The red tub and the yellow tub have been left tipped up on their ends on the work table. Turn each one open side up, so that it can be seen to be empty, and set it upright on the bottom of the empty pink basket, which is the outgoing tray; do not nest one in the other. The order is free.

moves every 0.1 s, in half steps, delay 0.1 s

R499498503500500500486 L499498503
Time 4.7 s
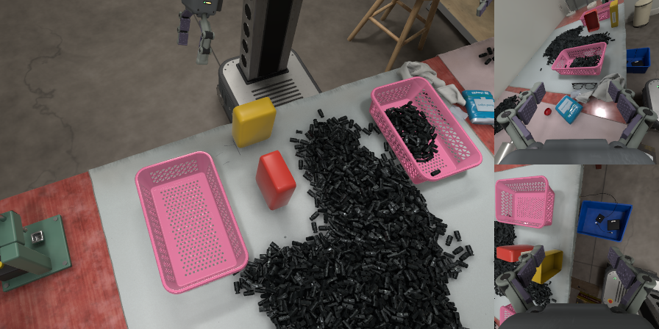C564 R476648392481586452455536582106e435545453 L670644429439534428439537570106e651587517

R503500501501508493500
R508504498499518482472
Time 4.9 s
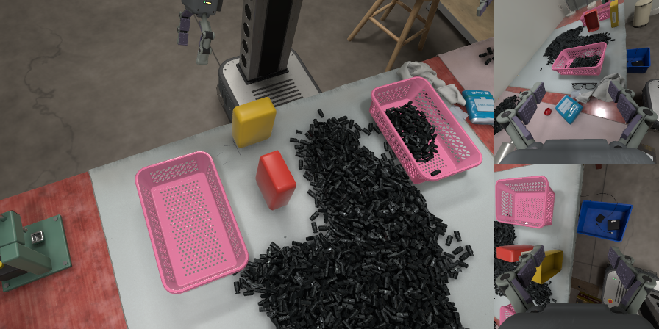C564 R476648392481586452455536582106e435545453 L670644429439534429439537570106e651587517

R513508495498530471500
R517510493499536464468
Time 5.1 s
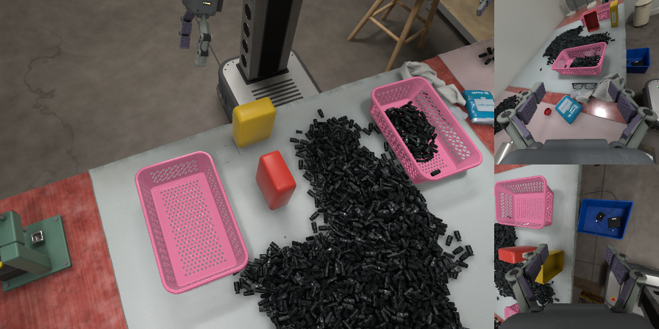C564 R477648392483587453461538584091e435545453 L670644429439534429439537570106e651587517

R518512492497540461500
R518512492498540460481
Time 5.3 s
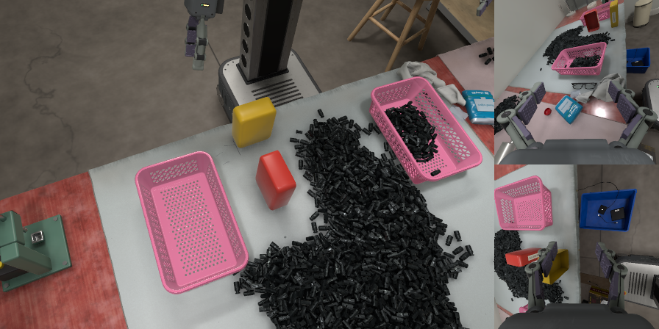C564 R478649391487588454473541587065e435546453 L670644429439534429439537570106e651587517

R518512492498540460500
R519510494498540460477
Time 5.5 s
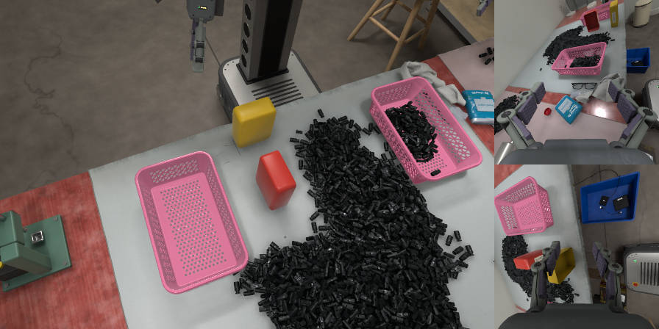C564 R479650390491589455487544589054e435546453 L670644429439534429439537570106e651587517

R519512494497540461500
R520512491497540461500
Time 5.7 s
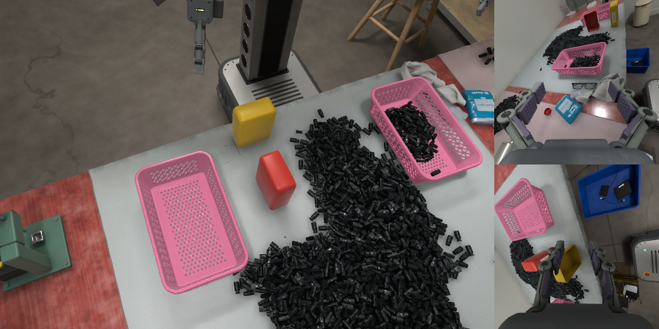C564 R481651390496589455501545589040e435546453 L670644429439534429439537570106e651587517

R520512491497540461500
R520510491498540460500
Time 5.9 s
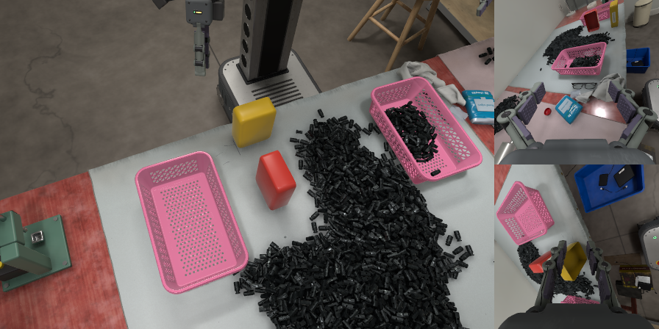C564 R482652389500589455515545588037e436548455 L670644429439534429439537570106e651587517

R520512491498538460500
R522512490498538460500
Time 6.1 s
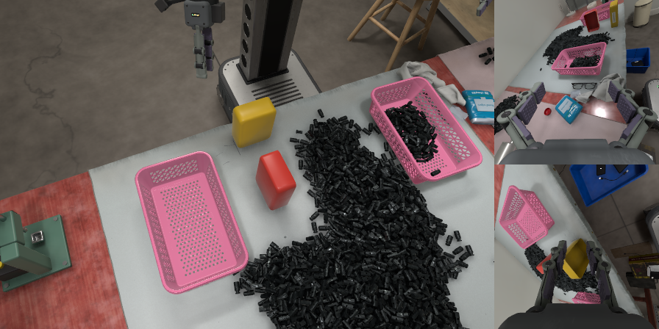C564 R484653388505589454529543586037e436551457 L670644429439534429439537570106e651587517

R520512491497540461500
R520510491497540461500
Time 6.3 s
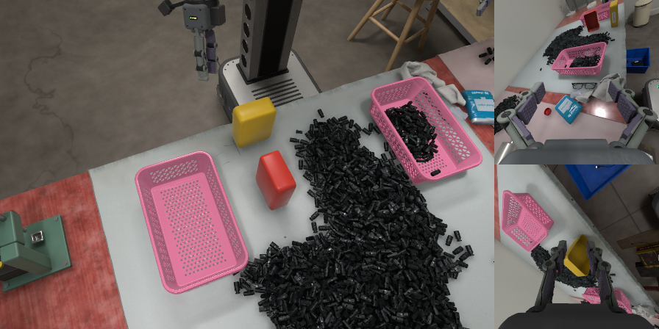C564 R486654387509588453542539582037e436553459 L670644429439534429439537570106e651587517

R518510492497540461500
R520510491498540460500
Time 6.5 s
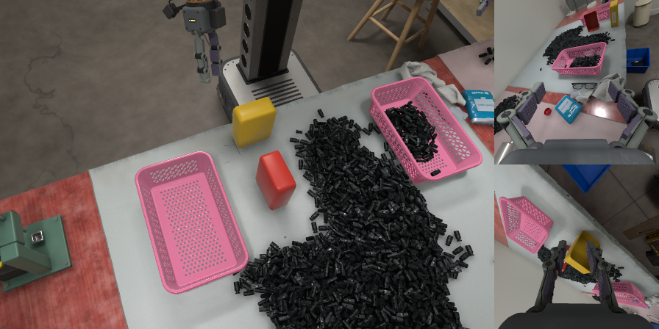C564 R487655387513586451554535576037e437556462 L670644429439534429439537570106e651587517

R520512491498540460500
R520512491499540462500
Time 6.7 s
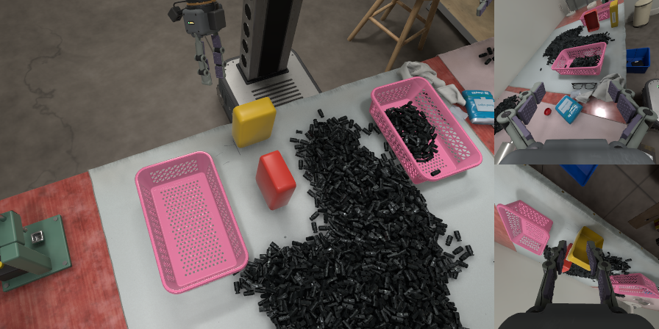C564 R488656386516585450563531572037e438558465 L670644429439534429439537570106e651587517

R520510491498540462500
R518510492498540462500
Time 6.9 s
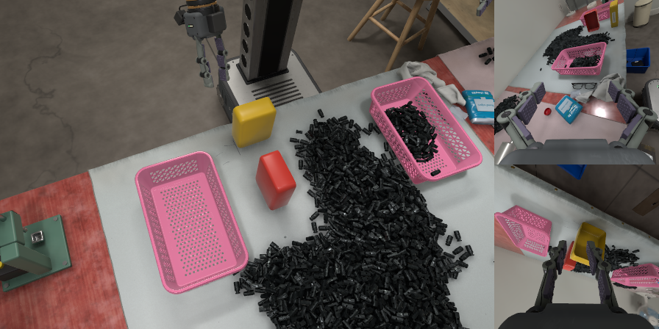C564 R490657385519583448573524564037e439562467 L670644429439534429439537570106e651587517

R518510492497540461500
R518510492498540460500
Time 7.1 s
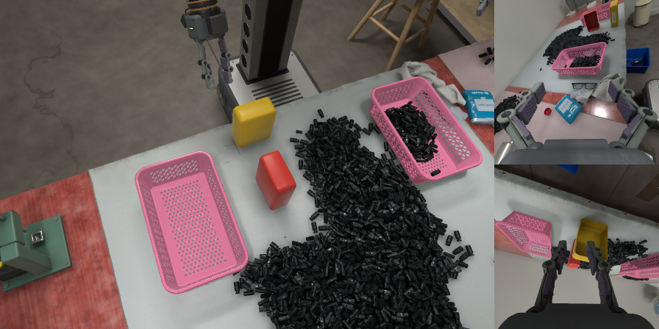C564 R492658384522580444583515554037e441565470 L670644429439534429439537570106e651587517

R513508495498532467500
hold
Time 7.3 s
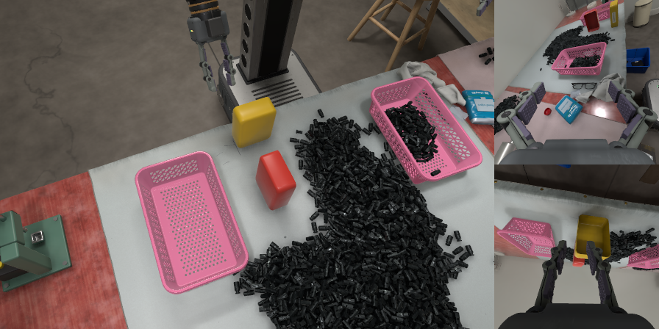C564 R493659384524578442588508547037e443568472 L670644429439534429439537570106e651587517

hold
R500498500
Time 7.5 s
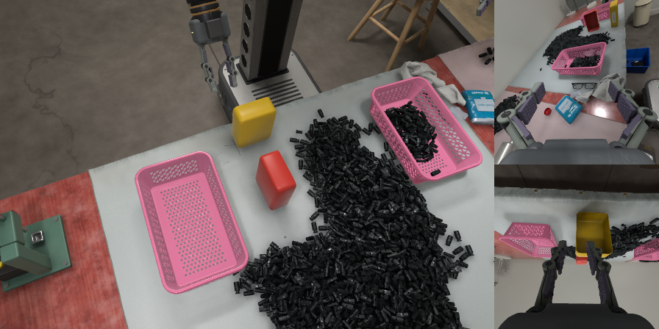C564 R494660383525576440592501539037e444570474 L670644429439534429439537570106e651587517

hold
hold
R498498501500500500500
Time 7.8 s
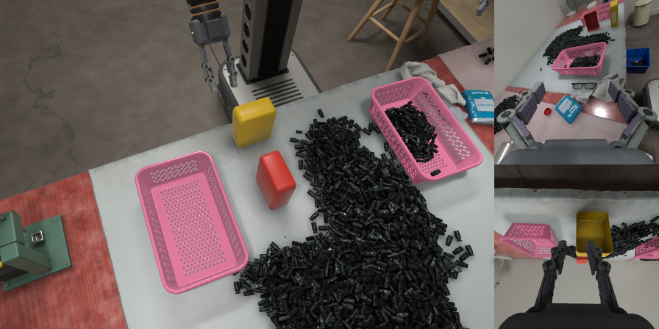C564 R494660383526575440592500539037e445570474 L670644429439534429439537570106e651587517

hold
R501506497
R508532477
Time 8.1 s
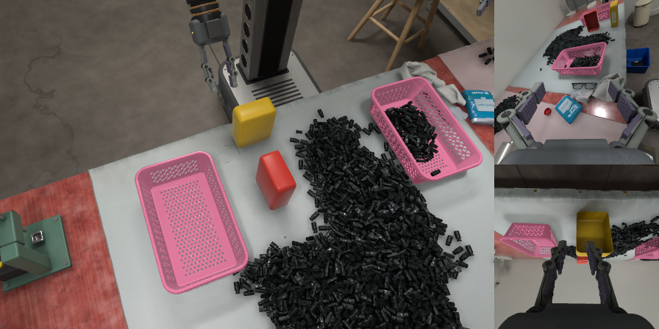C564 R494660383526575440592500539037e445570474 L670644429439534429439537570106e651587517

R520558457497500499500
R529576436494500497500
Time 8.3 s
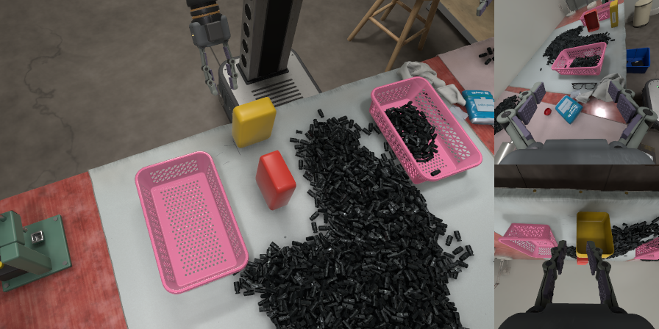C564 R494662381525576440592500539037e446572475 L670644429439534429439537570106e651587517

R537576427487500493500
R540562423479500491500
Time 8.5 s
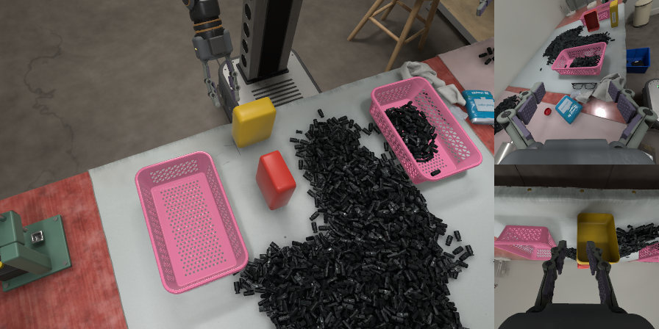C564 R496668376526574438592500539037e453580475 L670644429439534429439537570106e651587517

R535544431474500489500
R523524451
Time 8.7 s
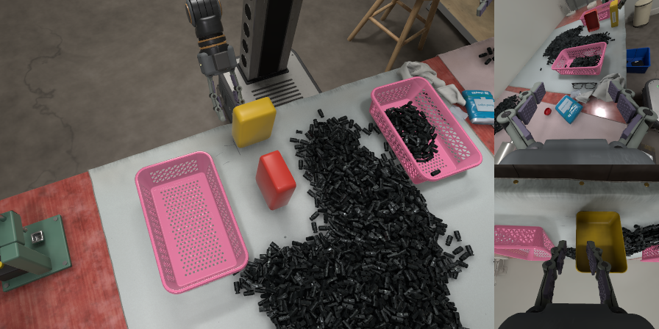C564 R500673370528570435592499539037e462588474 L670644429439534429439537570106e651587517

R508510473486502496500
hold
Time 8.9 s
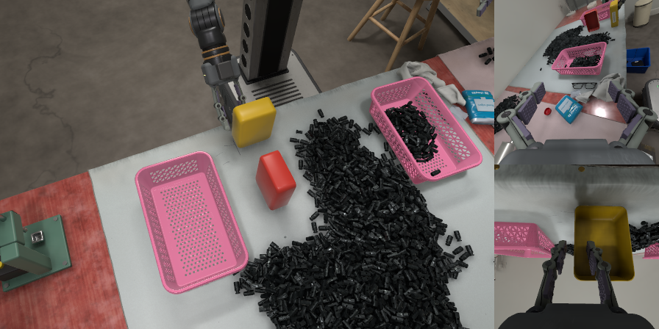C564 R502675366530566431592500539037e467592471 L670644429439534429439537570106e651587517

hold
R498500501 L498498501
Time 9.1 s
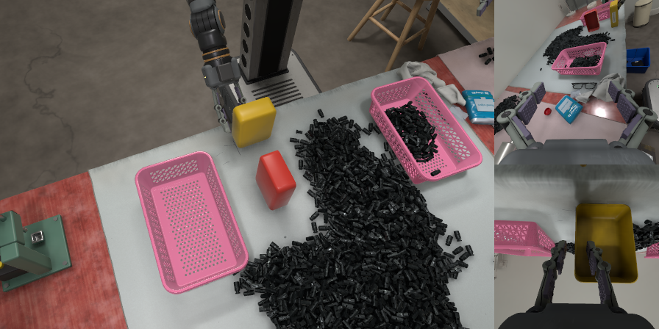C564 R502675365530564429592500539037e469592471 L670644429439534429439537570106e651587517

hold
R501498502500500500464
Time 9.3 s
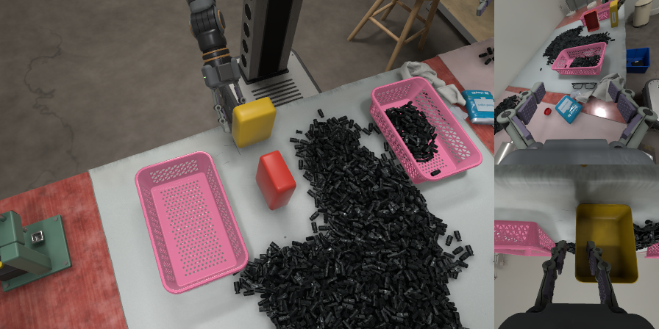C564 R502675365529564429592500538037e469592471 L670644429439534429439537570106e651587517

hold
R499498503
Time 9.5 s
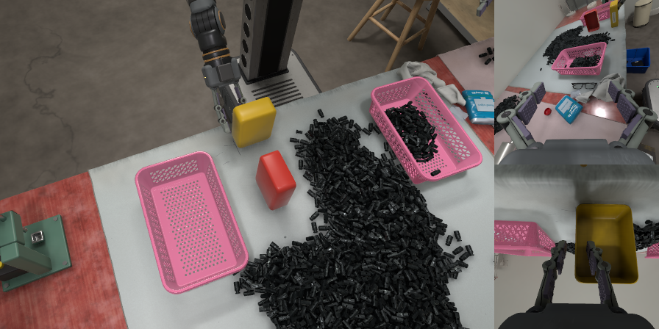C564 R502675365529564429592500538037e469592471 L670644429439534429439537570106e651587517

hold
hold
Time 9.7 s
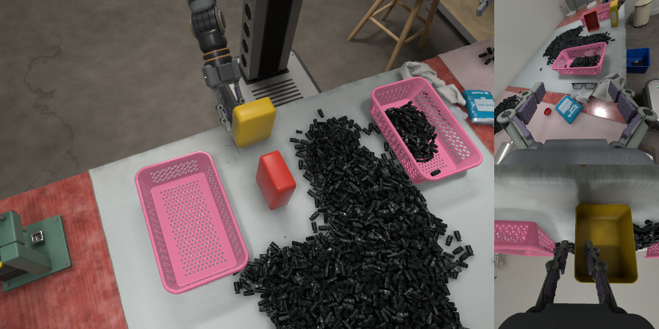C564 R502675365529564429592500539024e469592471 L670644429439534429439537570106e651587517

hold
hold
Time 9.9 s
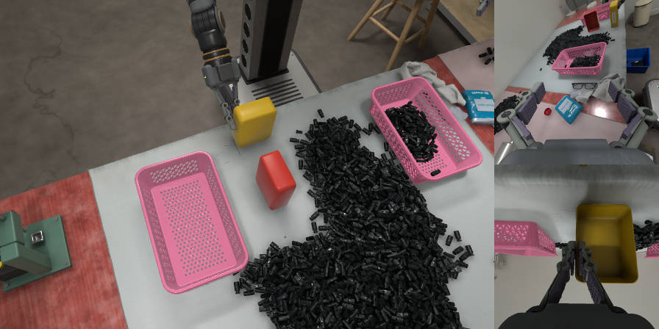C564 R502675365529564429592500538003e469592471 L670644429439534429439537570106e651587517

hold
hold
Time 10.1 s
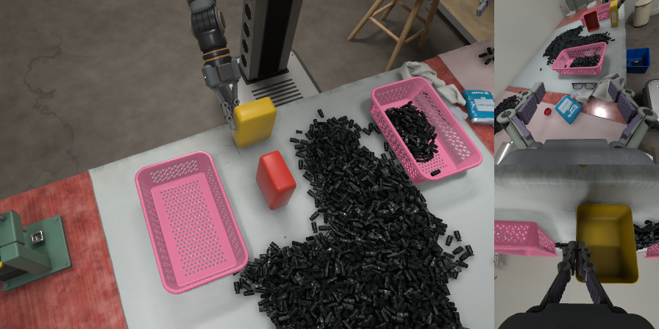C564 R502675365529564429592500539002e469592471 L670644429439534429439537570106e651587517

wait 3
R498498501
R498496501
hold
hold
R499498503
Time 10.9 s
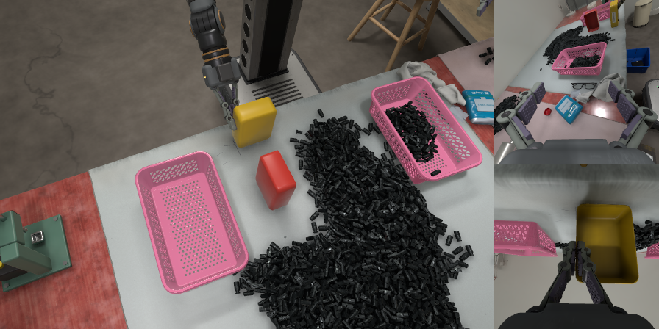C564 R502675365529564429592500539002e469592471 L670644429439534429439537570106e651587517

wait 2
R499476503 L499496503
R498456501501498502500 L499492503
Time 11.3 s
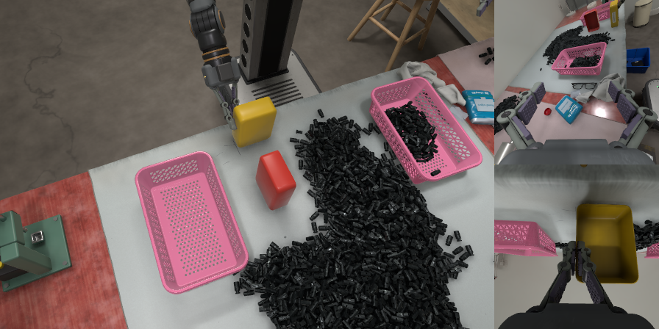C564 R502675365529564429592500539002e469592471 L670644429439534429439537570106e651587517

R496442497506490511500 L499488503
R494442494511480524500 L498482501
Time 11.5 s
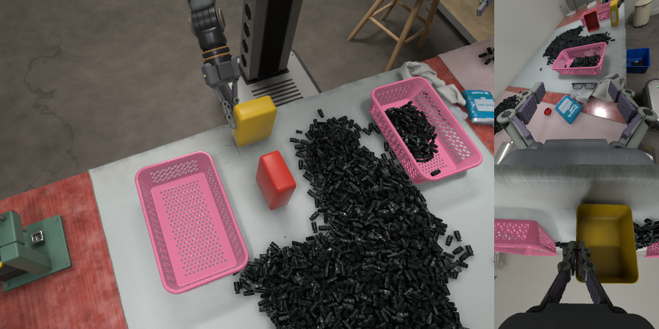C564 R502673366529565429592500539002e467591471 L670644429439534429439537570106e651587517

R492446489514474533500 L498476501
R489450483517470539500 L498470501
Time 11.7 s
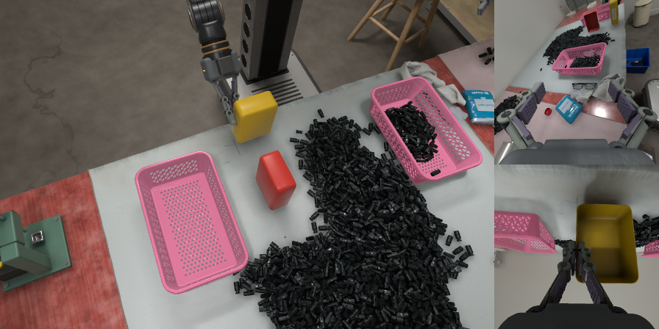C564 R501668365529567432591503542002e464589471 L670643429439534429439537570106e651586518

R486452478516470541500 L500466500
R484454475519468542500 L499462503
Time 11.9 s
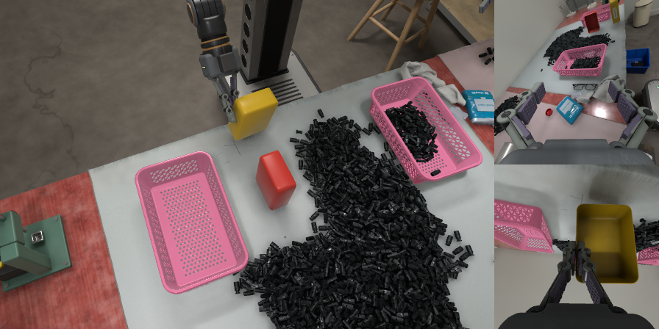C564 R501665364527573437587510549002e461587468 L670641429439534429439537570106e651586519

R484456470519468542500 L498456501
R483458468519468542500 L497454504
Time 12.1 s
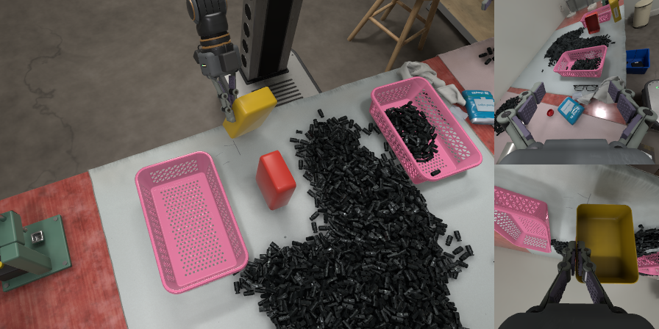C564 R500661362524578443581517557002e459585465 L670638429439534429439537570106e652585521

R481462465519468542500 L499450503
R478464464517468543500 L498448501
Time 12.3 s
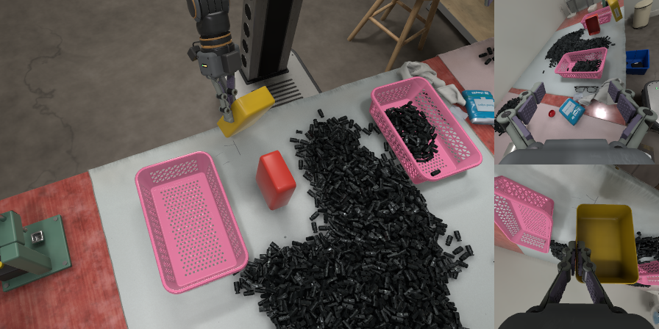C564 R498658360519584449573523564002e459585461 L670635429439534429439537570106e653584524

R476466461518468540500 L498444501
R475468459518468540500 L498444501
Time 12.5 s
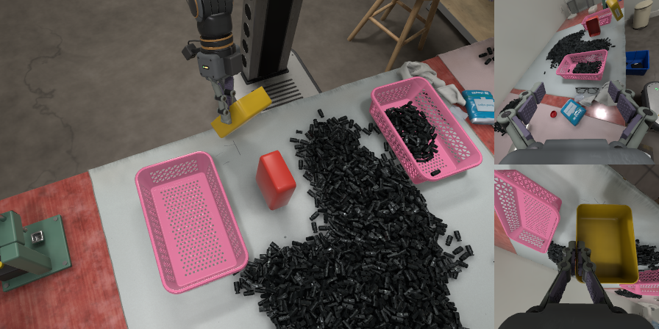C564 R497656357514588454565527571002e460585456 L670631429439534429439537570106e654583526

R476470456518468540500 L499442503
R476474456517468543500 L499442503
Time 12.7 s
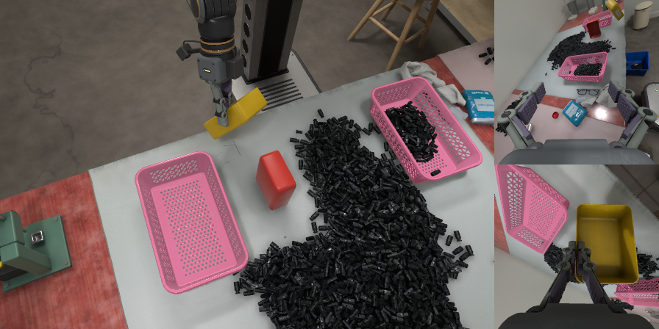C564 R495654355509590458558529576002e463586452 L670628429439534429439537570106e655581528

R476476456517468543500 L499442503
R476478456517470543500 L496442502
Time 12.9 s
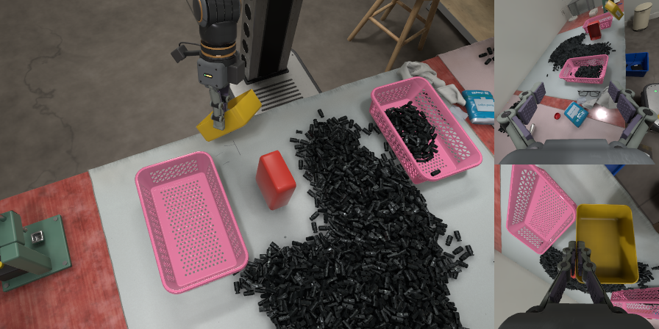C564 R493651350501593464545532584002e467587447 L670623429439534429439537570106e657578530

R476482456517470543500 L497442504
R476484456517470543500 L496444502
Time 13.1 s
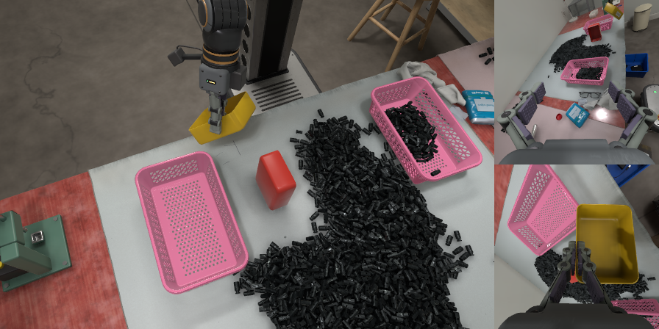C564 R491650347494595468534532589002e472588443 L670619429439534429439537570106e659576532

R477488458517468543500 L499446503
R478490460519468542500 L499448503
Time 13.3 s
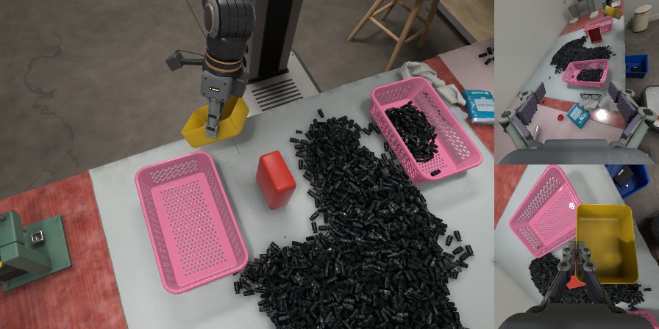C564 R489649343485595472523531592002e477589438 L670615429439534429439537570106e661572534

R479494461519468542500 L499452503
R479498461517468543500 L497454504
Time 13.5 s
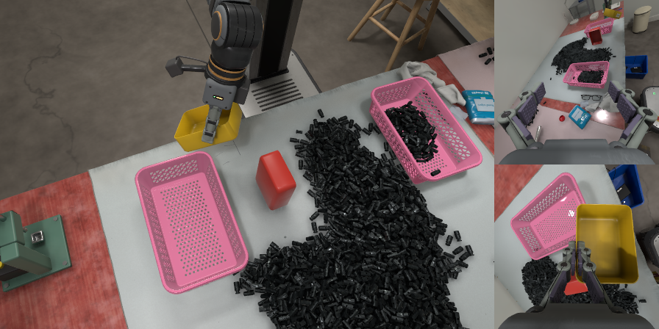C564 R488648340477594475512528595002e482588434 L670611429439534429439537570106e663569536

R479502466517468543500 L497458504
R480506468517468543500 L497462504
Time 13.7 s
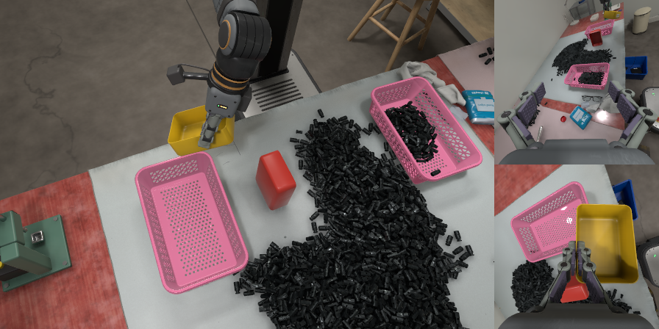C564 R486648338471593477504525597002e488588429 L670608429439534429439537570106e664566537

R483508473517468543500 L496466502
R486512474517468543500 L498474501
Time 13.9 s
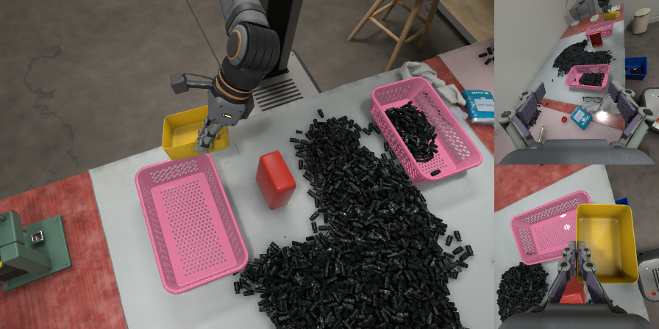C564 R484648334461589479490519598002e493586426 L670604429439534429439537570106e666563538

R488516479517466543500 L496480502
R490518482515468540500 L499484503
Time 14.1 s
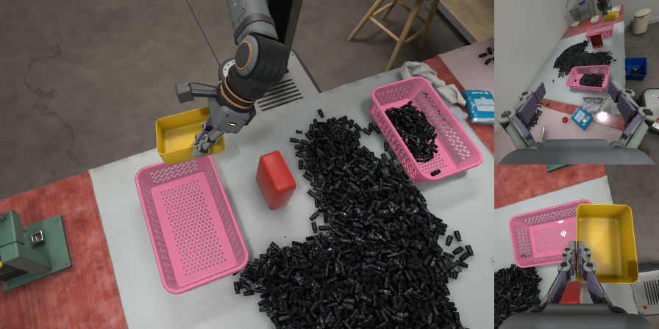C564 R483649332452586480481512597002e497585423 L670602429439534429439537570106e667561538

R494514489512476530500
R495508496505484518500
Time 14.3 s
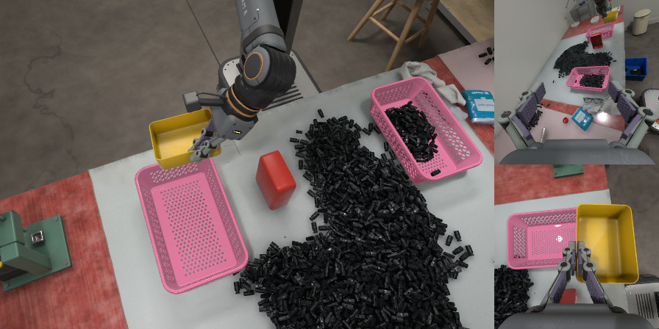C564 R483651330445581479471505596002e502583420 L670601429439534429439537570106e668559539

hold
hold
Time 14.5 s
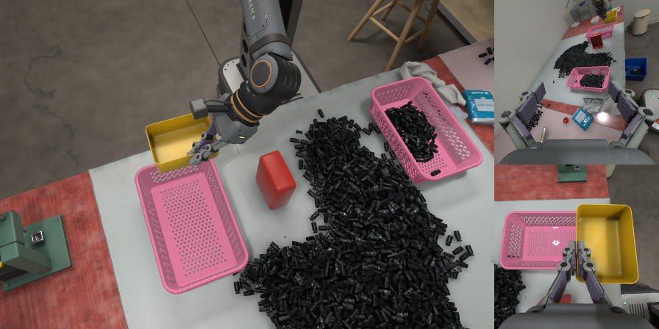C564 R482652329441578478466500594002e504582419 L671601429439534429439537570106e668559539

hold
hold
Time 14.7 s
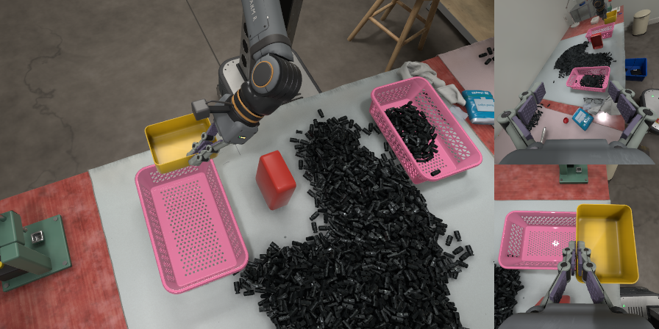C564 R482652329440577477465500594002e504582419 L671601429439534429439537570106e668559539

hold
hold
L496496505
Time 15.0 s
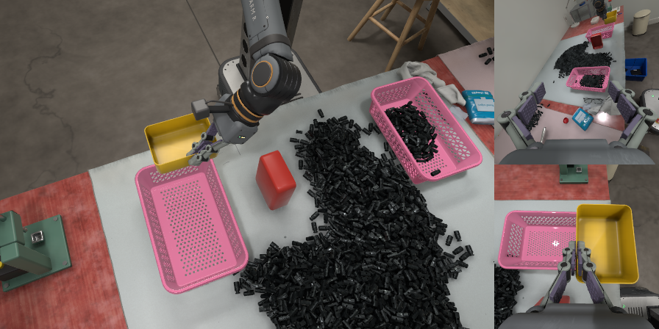C564 R482652329440577477464500593002e504582419 L671601429439534429439537570106e668559539

hold
L494494506
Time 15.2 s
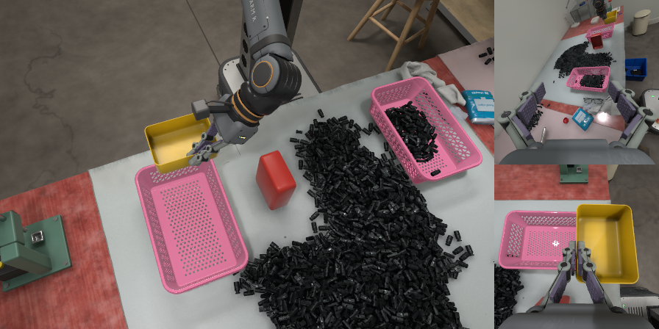C564 R482652329440577477464500593002e504582419 L670601429439534429439537570106e668559539

hold
hold
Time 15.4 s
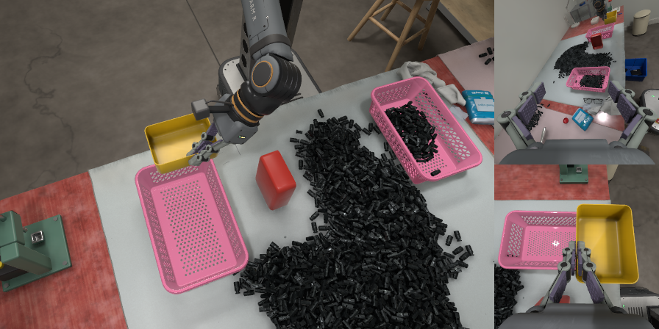C564 R482652329440577477464500593002e504582419 L670600429439534428439537570106e668558539

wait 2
L497500504
Re503502496 L497502504
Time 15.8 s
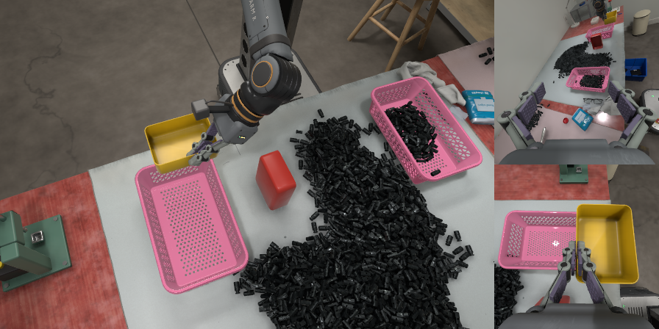C564 R482652329440577477464500593002e504582419 L670600429439534429439537570106e668558539

Re501508497 L497508504e499516498
Re498518501 L499512503e499520498
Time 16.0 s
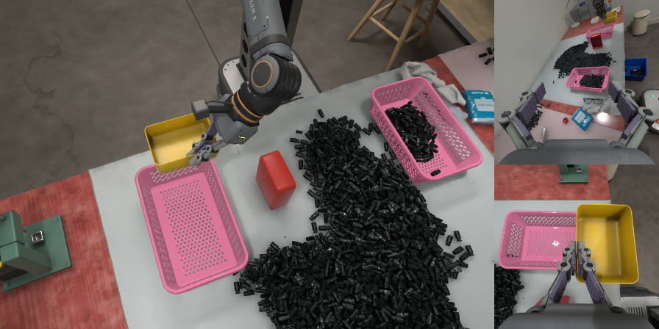C564 R482652329440577477464500593002e504582419 L670601429439534429439537570106e668558539

Re496526502 L499518503e499526498
R498496501e493532504 L499524503e499532498
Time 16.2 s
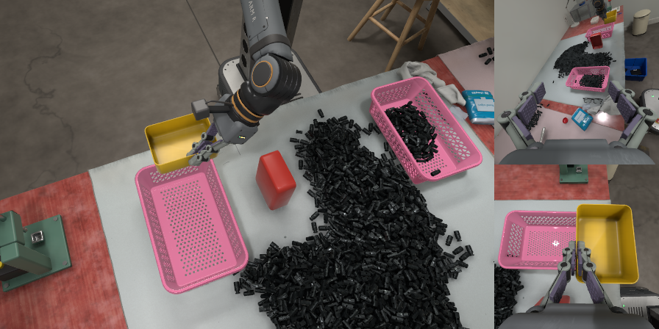C564 R482652329440577477465500593002e504584419 L670602429439534429439537570106e668559539

Re493536504 L497530504e499536498
Re491542505 L497534504e499542498
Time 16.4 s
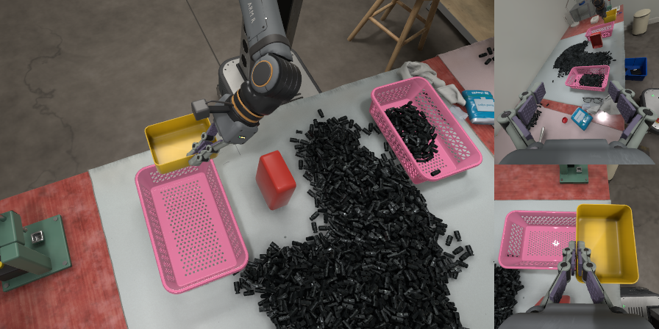C564 R482652329440577477464500593002e503586420 L670604429439534429439537570106e668561539

Re491546505 L497538504e499546498
Re490550503 L497542504e499550498
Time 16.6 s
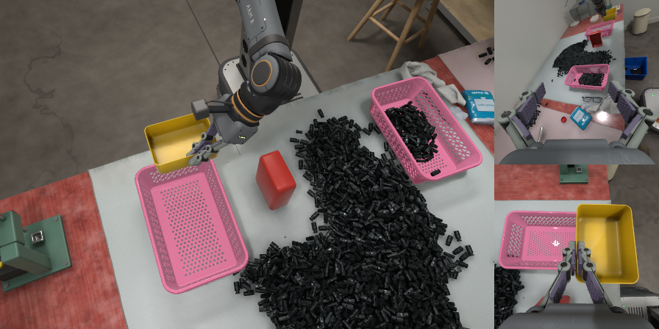C564 R482652329440577477464500593002e502589421 L670607429439534429439537570106e668564539

Re490552503 L497546504e499554498
Re491554500 L499550503e499558498
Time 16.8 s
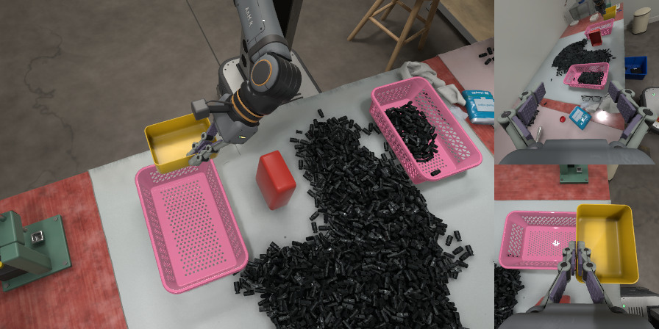C564 R482652329441577477464501593002e501593421 L670609429439534429439537570106e668567539

Re491556500 L498554501e499562498
Re492556498 L498556501e499564498
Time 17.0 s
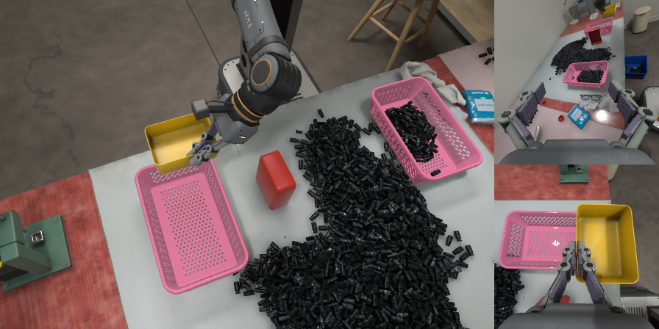C564 R482652329441577477464500593002e500597422 L670614429439534429439537570106e668571539

Re491556496 L496558502e499566498
Re493554495 L497560504e496568497
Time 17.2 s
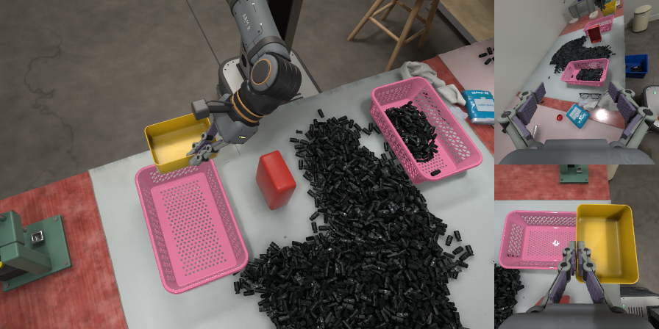C564 R482652329441577477464500593002e499602422 L670618429439534429439537570106e668575539

Re494552494 L497562504e496570497
Re493552492 L497562504e494572497
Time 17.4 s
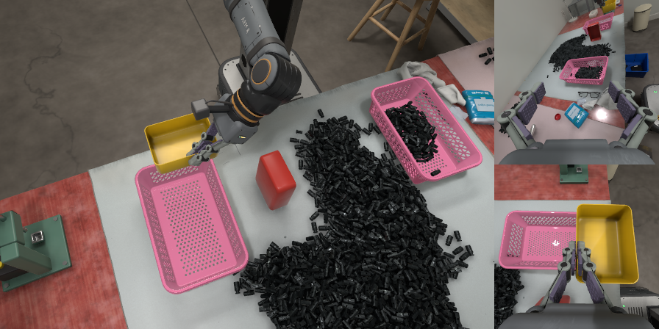C564 R482652329440577477464500593002e498606422 L670622429439534429439537570106e668580539

Re495550491 L499562503e495572496
Re495550491 L499560503e496568497
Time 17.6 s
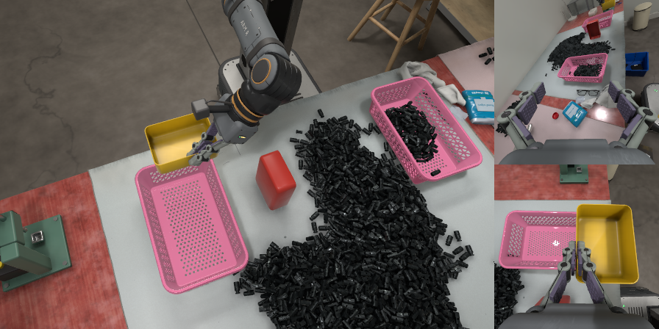C564 R482652329441577477464500593002e497610422 L670629429439534429439537570106e668585539

Re496548489 L499558503e496566497
Re498548488 L497556504e499562498
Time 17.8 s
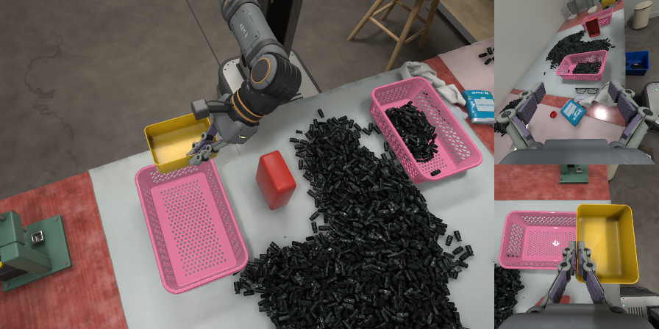C564 R482652329441577477464500593002e497614421 L670632429439534429439537570106e667590539

Re498546488 L496556502e499562498
Re499546487 L496556502e499562498
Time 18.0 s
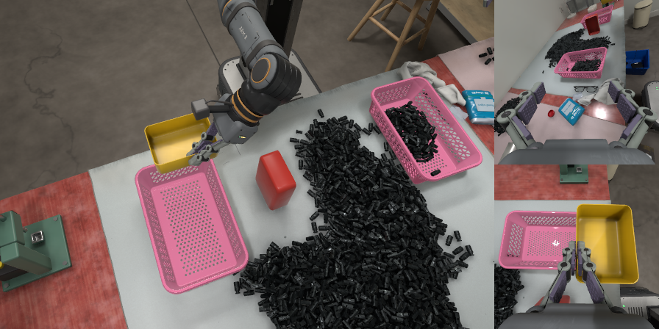C564 R482652329441577477464501593002e496618421 L670638429439534429439537570106e667595539

Re499546487 L498554501e499562498
Re499546487 L499552503e502558499
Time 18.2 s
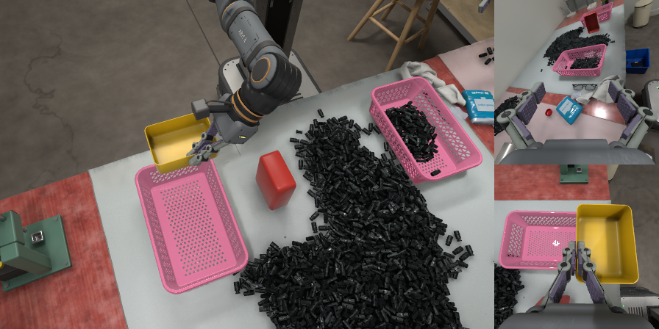C564 R482652329440577477464500593002e496622420 L670643429439534429439537570106e667599539

Re500546484 L499548503e503554501
Re502544483 L499546503e505548502
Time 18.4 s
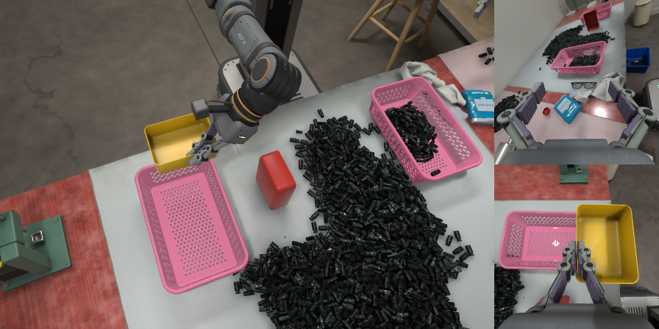C564 R482652329440577477464500593002e495625419 L670647429439534429439537570106e667604539

Re503540485 L497542504e504546500
Re502532487 L497538504e502542499
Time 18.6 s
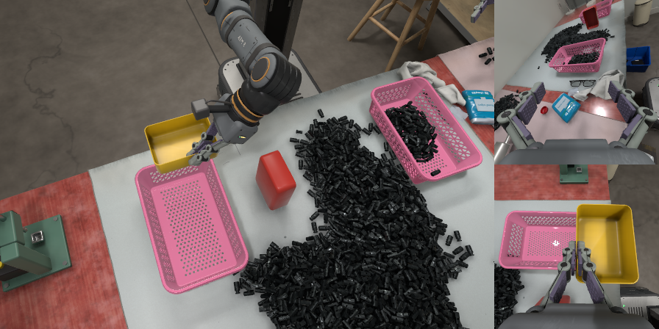C564 R482652329441577477464500593002e495629418 L670650429439534429439537570106e668607539

Re503526489 L497532504e499538498
R496500502500502500500e504520491 L497526504e499534498
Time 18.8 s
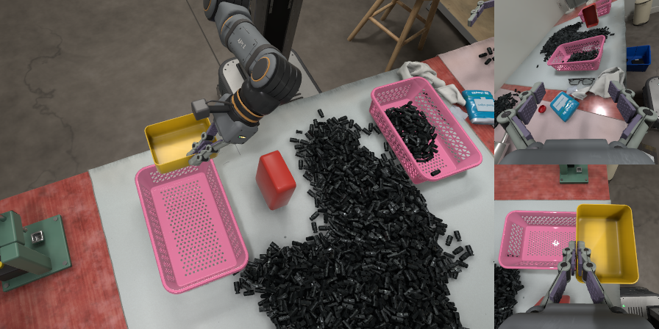C564 R482652329440577477464500593002e495632417 L670653429439534429439537570106e668610539

Re504518491 L499522503e499530498
L499516503
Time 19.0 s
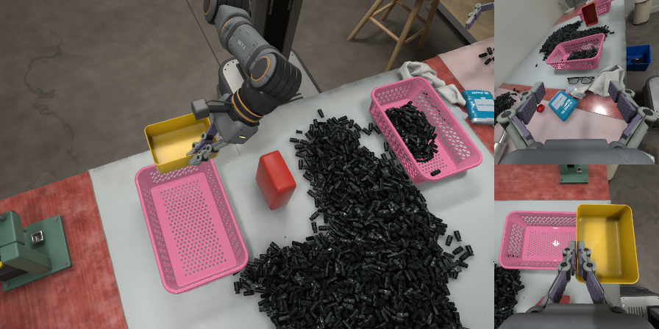C564 R482652329440577477465500594002e495634417 L670656429439534429439537570106e668613539

L498512501
hold
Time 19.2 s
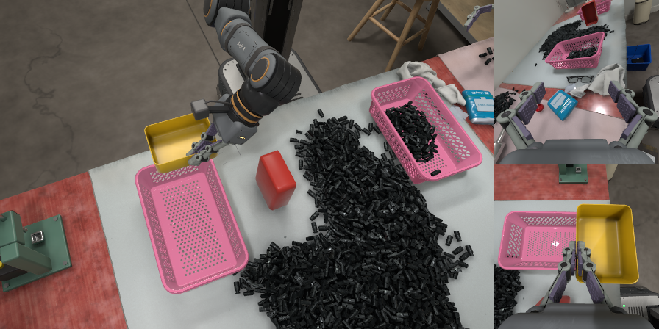C564 R482652329440577478465500594002e495635416 L670657429439534429439537570106e668614539

hold
R499500503 L497500504
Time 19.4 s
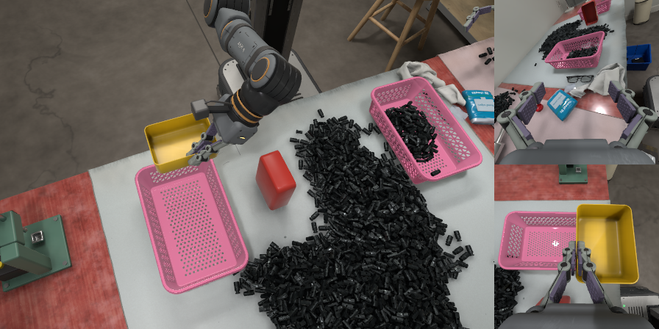C564 R482652329440577478465500594002e495635416 L670658429439534429439537570106e668615539

hold
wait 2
R494514473
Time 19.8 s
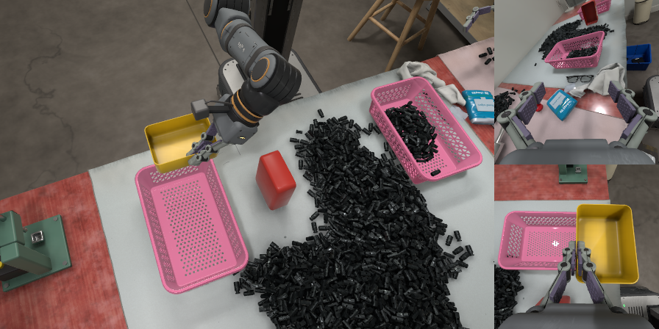C564 R482652329440577478465500594002e495635416 L670658429439534429439537570106e668615539

R490532444
R486552421
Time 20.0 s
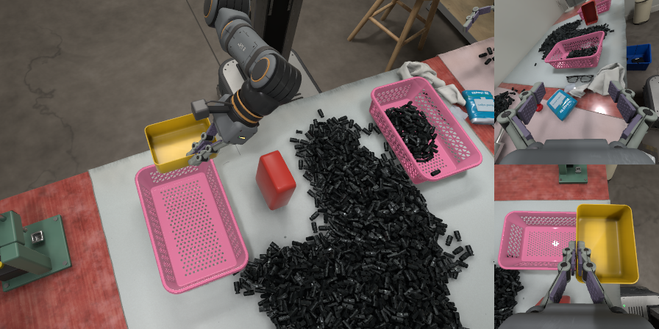C564 R482652329440577478465500594002e495635416 L670658429439534429439537570106e668615539

R486564416498498501500
R490568432
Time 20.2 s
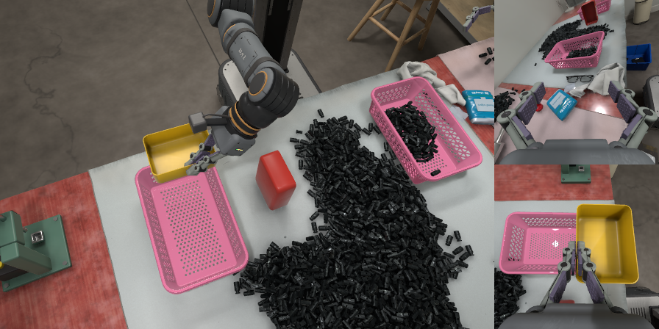C564 R481656323440577479466499594002e498632412 L670658429439534428439537570106e668615539

R493570454
R497578474
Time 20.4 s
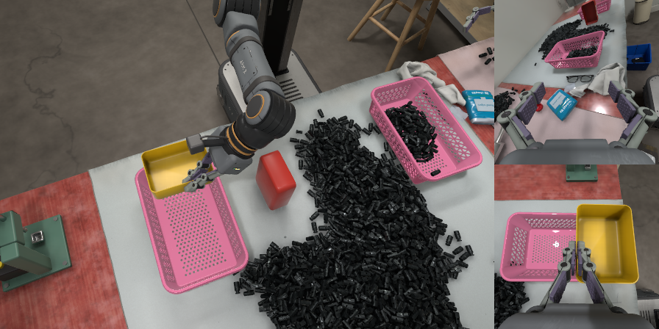C564 R480660318440577479466499594002e501628409 L670658429439534429439537570106e668615539

R499588489
R501596497
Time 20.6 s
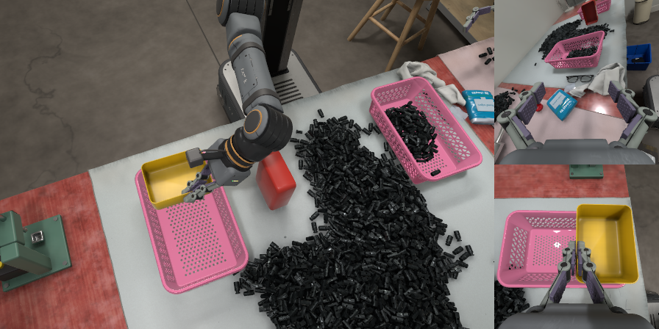C564 R480665315440577478465500594002e503626408 L670658429439534429439537570106e668615539

R500594500
R499580503
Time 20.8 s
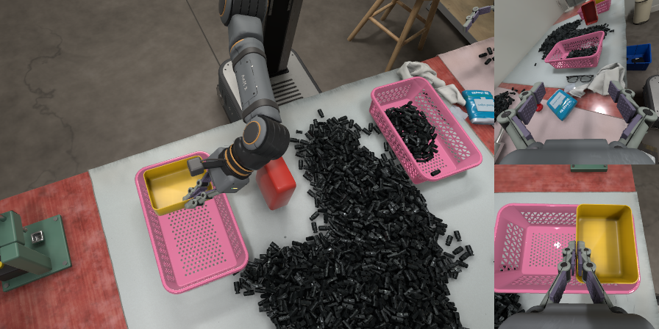C564 R479672314440577478465500594002e504625407 L670658429439534429439537570106e668615539

R499562503
R500542504
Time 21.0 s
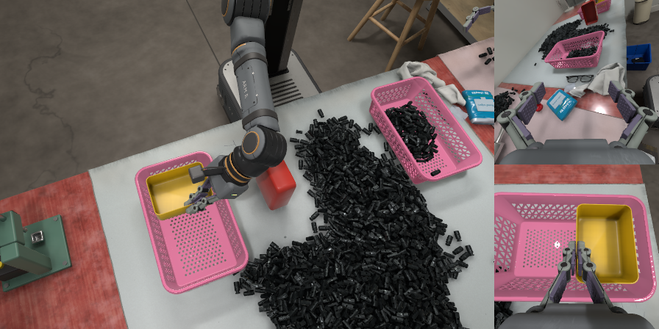C564 R479681313440576477465500594002e505624406 L670658429439534429439537570106e668615539

R500526504e510488490
Re505494493
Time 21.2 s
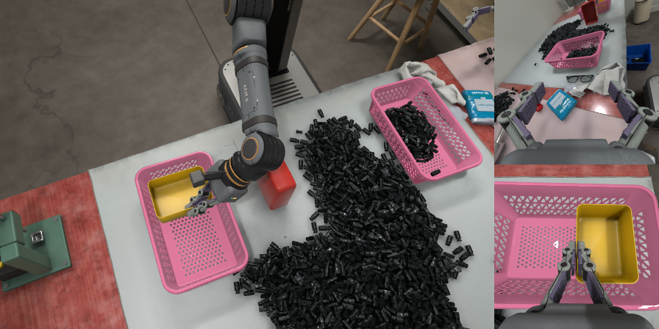C564 R480685313440577477465500594002e506623406 L670658429439534429439537570106e668615539

R499504503
hold
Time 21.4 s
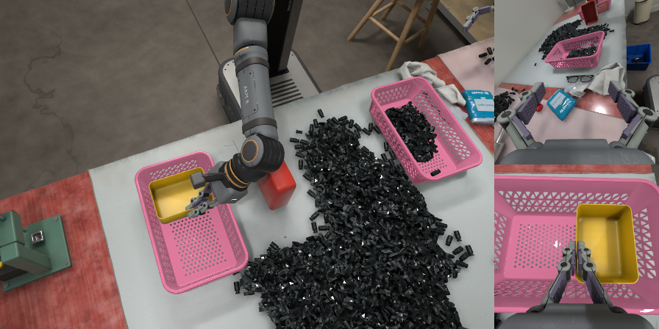C564 R480686313440577477465500594002e507622405 L670658429439534429439537570106e668615539

hold
hold
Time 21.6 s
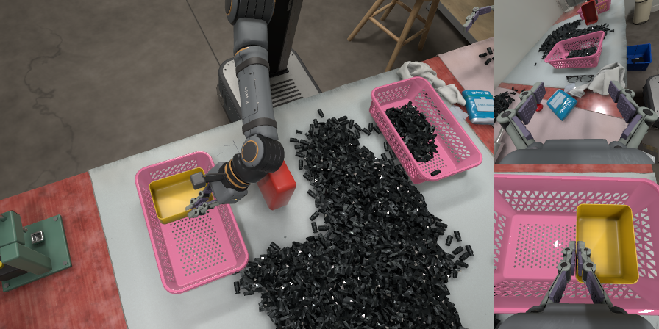C564 R480687313440577477465500594002e507622405 L670658429439534429439537570106e668615539

hold
hold
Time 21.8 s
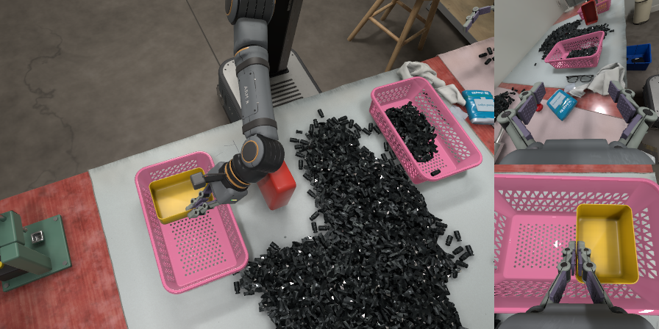C564 R480687313440577477465500594002e507622405 L670658429439534429439537570106e668615539

R497500504500500500510
R497500504500500500507
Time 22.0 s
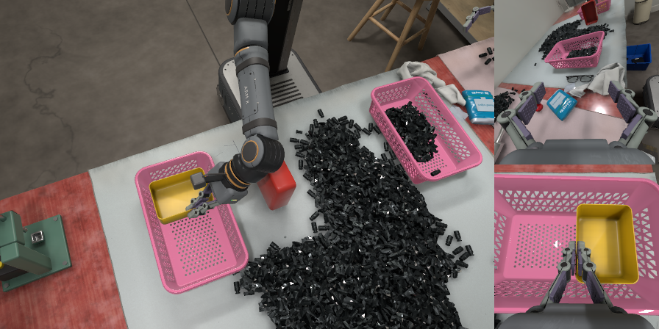C564 R480687313440577477465500594002e507622405 L670658429439534429439537570106e668615539

hold
R499496503
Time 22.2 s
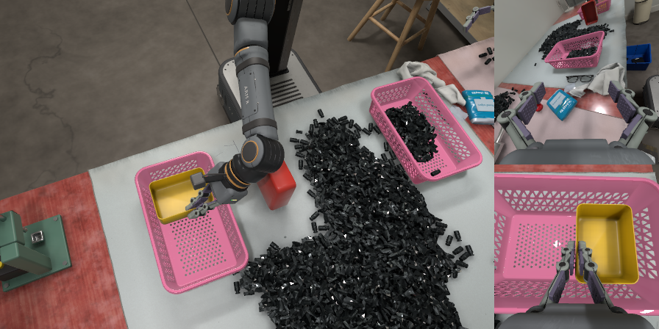C564 R480687313440577477465500594006e507622405 L670658429439534429439537570106e668615539

hold
hold
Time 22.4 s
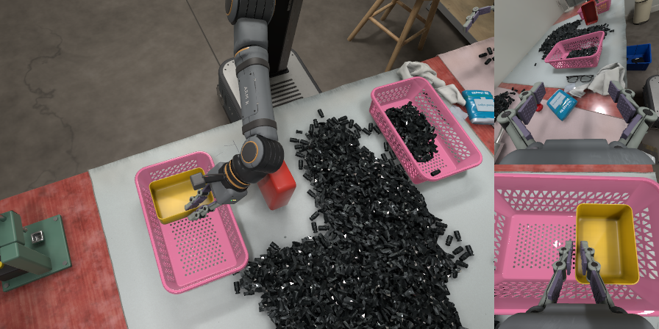C564 R480687313440577477465500594013e507622405 L670658429439534429439537570106e668615539

hold
hold
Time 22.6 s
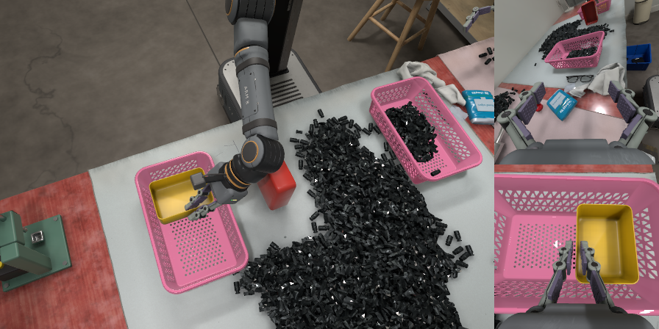C564 R480687313440577477465500594013e507622405 L670658429439534429439537570106e668615539

hold
hold
R498496505
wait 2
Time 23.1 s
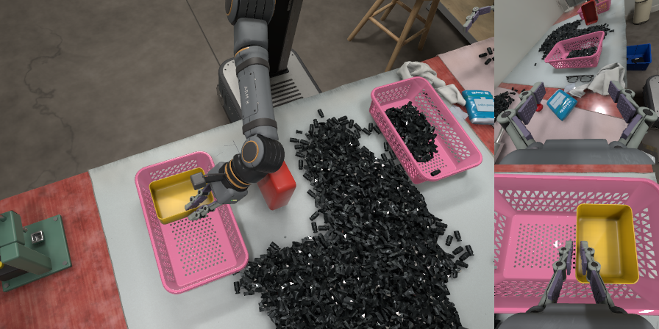C564 R480687313440577477465500594013e507622405 L670658429439534429439537570106e668615539

hold
hold
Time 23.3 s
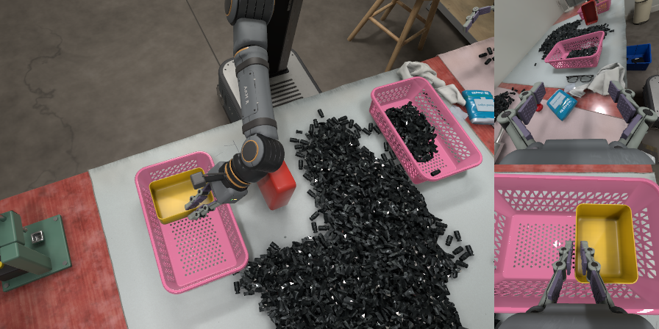C564 R480687314440577477465500594013e507623405 L670658429439534429439537570106e668615539

hold
R502484504
R505466504
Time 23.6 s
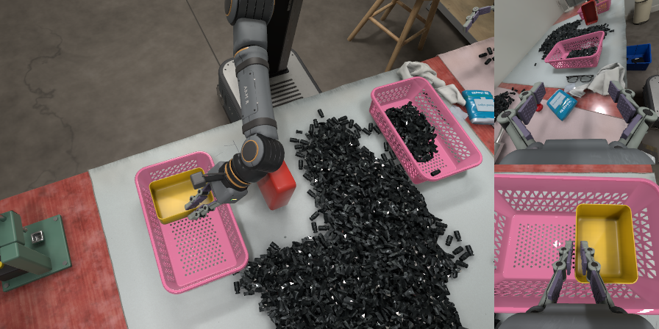C564 R480687314440577477465500594013e507623405 L670658429439534429439537570106e668615539

R510442506
R515420510
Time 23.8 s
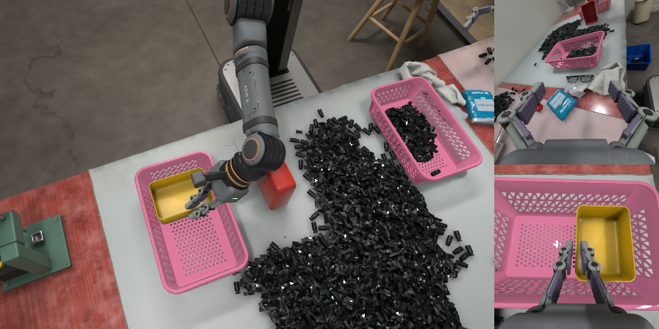C564 R480684314440577477465500594013e506624406 L670658429439534429439537570106e668615539

R520398512
R528388517500500500504
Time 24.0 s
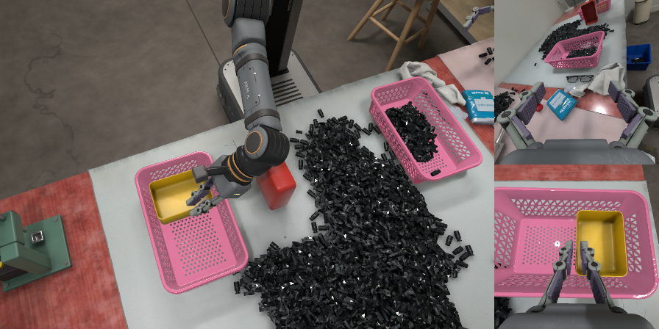C564 R481678314440577477465500594013e505626407 L670658429439534429439537570106e668615539

R550400529499500503500
R576420547498500505509
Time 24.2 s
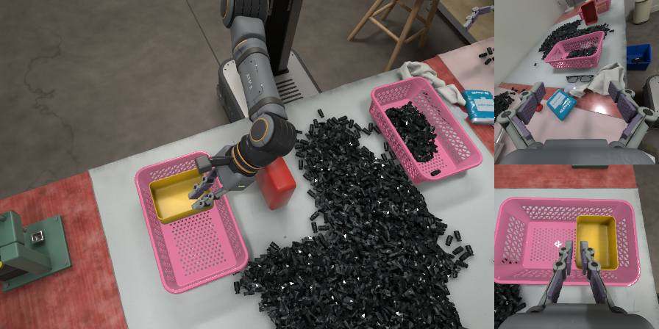C564 R483672315440577477464501593013e505628409 L670658429439534429439537570106e668615539

R598440562498500508500
R608448568497500511505
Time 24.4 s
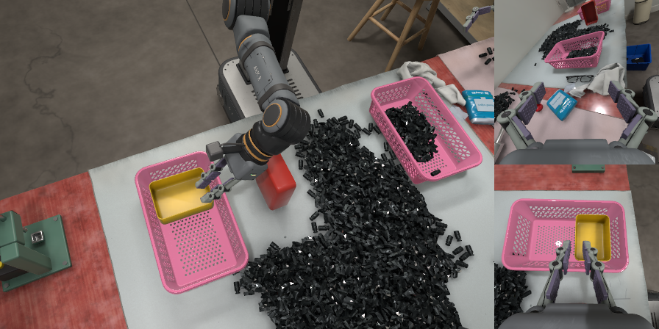C564 R489664318439576476464501593022e506630410 L670658429439534429439537570106e668615539

R612450571497498511500
R612450571497498511505
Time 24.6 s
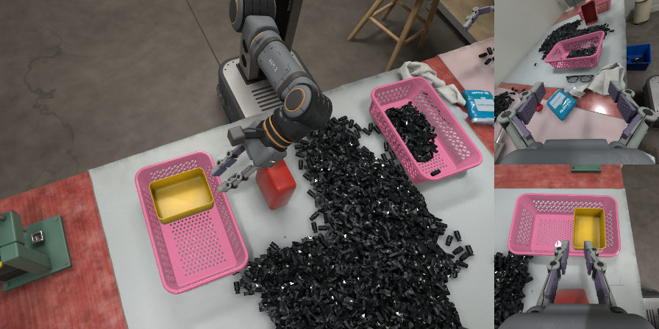C564 R498660323437574475464501593027e509634413 L670658429439534429439537570106e668615539

R613450573499500510500
R613454573499500510505
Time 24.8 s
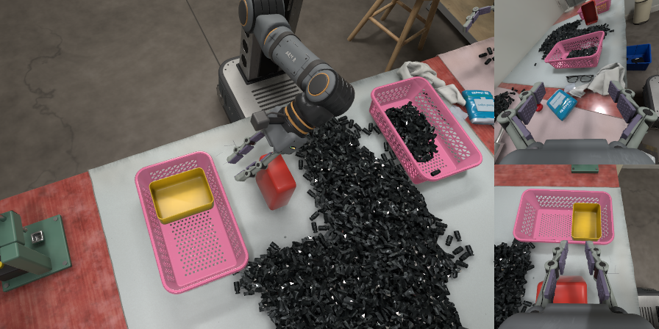C564 R506656329436572473463501593032e515637417 L670658429439534429439537570106e668615539

R615458572499500510500
R614468570497498511500
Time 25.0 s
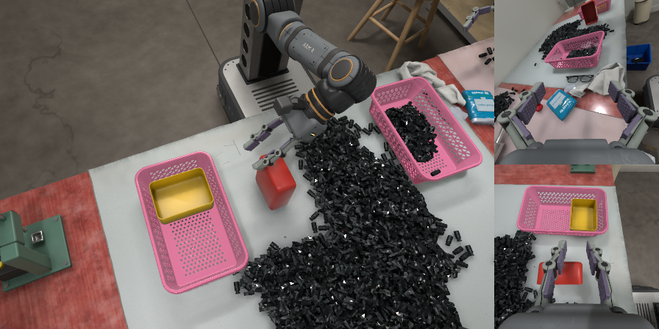C564 R515652334434570473462500593037e521638420 L670658429439534429439537570106e668615539

R601490563495498512500
R584508554495498512500
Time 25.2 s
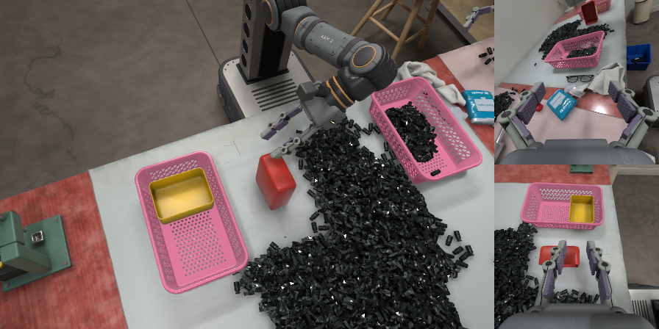C564 R524650339432568472462500592037e529639424 L670658429439534429439537570106e668615539

R556516535
hold
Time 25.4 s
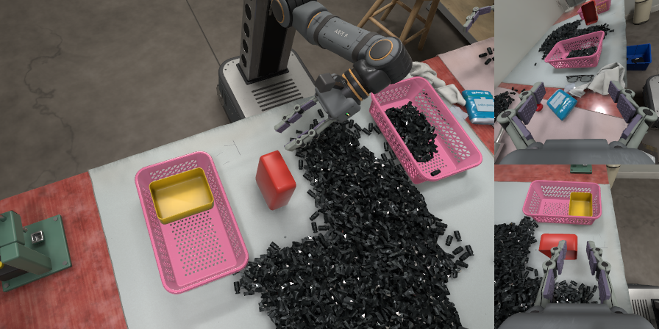C564 R529650342431566471461501592037e535640428 L670658429439534429439537570106e668615539

hold
hold
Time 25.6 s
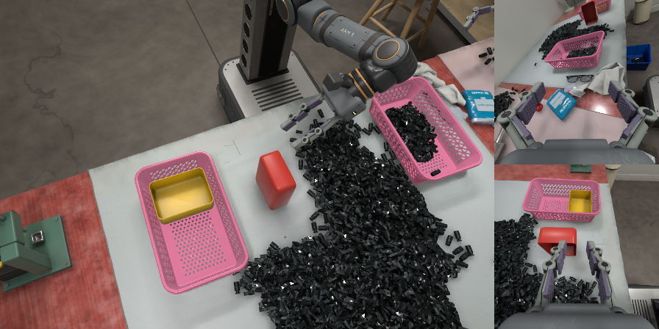C564 R533652345429564470461500592037e538640431 L670658429439534429439537570106e668615539

hold
hold
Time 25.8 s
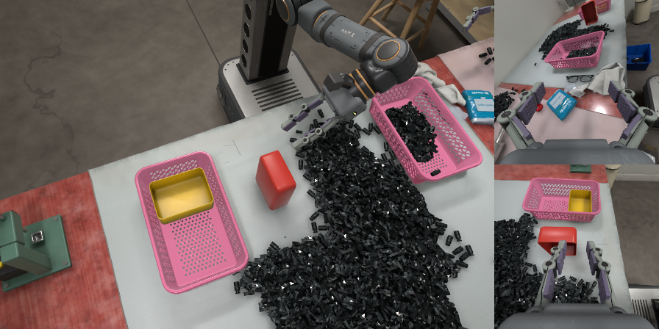C564 R533652345429564470461500592037e538640431 L670658429439534429439537570106e668615539

hold
hold
hold
R497500499
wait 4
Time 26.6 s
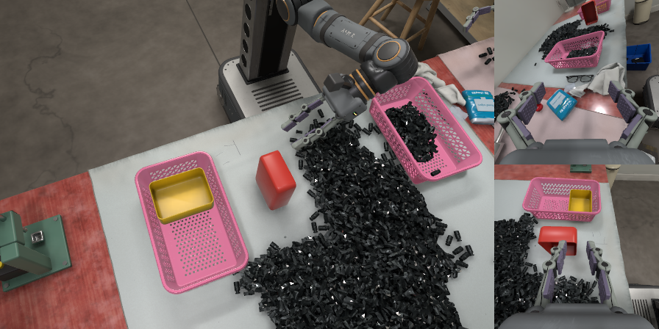C564 R533652344429564470461500592037e538640431 L670658429439534429439537570106e668615539

R496542500
R490586499
R476624493501500502500
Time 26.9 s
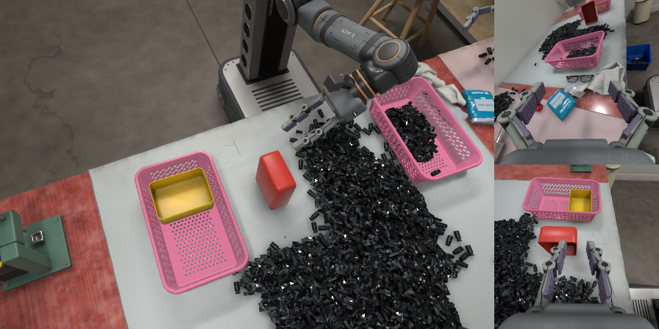C564 R533652344430564470461500592037e538640431 L670658429439534429439537570106e668615539

R461630487
R443612479
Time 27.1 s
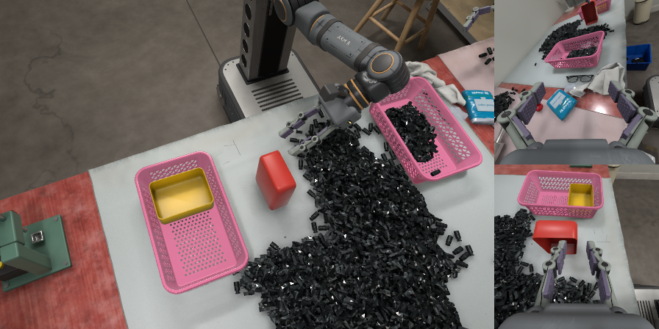C564 R532662344429564470461500592037e536641432 L670658429439534429439537570106e668615539

R435586477
R446554482
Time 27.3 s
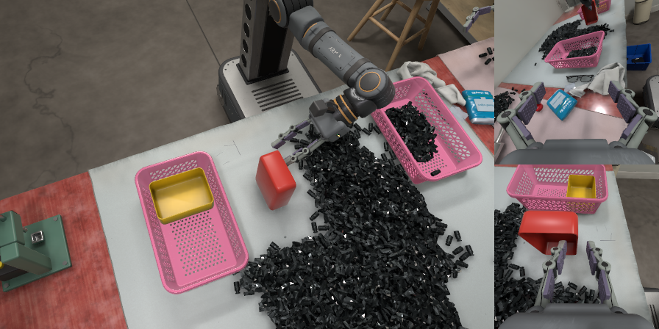C564 R530669343429564471462499592037e533643432 L670658429439534429439537570106e668615539

R466526489
hold
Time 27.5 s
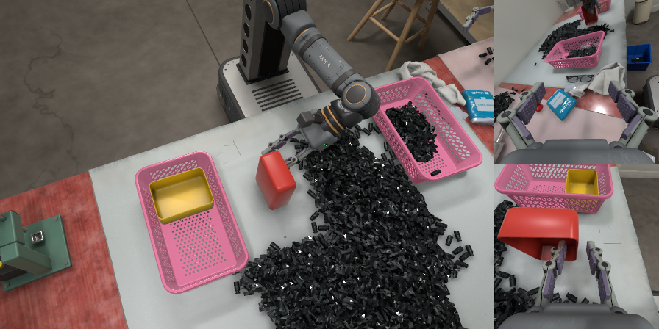C564 R525676341428564471462499592037e529644431 L670658429439534429439537570106e668615539

hold
hold
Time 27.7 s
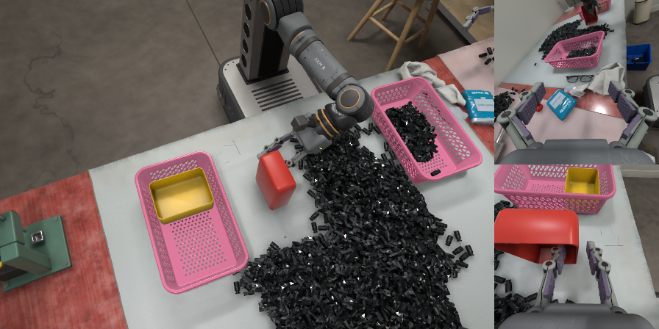C564 R522678340429564471461499592037e528644430 L670658429439534429439537570106e668615539

hold
R496500502499500498464
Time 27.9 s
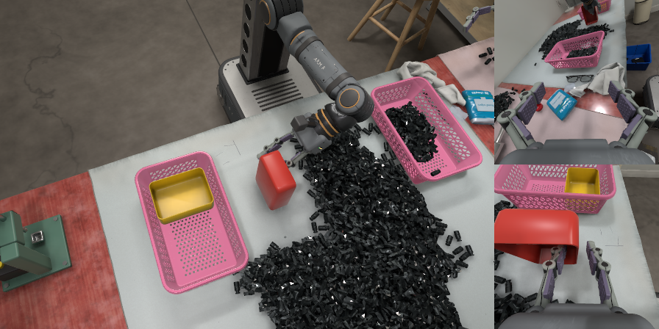C564 R522678340429564470461500592037e528644430 L670658429439534429439537570106e668615539

hold
hold
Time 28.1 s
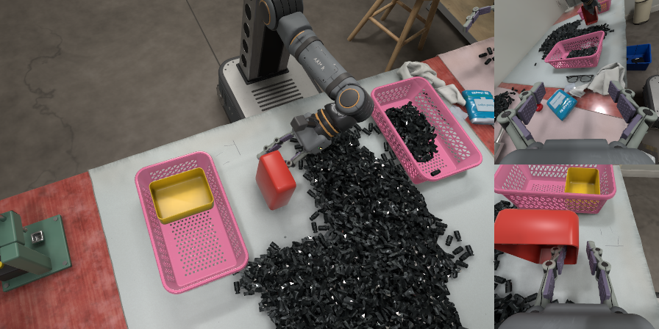C564 R522678340429564470461500592036e528644430 L670658429439534429439537570106e668615539

R498498501500500500500
hold
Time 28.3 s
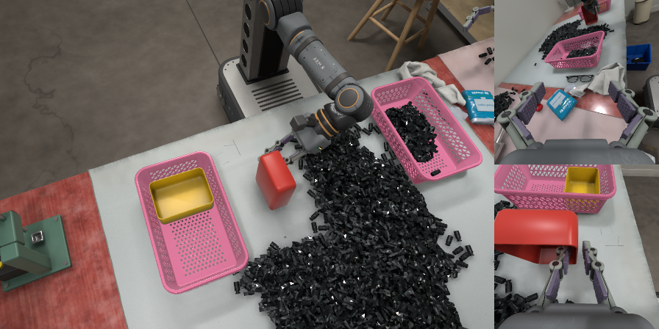C564 R522678340429564470461500592015e528644431 L670658429439534429439537570106e668615539

hold
hold
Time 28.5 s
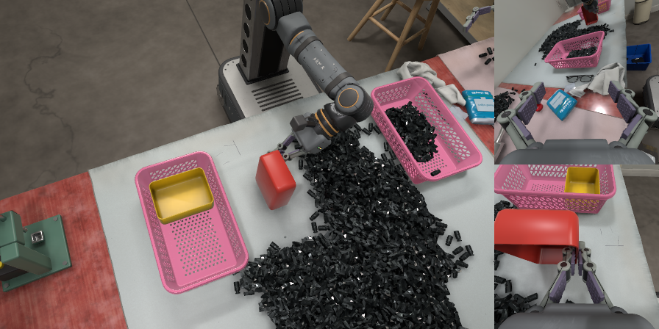C564 R522678340429564470461500592002e528644431 L670658429439534429439537570106e668615539

hold
hold
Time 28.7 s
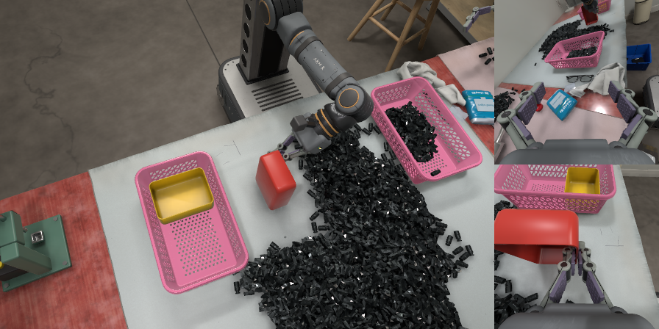C564 R522678340429564470461500592002e528644431 L670658429439534429439537570106e668615539

R498478501
R498458501499500498500
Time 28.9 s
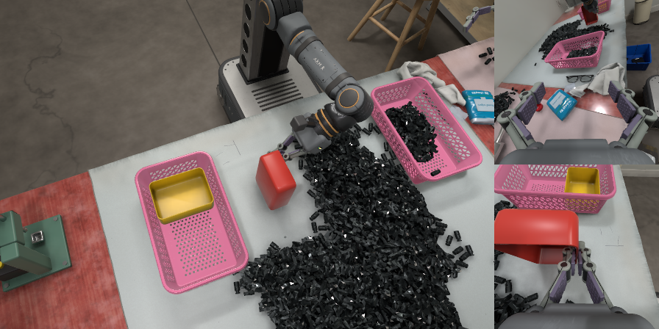C564 R522678340429564470461500592002e528644431 L670658429439534429439537570106e668615539

R495444498496508489500
R492444493489518476500
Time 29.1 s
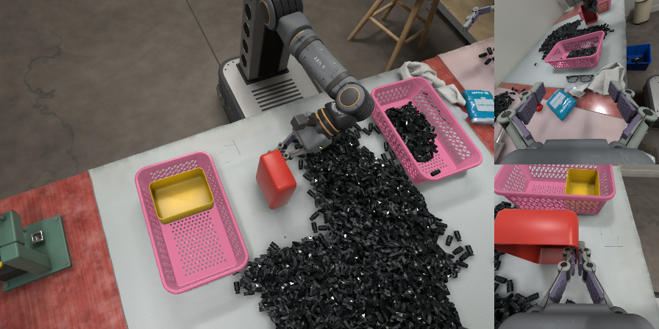C564 R522676340429564470461500592002e528644431 L670658429439534429439537570106e668615539

R486450487484526467500
R483456482483530461500
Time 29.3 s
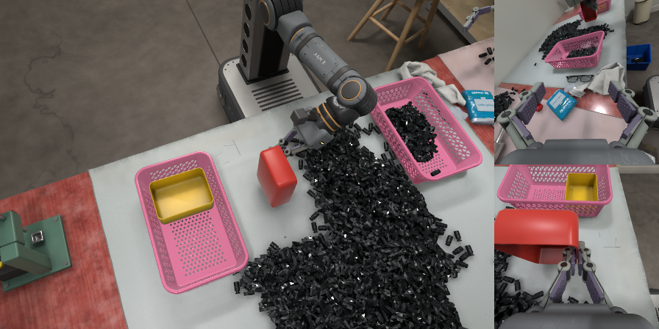C564 R522672340431566471464503593002e527644430 L670658429439534429439537570106e668615539

R479462478483532461500
R477464474483532461500
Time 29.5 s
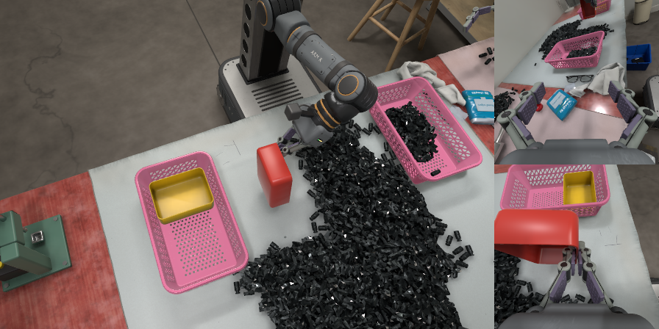C564 R521669338436572473472510595002e525643427 L670658429439534429439537570106e668615539

R474466469483532461500
R470468466482530460500
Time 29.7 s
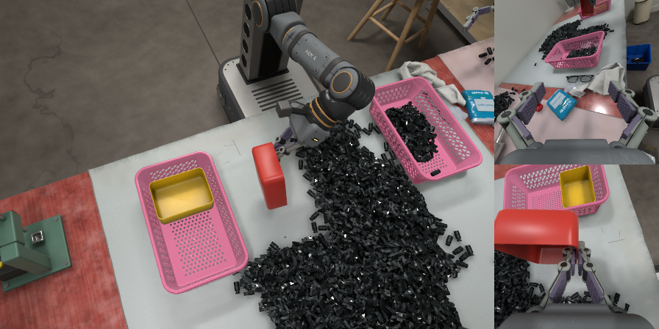C564 R520667337440576475479515596002e523641424 L670658429439534429439537570106e668615539

R466470464482530460500
R465472462482530460500
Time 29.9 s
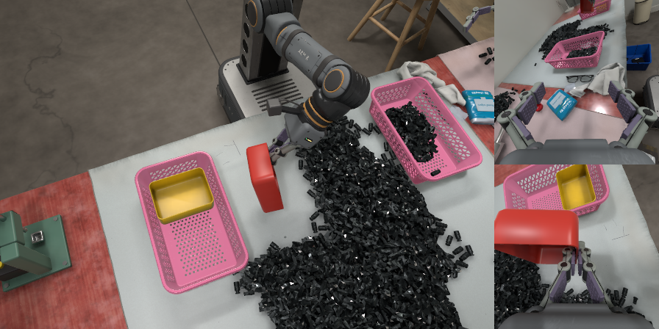C564 R518664334447582476491523597002e519639420 L670658429439534429439537570106e668615539

R463476458482532460500
R463478457482532460500
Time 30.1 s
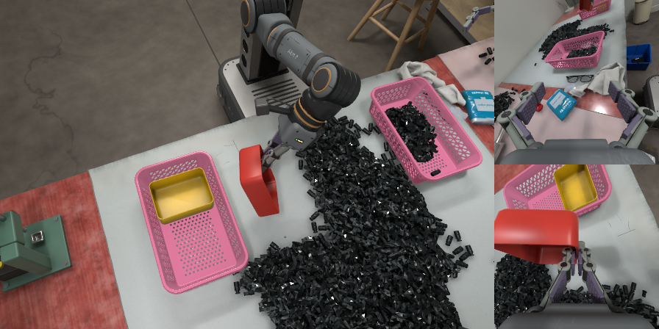C564 R515662331454586476502527596002e515637418 L670658429439534429439537570106e668615539

R462480455482532460500
R462484455482530460500
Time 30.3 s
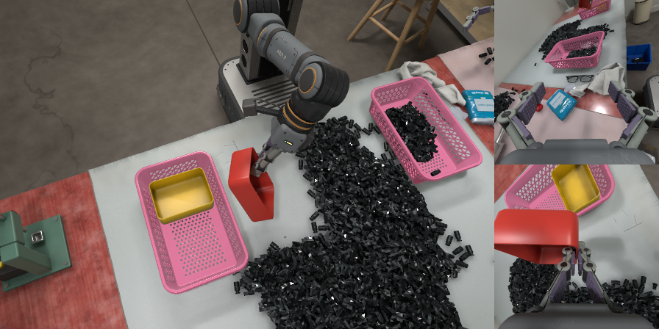C564 R512660327461589476513531594002e511635415 L670658429439534429439537570106e668615539

R461486453482530460500
R461488453482530460500
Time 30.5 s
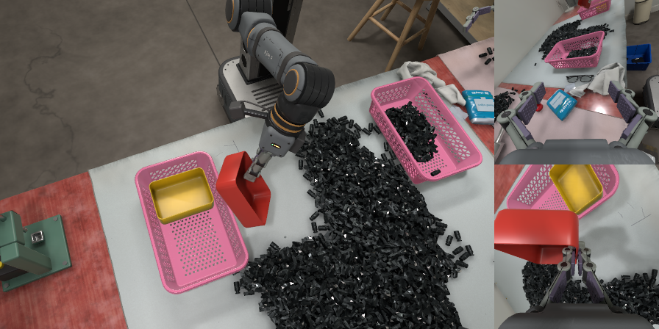C564 R510659324469592475524533591002e506633412 L670658429439534429439537570106e668615539

R460490451482532460500
R460492451482532460500
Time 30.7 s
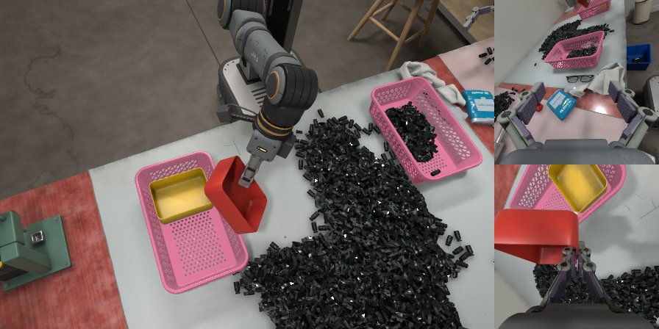C564 R507658320477593473535534587002e502630411 L670658429439534429439537570106e668615539

R460496451482532460500
R461498453482530460500
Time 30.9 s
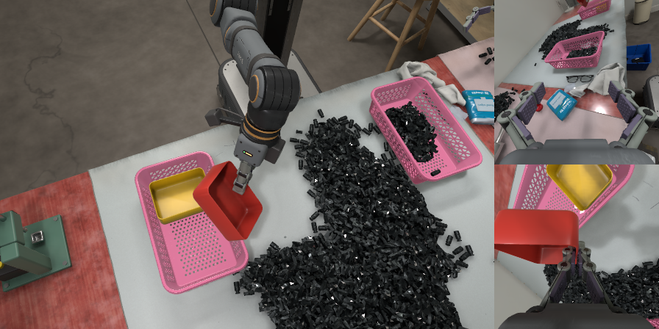C564 R504658316484594471546533582002e498628409 L670658429439534429439537570106e668615539

R462500455481530460500
R463502457481530460500
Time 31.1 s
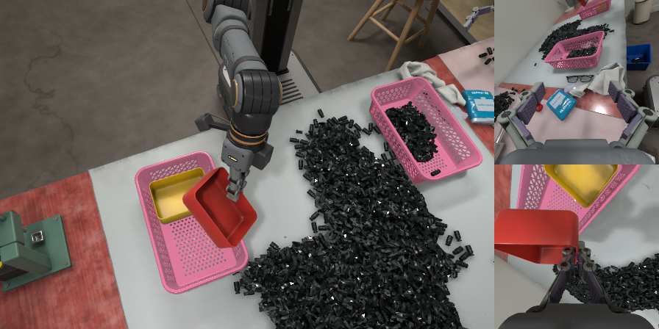C564 R501658313492594468556531577002e494626409 L670658429439534429439537570106e668615539

R464506460482532462500
R467508461483532461500
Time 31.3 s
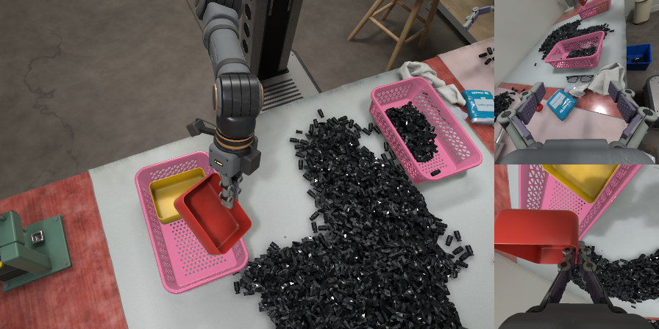C564 R498658309499593464565529571002e491625408 L670658429439534429439537570106e668615539

R469512465483532461500
R473514467482532460500
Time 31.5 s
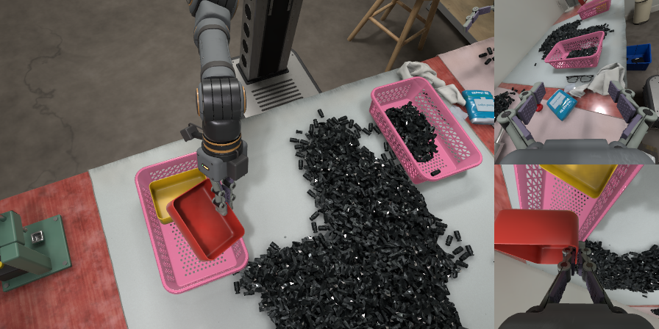C564 R496658307503592460571526565002e488624409 L670658429439534429439537570106e668615539

R475516471481530460500
R478518476481530460500
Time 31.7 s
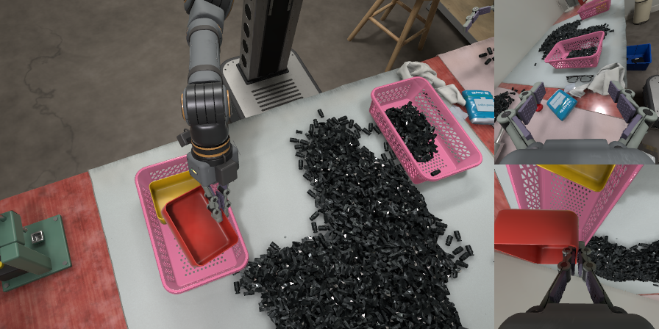C564 R494660303511589455581519556002e485623409 L670658429439534429439537570106e668615539

R482520480481530460500
R487522484482530464500
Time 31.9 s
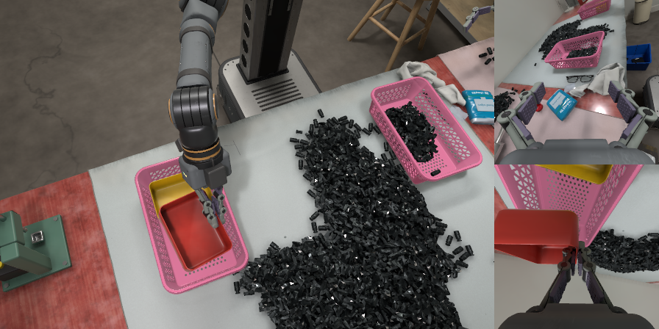C564 R492661301516585450586512549002e483623410 L670658429439534429439537570106e668615539

R491516491487522473500
R495508496493514483500
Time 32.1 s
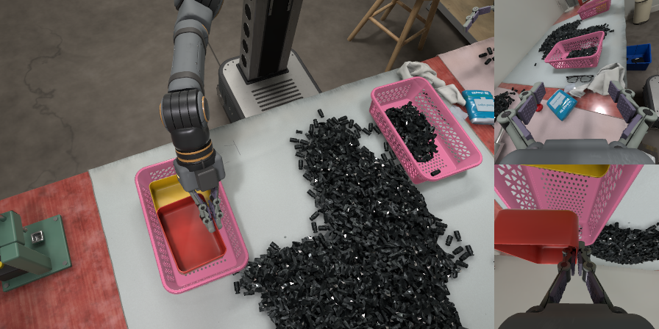C564 R491663299520580444591505541002e480625412 L670658429439534429439537570106e668615539

hold
hold
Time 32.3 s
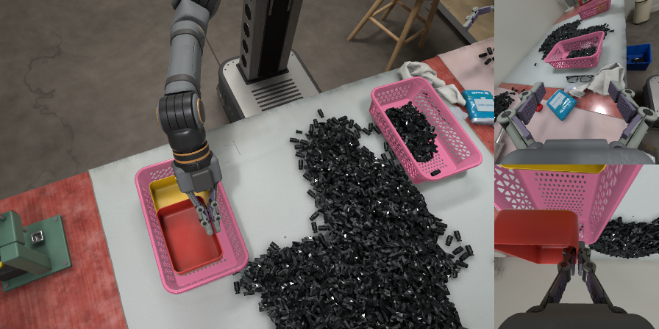C564 R490664298522578441593502537002e479626413 L670658429439534429439537570106e668615539

hold
hold
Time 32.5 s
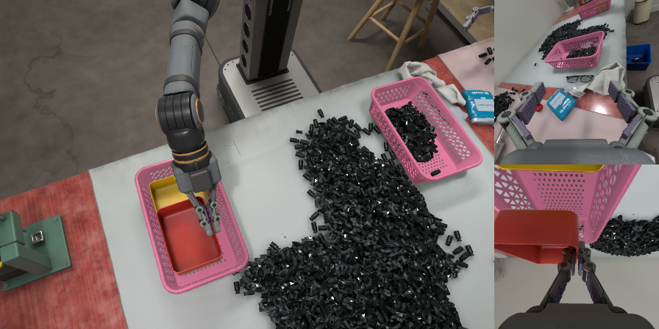C564 R490664298523577441594500535002e479626413 L670658429439534429439537570106e668615539

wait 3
R502498504
hold
hold
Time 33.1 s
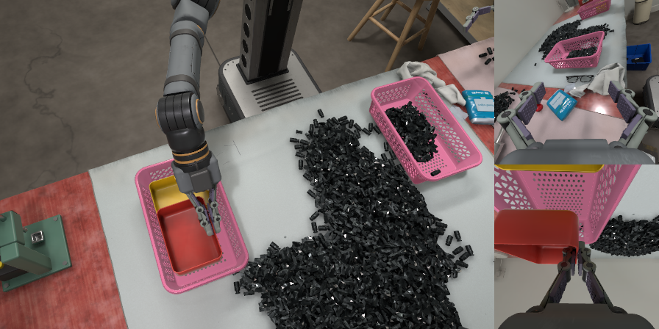C564 R490664298523577441594500535002e479626413 L670658429439534429439537570106e668615539

hold
hold
R499534498496500502500
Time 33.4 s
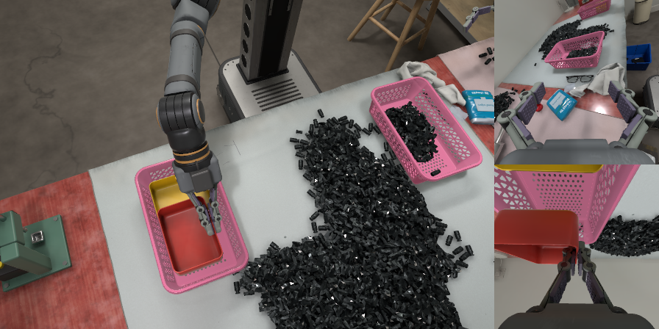C564 R491664298523577441594500535002e479626414 L670658429439534429439537570106e668615539

R497572495495500503500
R496602497
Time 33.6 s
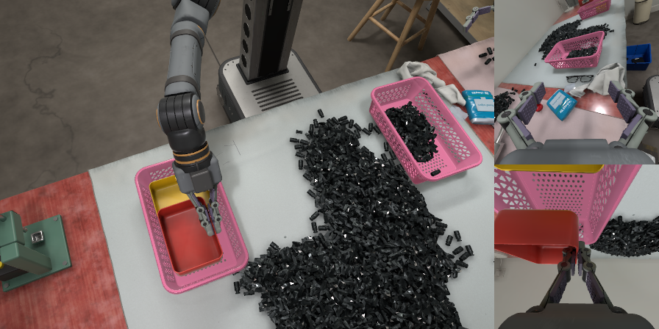C564 R490666298522577440593500536002e479626414 L670658429439534429439537570106e668615539

R496606502
R497590506
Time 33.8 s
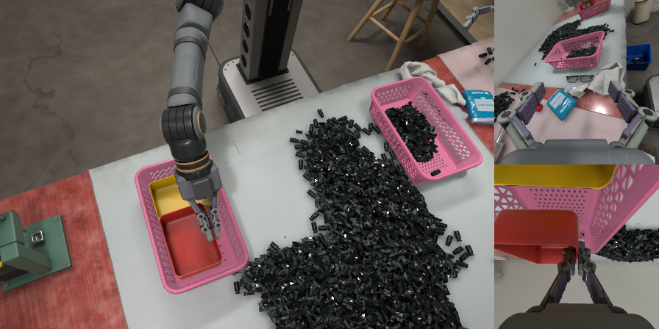C564 R490674298522576439593501536002e481627414 L670658429439534429439537570106e668615539

R498570508
R498546508
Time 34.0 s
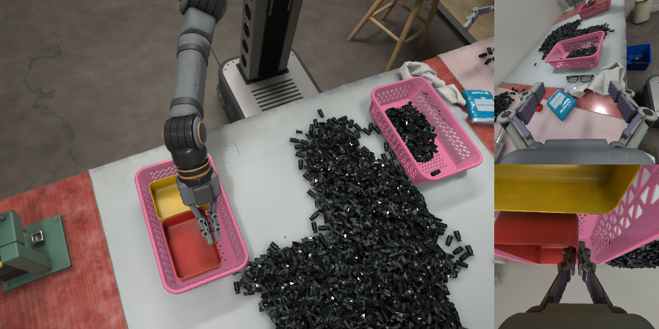C564 R490682298522576439593502536002e483628413 L670658429439534429439537570106e668615539

R498528505
R497514504
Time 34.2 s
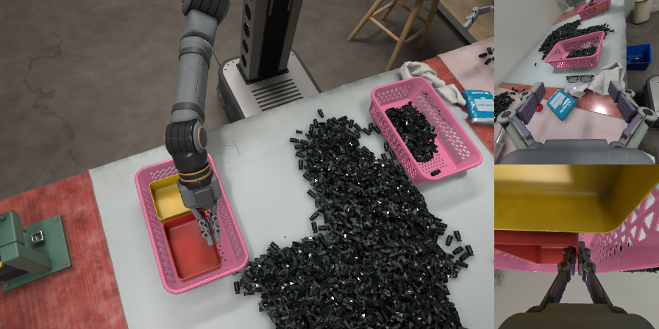C564 R490686298522576439593502535002e484628413 L670658429439534429439537570106e668615539

hold
hold
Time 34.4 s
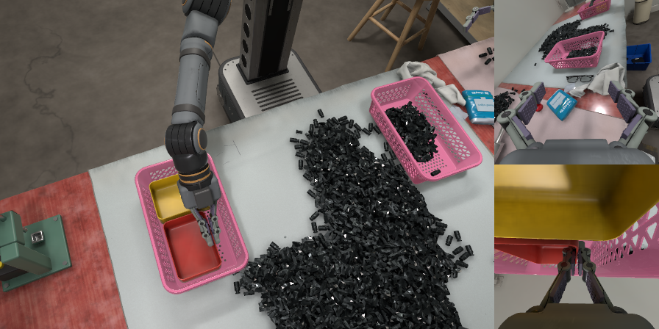C564 R490687298522576439594502535002e484628413 L670658429439534429439537570106e668615539

hold
R499498503500500500510
R499498503500500500507
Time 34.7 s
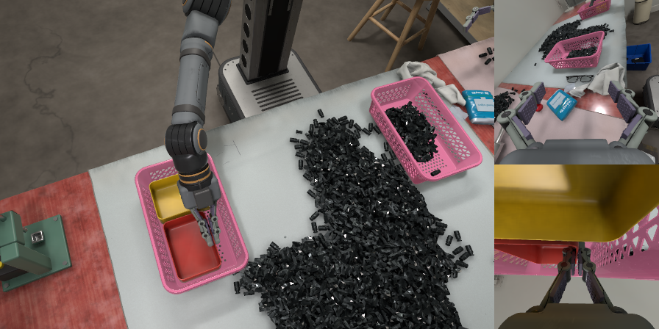C564 R490687298522576439594502535002e484628413 L670658429439534429439537570106e668615539

hold
hold
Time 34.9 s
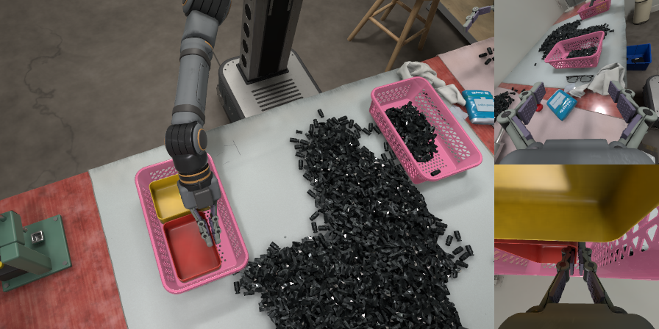C564 R490687298522576439594502535010e484628413 L670658429439534429439537570106e668615539

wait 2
R499494503
R498482505
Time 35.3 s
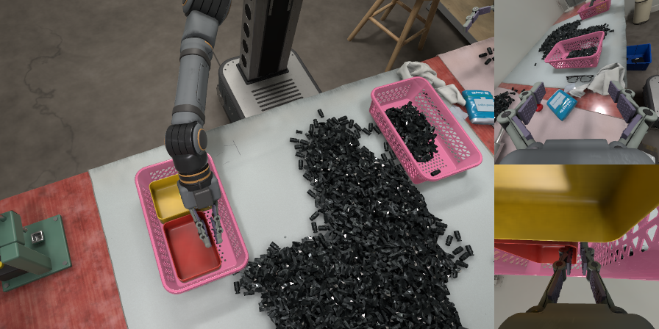C564 R490687298522576439594502535013e484628413 L670658429439534429439537570106e668615539

R498466508
R494442515
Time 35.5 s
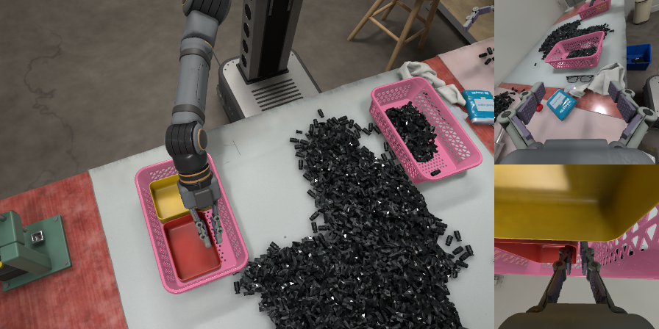C564 R490687298522576439594502535013e484628413 L670658429439534429439537570106e668615539

R494420519
R491398525
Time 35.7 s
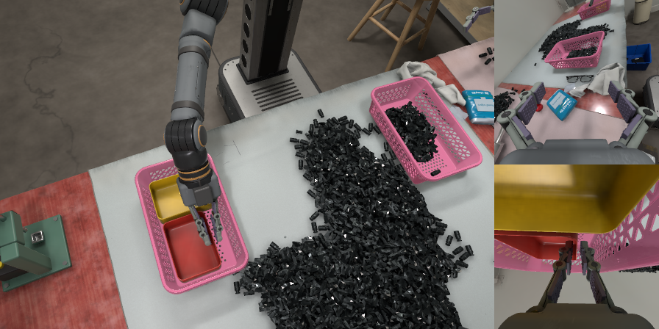C564 R490683299521576439594502535013e482629415 L670658429439534429439537570106e668615539

R492384527500500500540
R490380528
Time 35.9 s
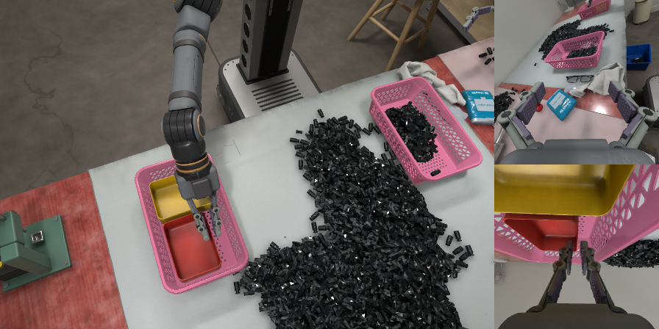C564 R489677301521576439594502535013e478630417 L670658429439534429439537570106e668615539

R490382528
R490386528
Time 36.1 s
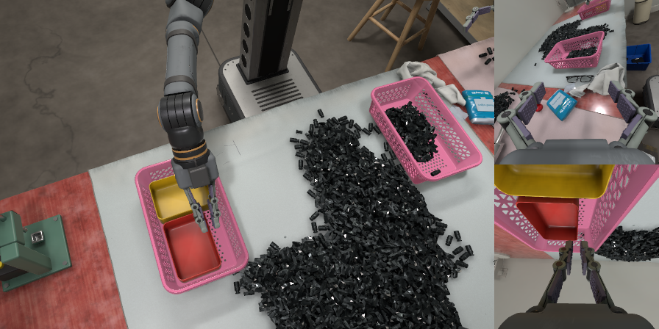C564 R488668303521576439594502535014e474629419 L670658429439534429439537570106e668615539

R491388530501498497540
R488388536502498499540
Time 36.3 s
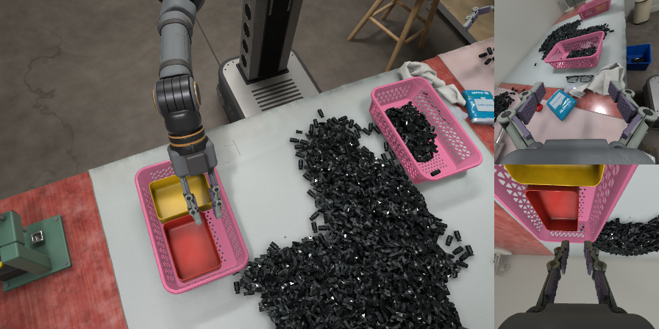C564 R488661304521576439594502535027e470627420 L670658429439534429439537570106e668615539

R485390543500498500540
R484414545500500500540
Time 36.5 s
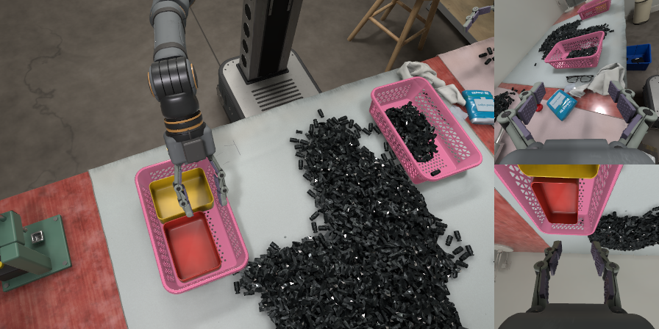C564 R487651307521576439594502535061e466625421 L670658429439534429439537570106e668615539

R485444543500500500531
R490472531
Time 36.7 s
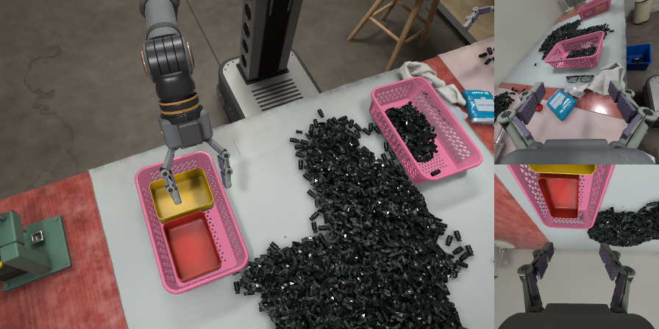C564 R486643310521576439594503535089e461621422 L670658429439534429439537570106e668615539

hold
hold
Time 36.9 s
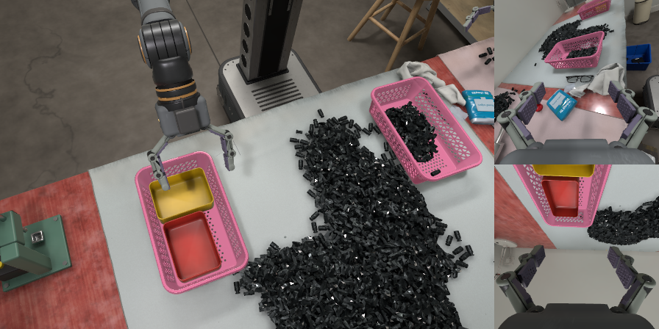C564 R485640313521576439594503535106e457618425 L670658429439534429439537570106e668616539

hold
R499498503
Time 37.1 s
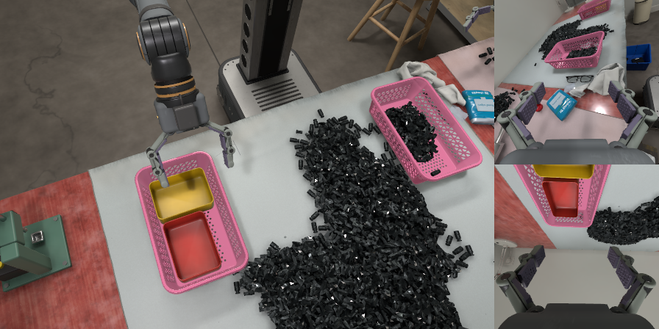C564 R485640314521576439594502535106e456618425 L670658429439534429439537570106e668616539

hold
hold
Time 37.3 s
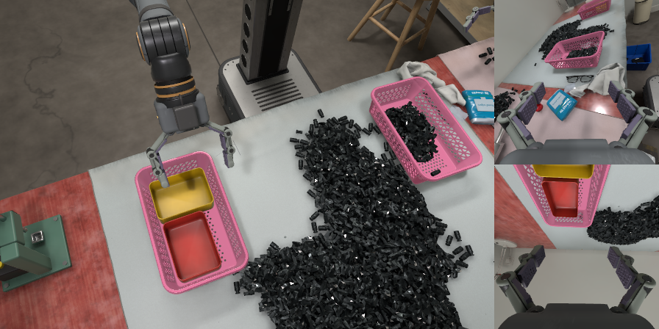C564 R485640314521576439594502535106e456618425 L670658429439534429439537570106e668615539

hold
hold
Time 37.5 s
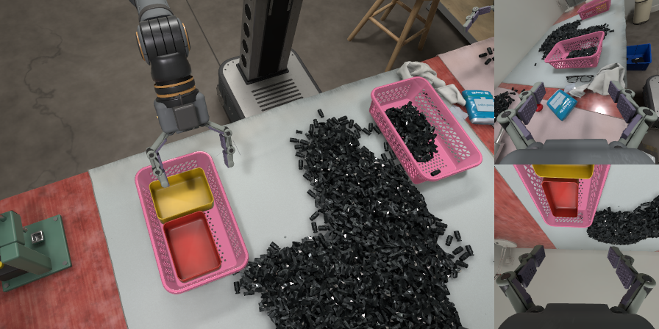C564 R485640314521576439594502535106e456618425 L670658429439534429439537570106e668615539

hold
hold
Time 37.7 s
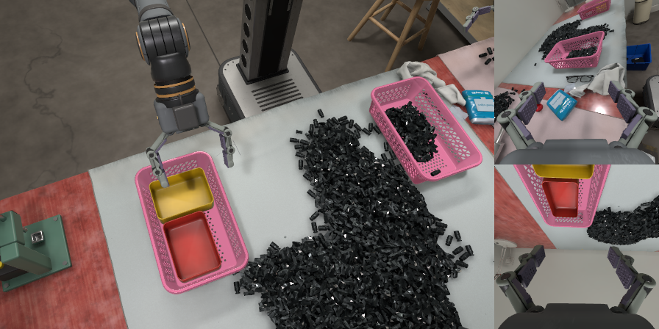C564 R484640314521576439594502535106e456618425 L670658429439534429439537570106e668615539

hold
hold
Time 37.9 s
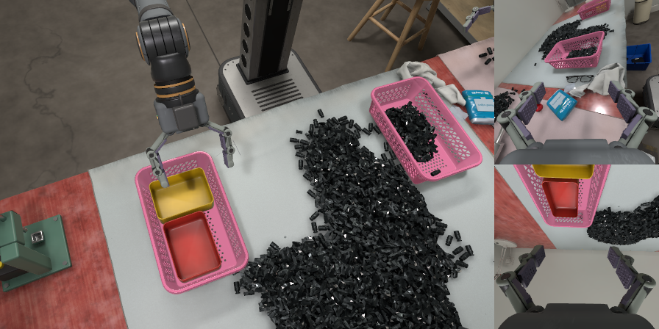C564 R484640314521576439594502535106e456618425 L670658429439534429439537570106e668615539

done
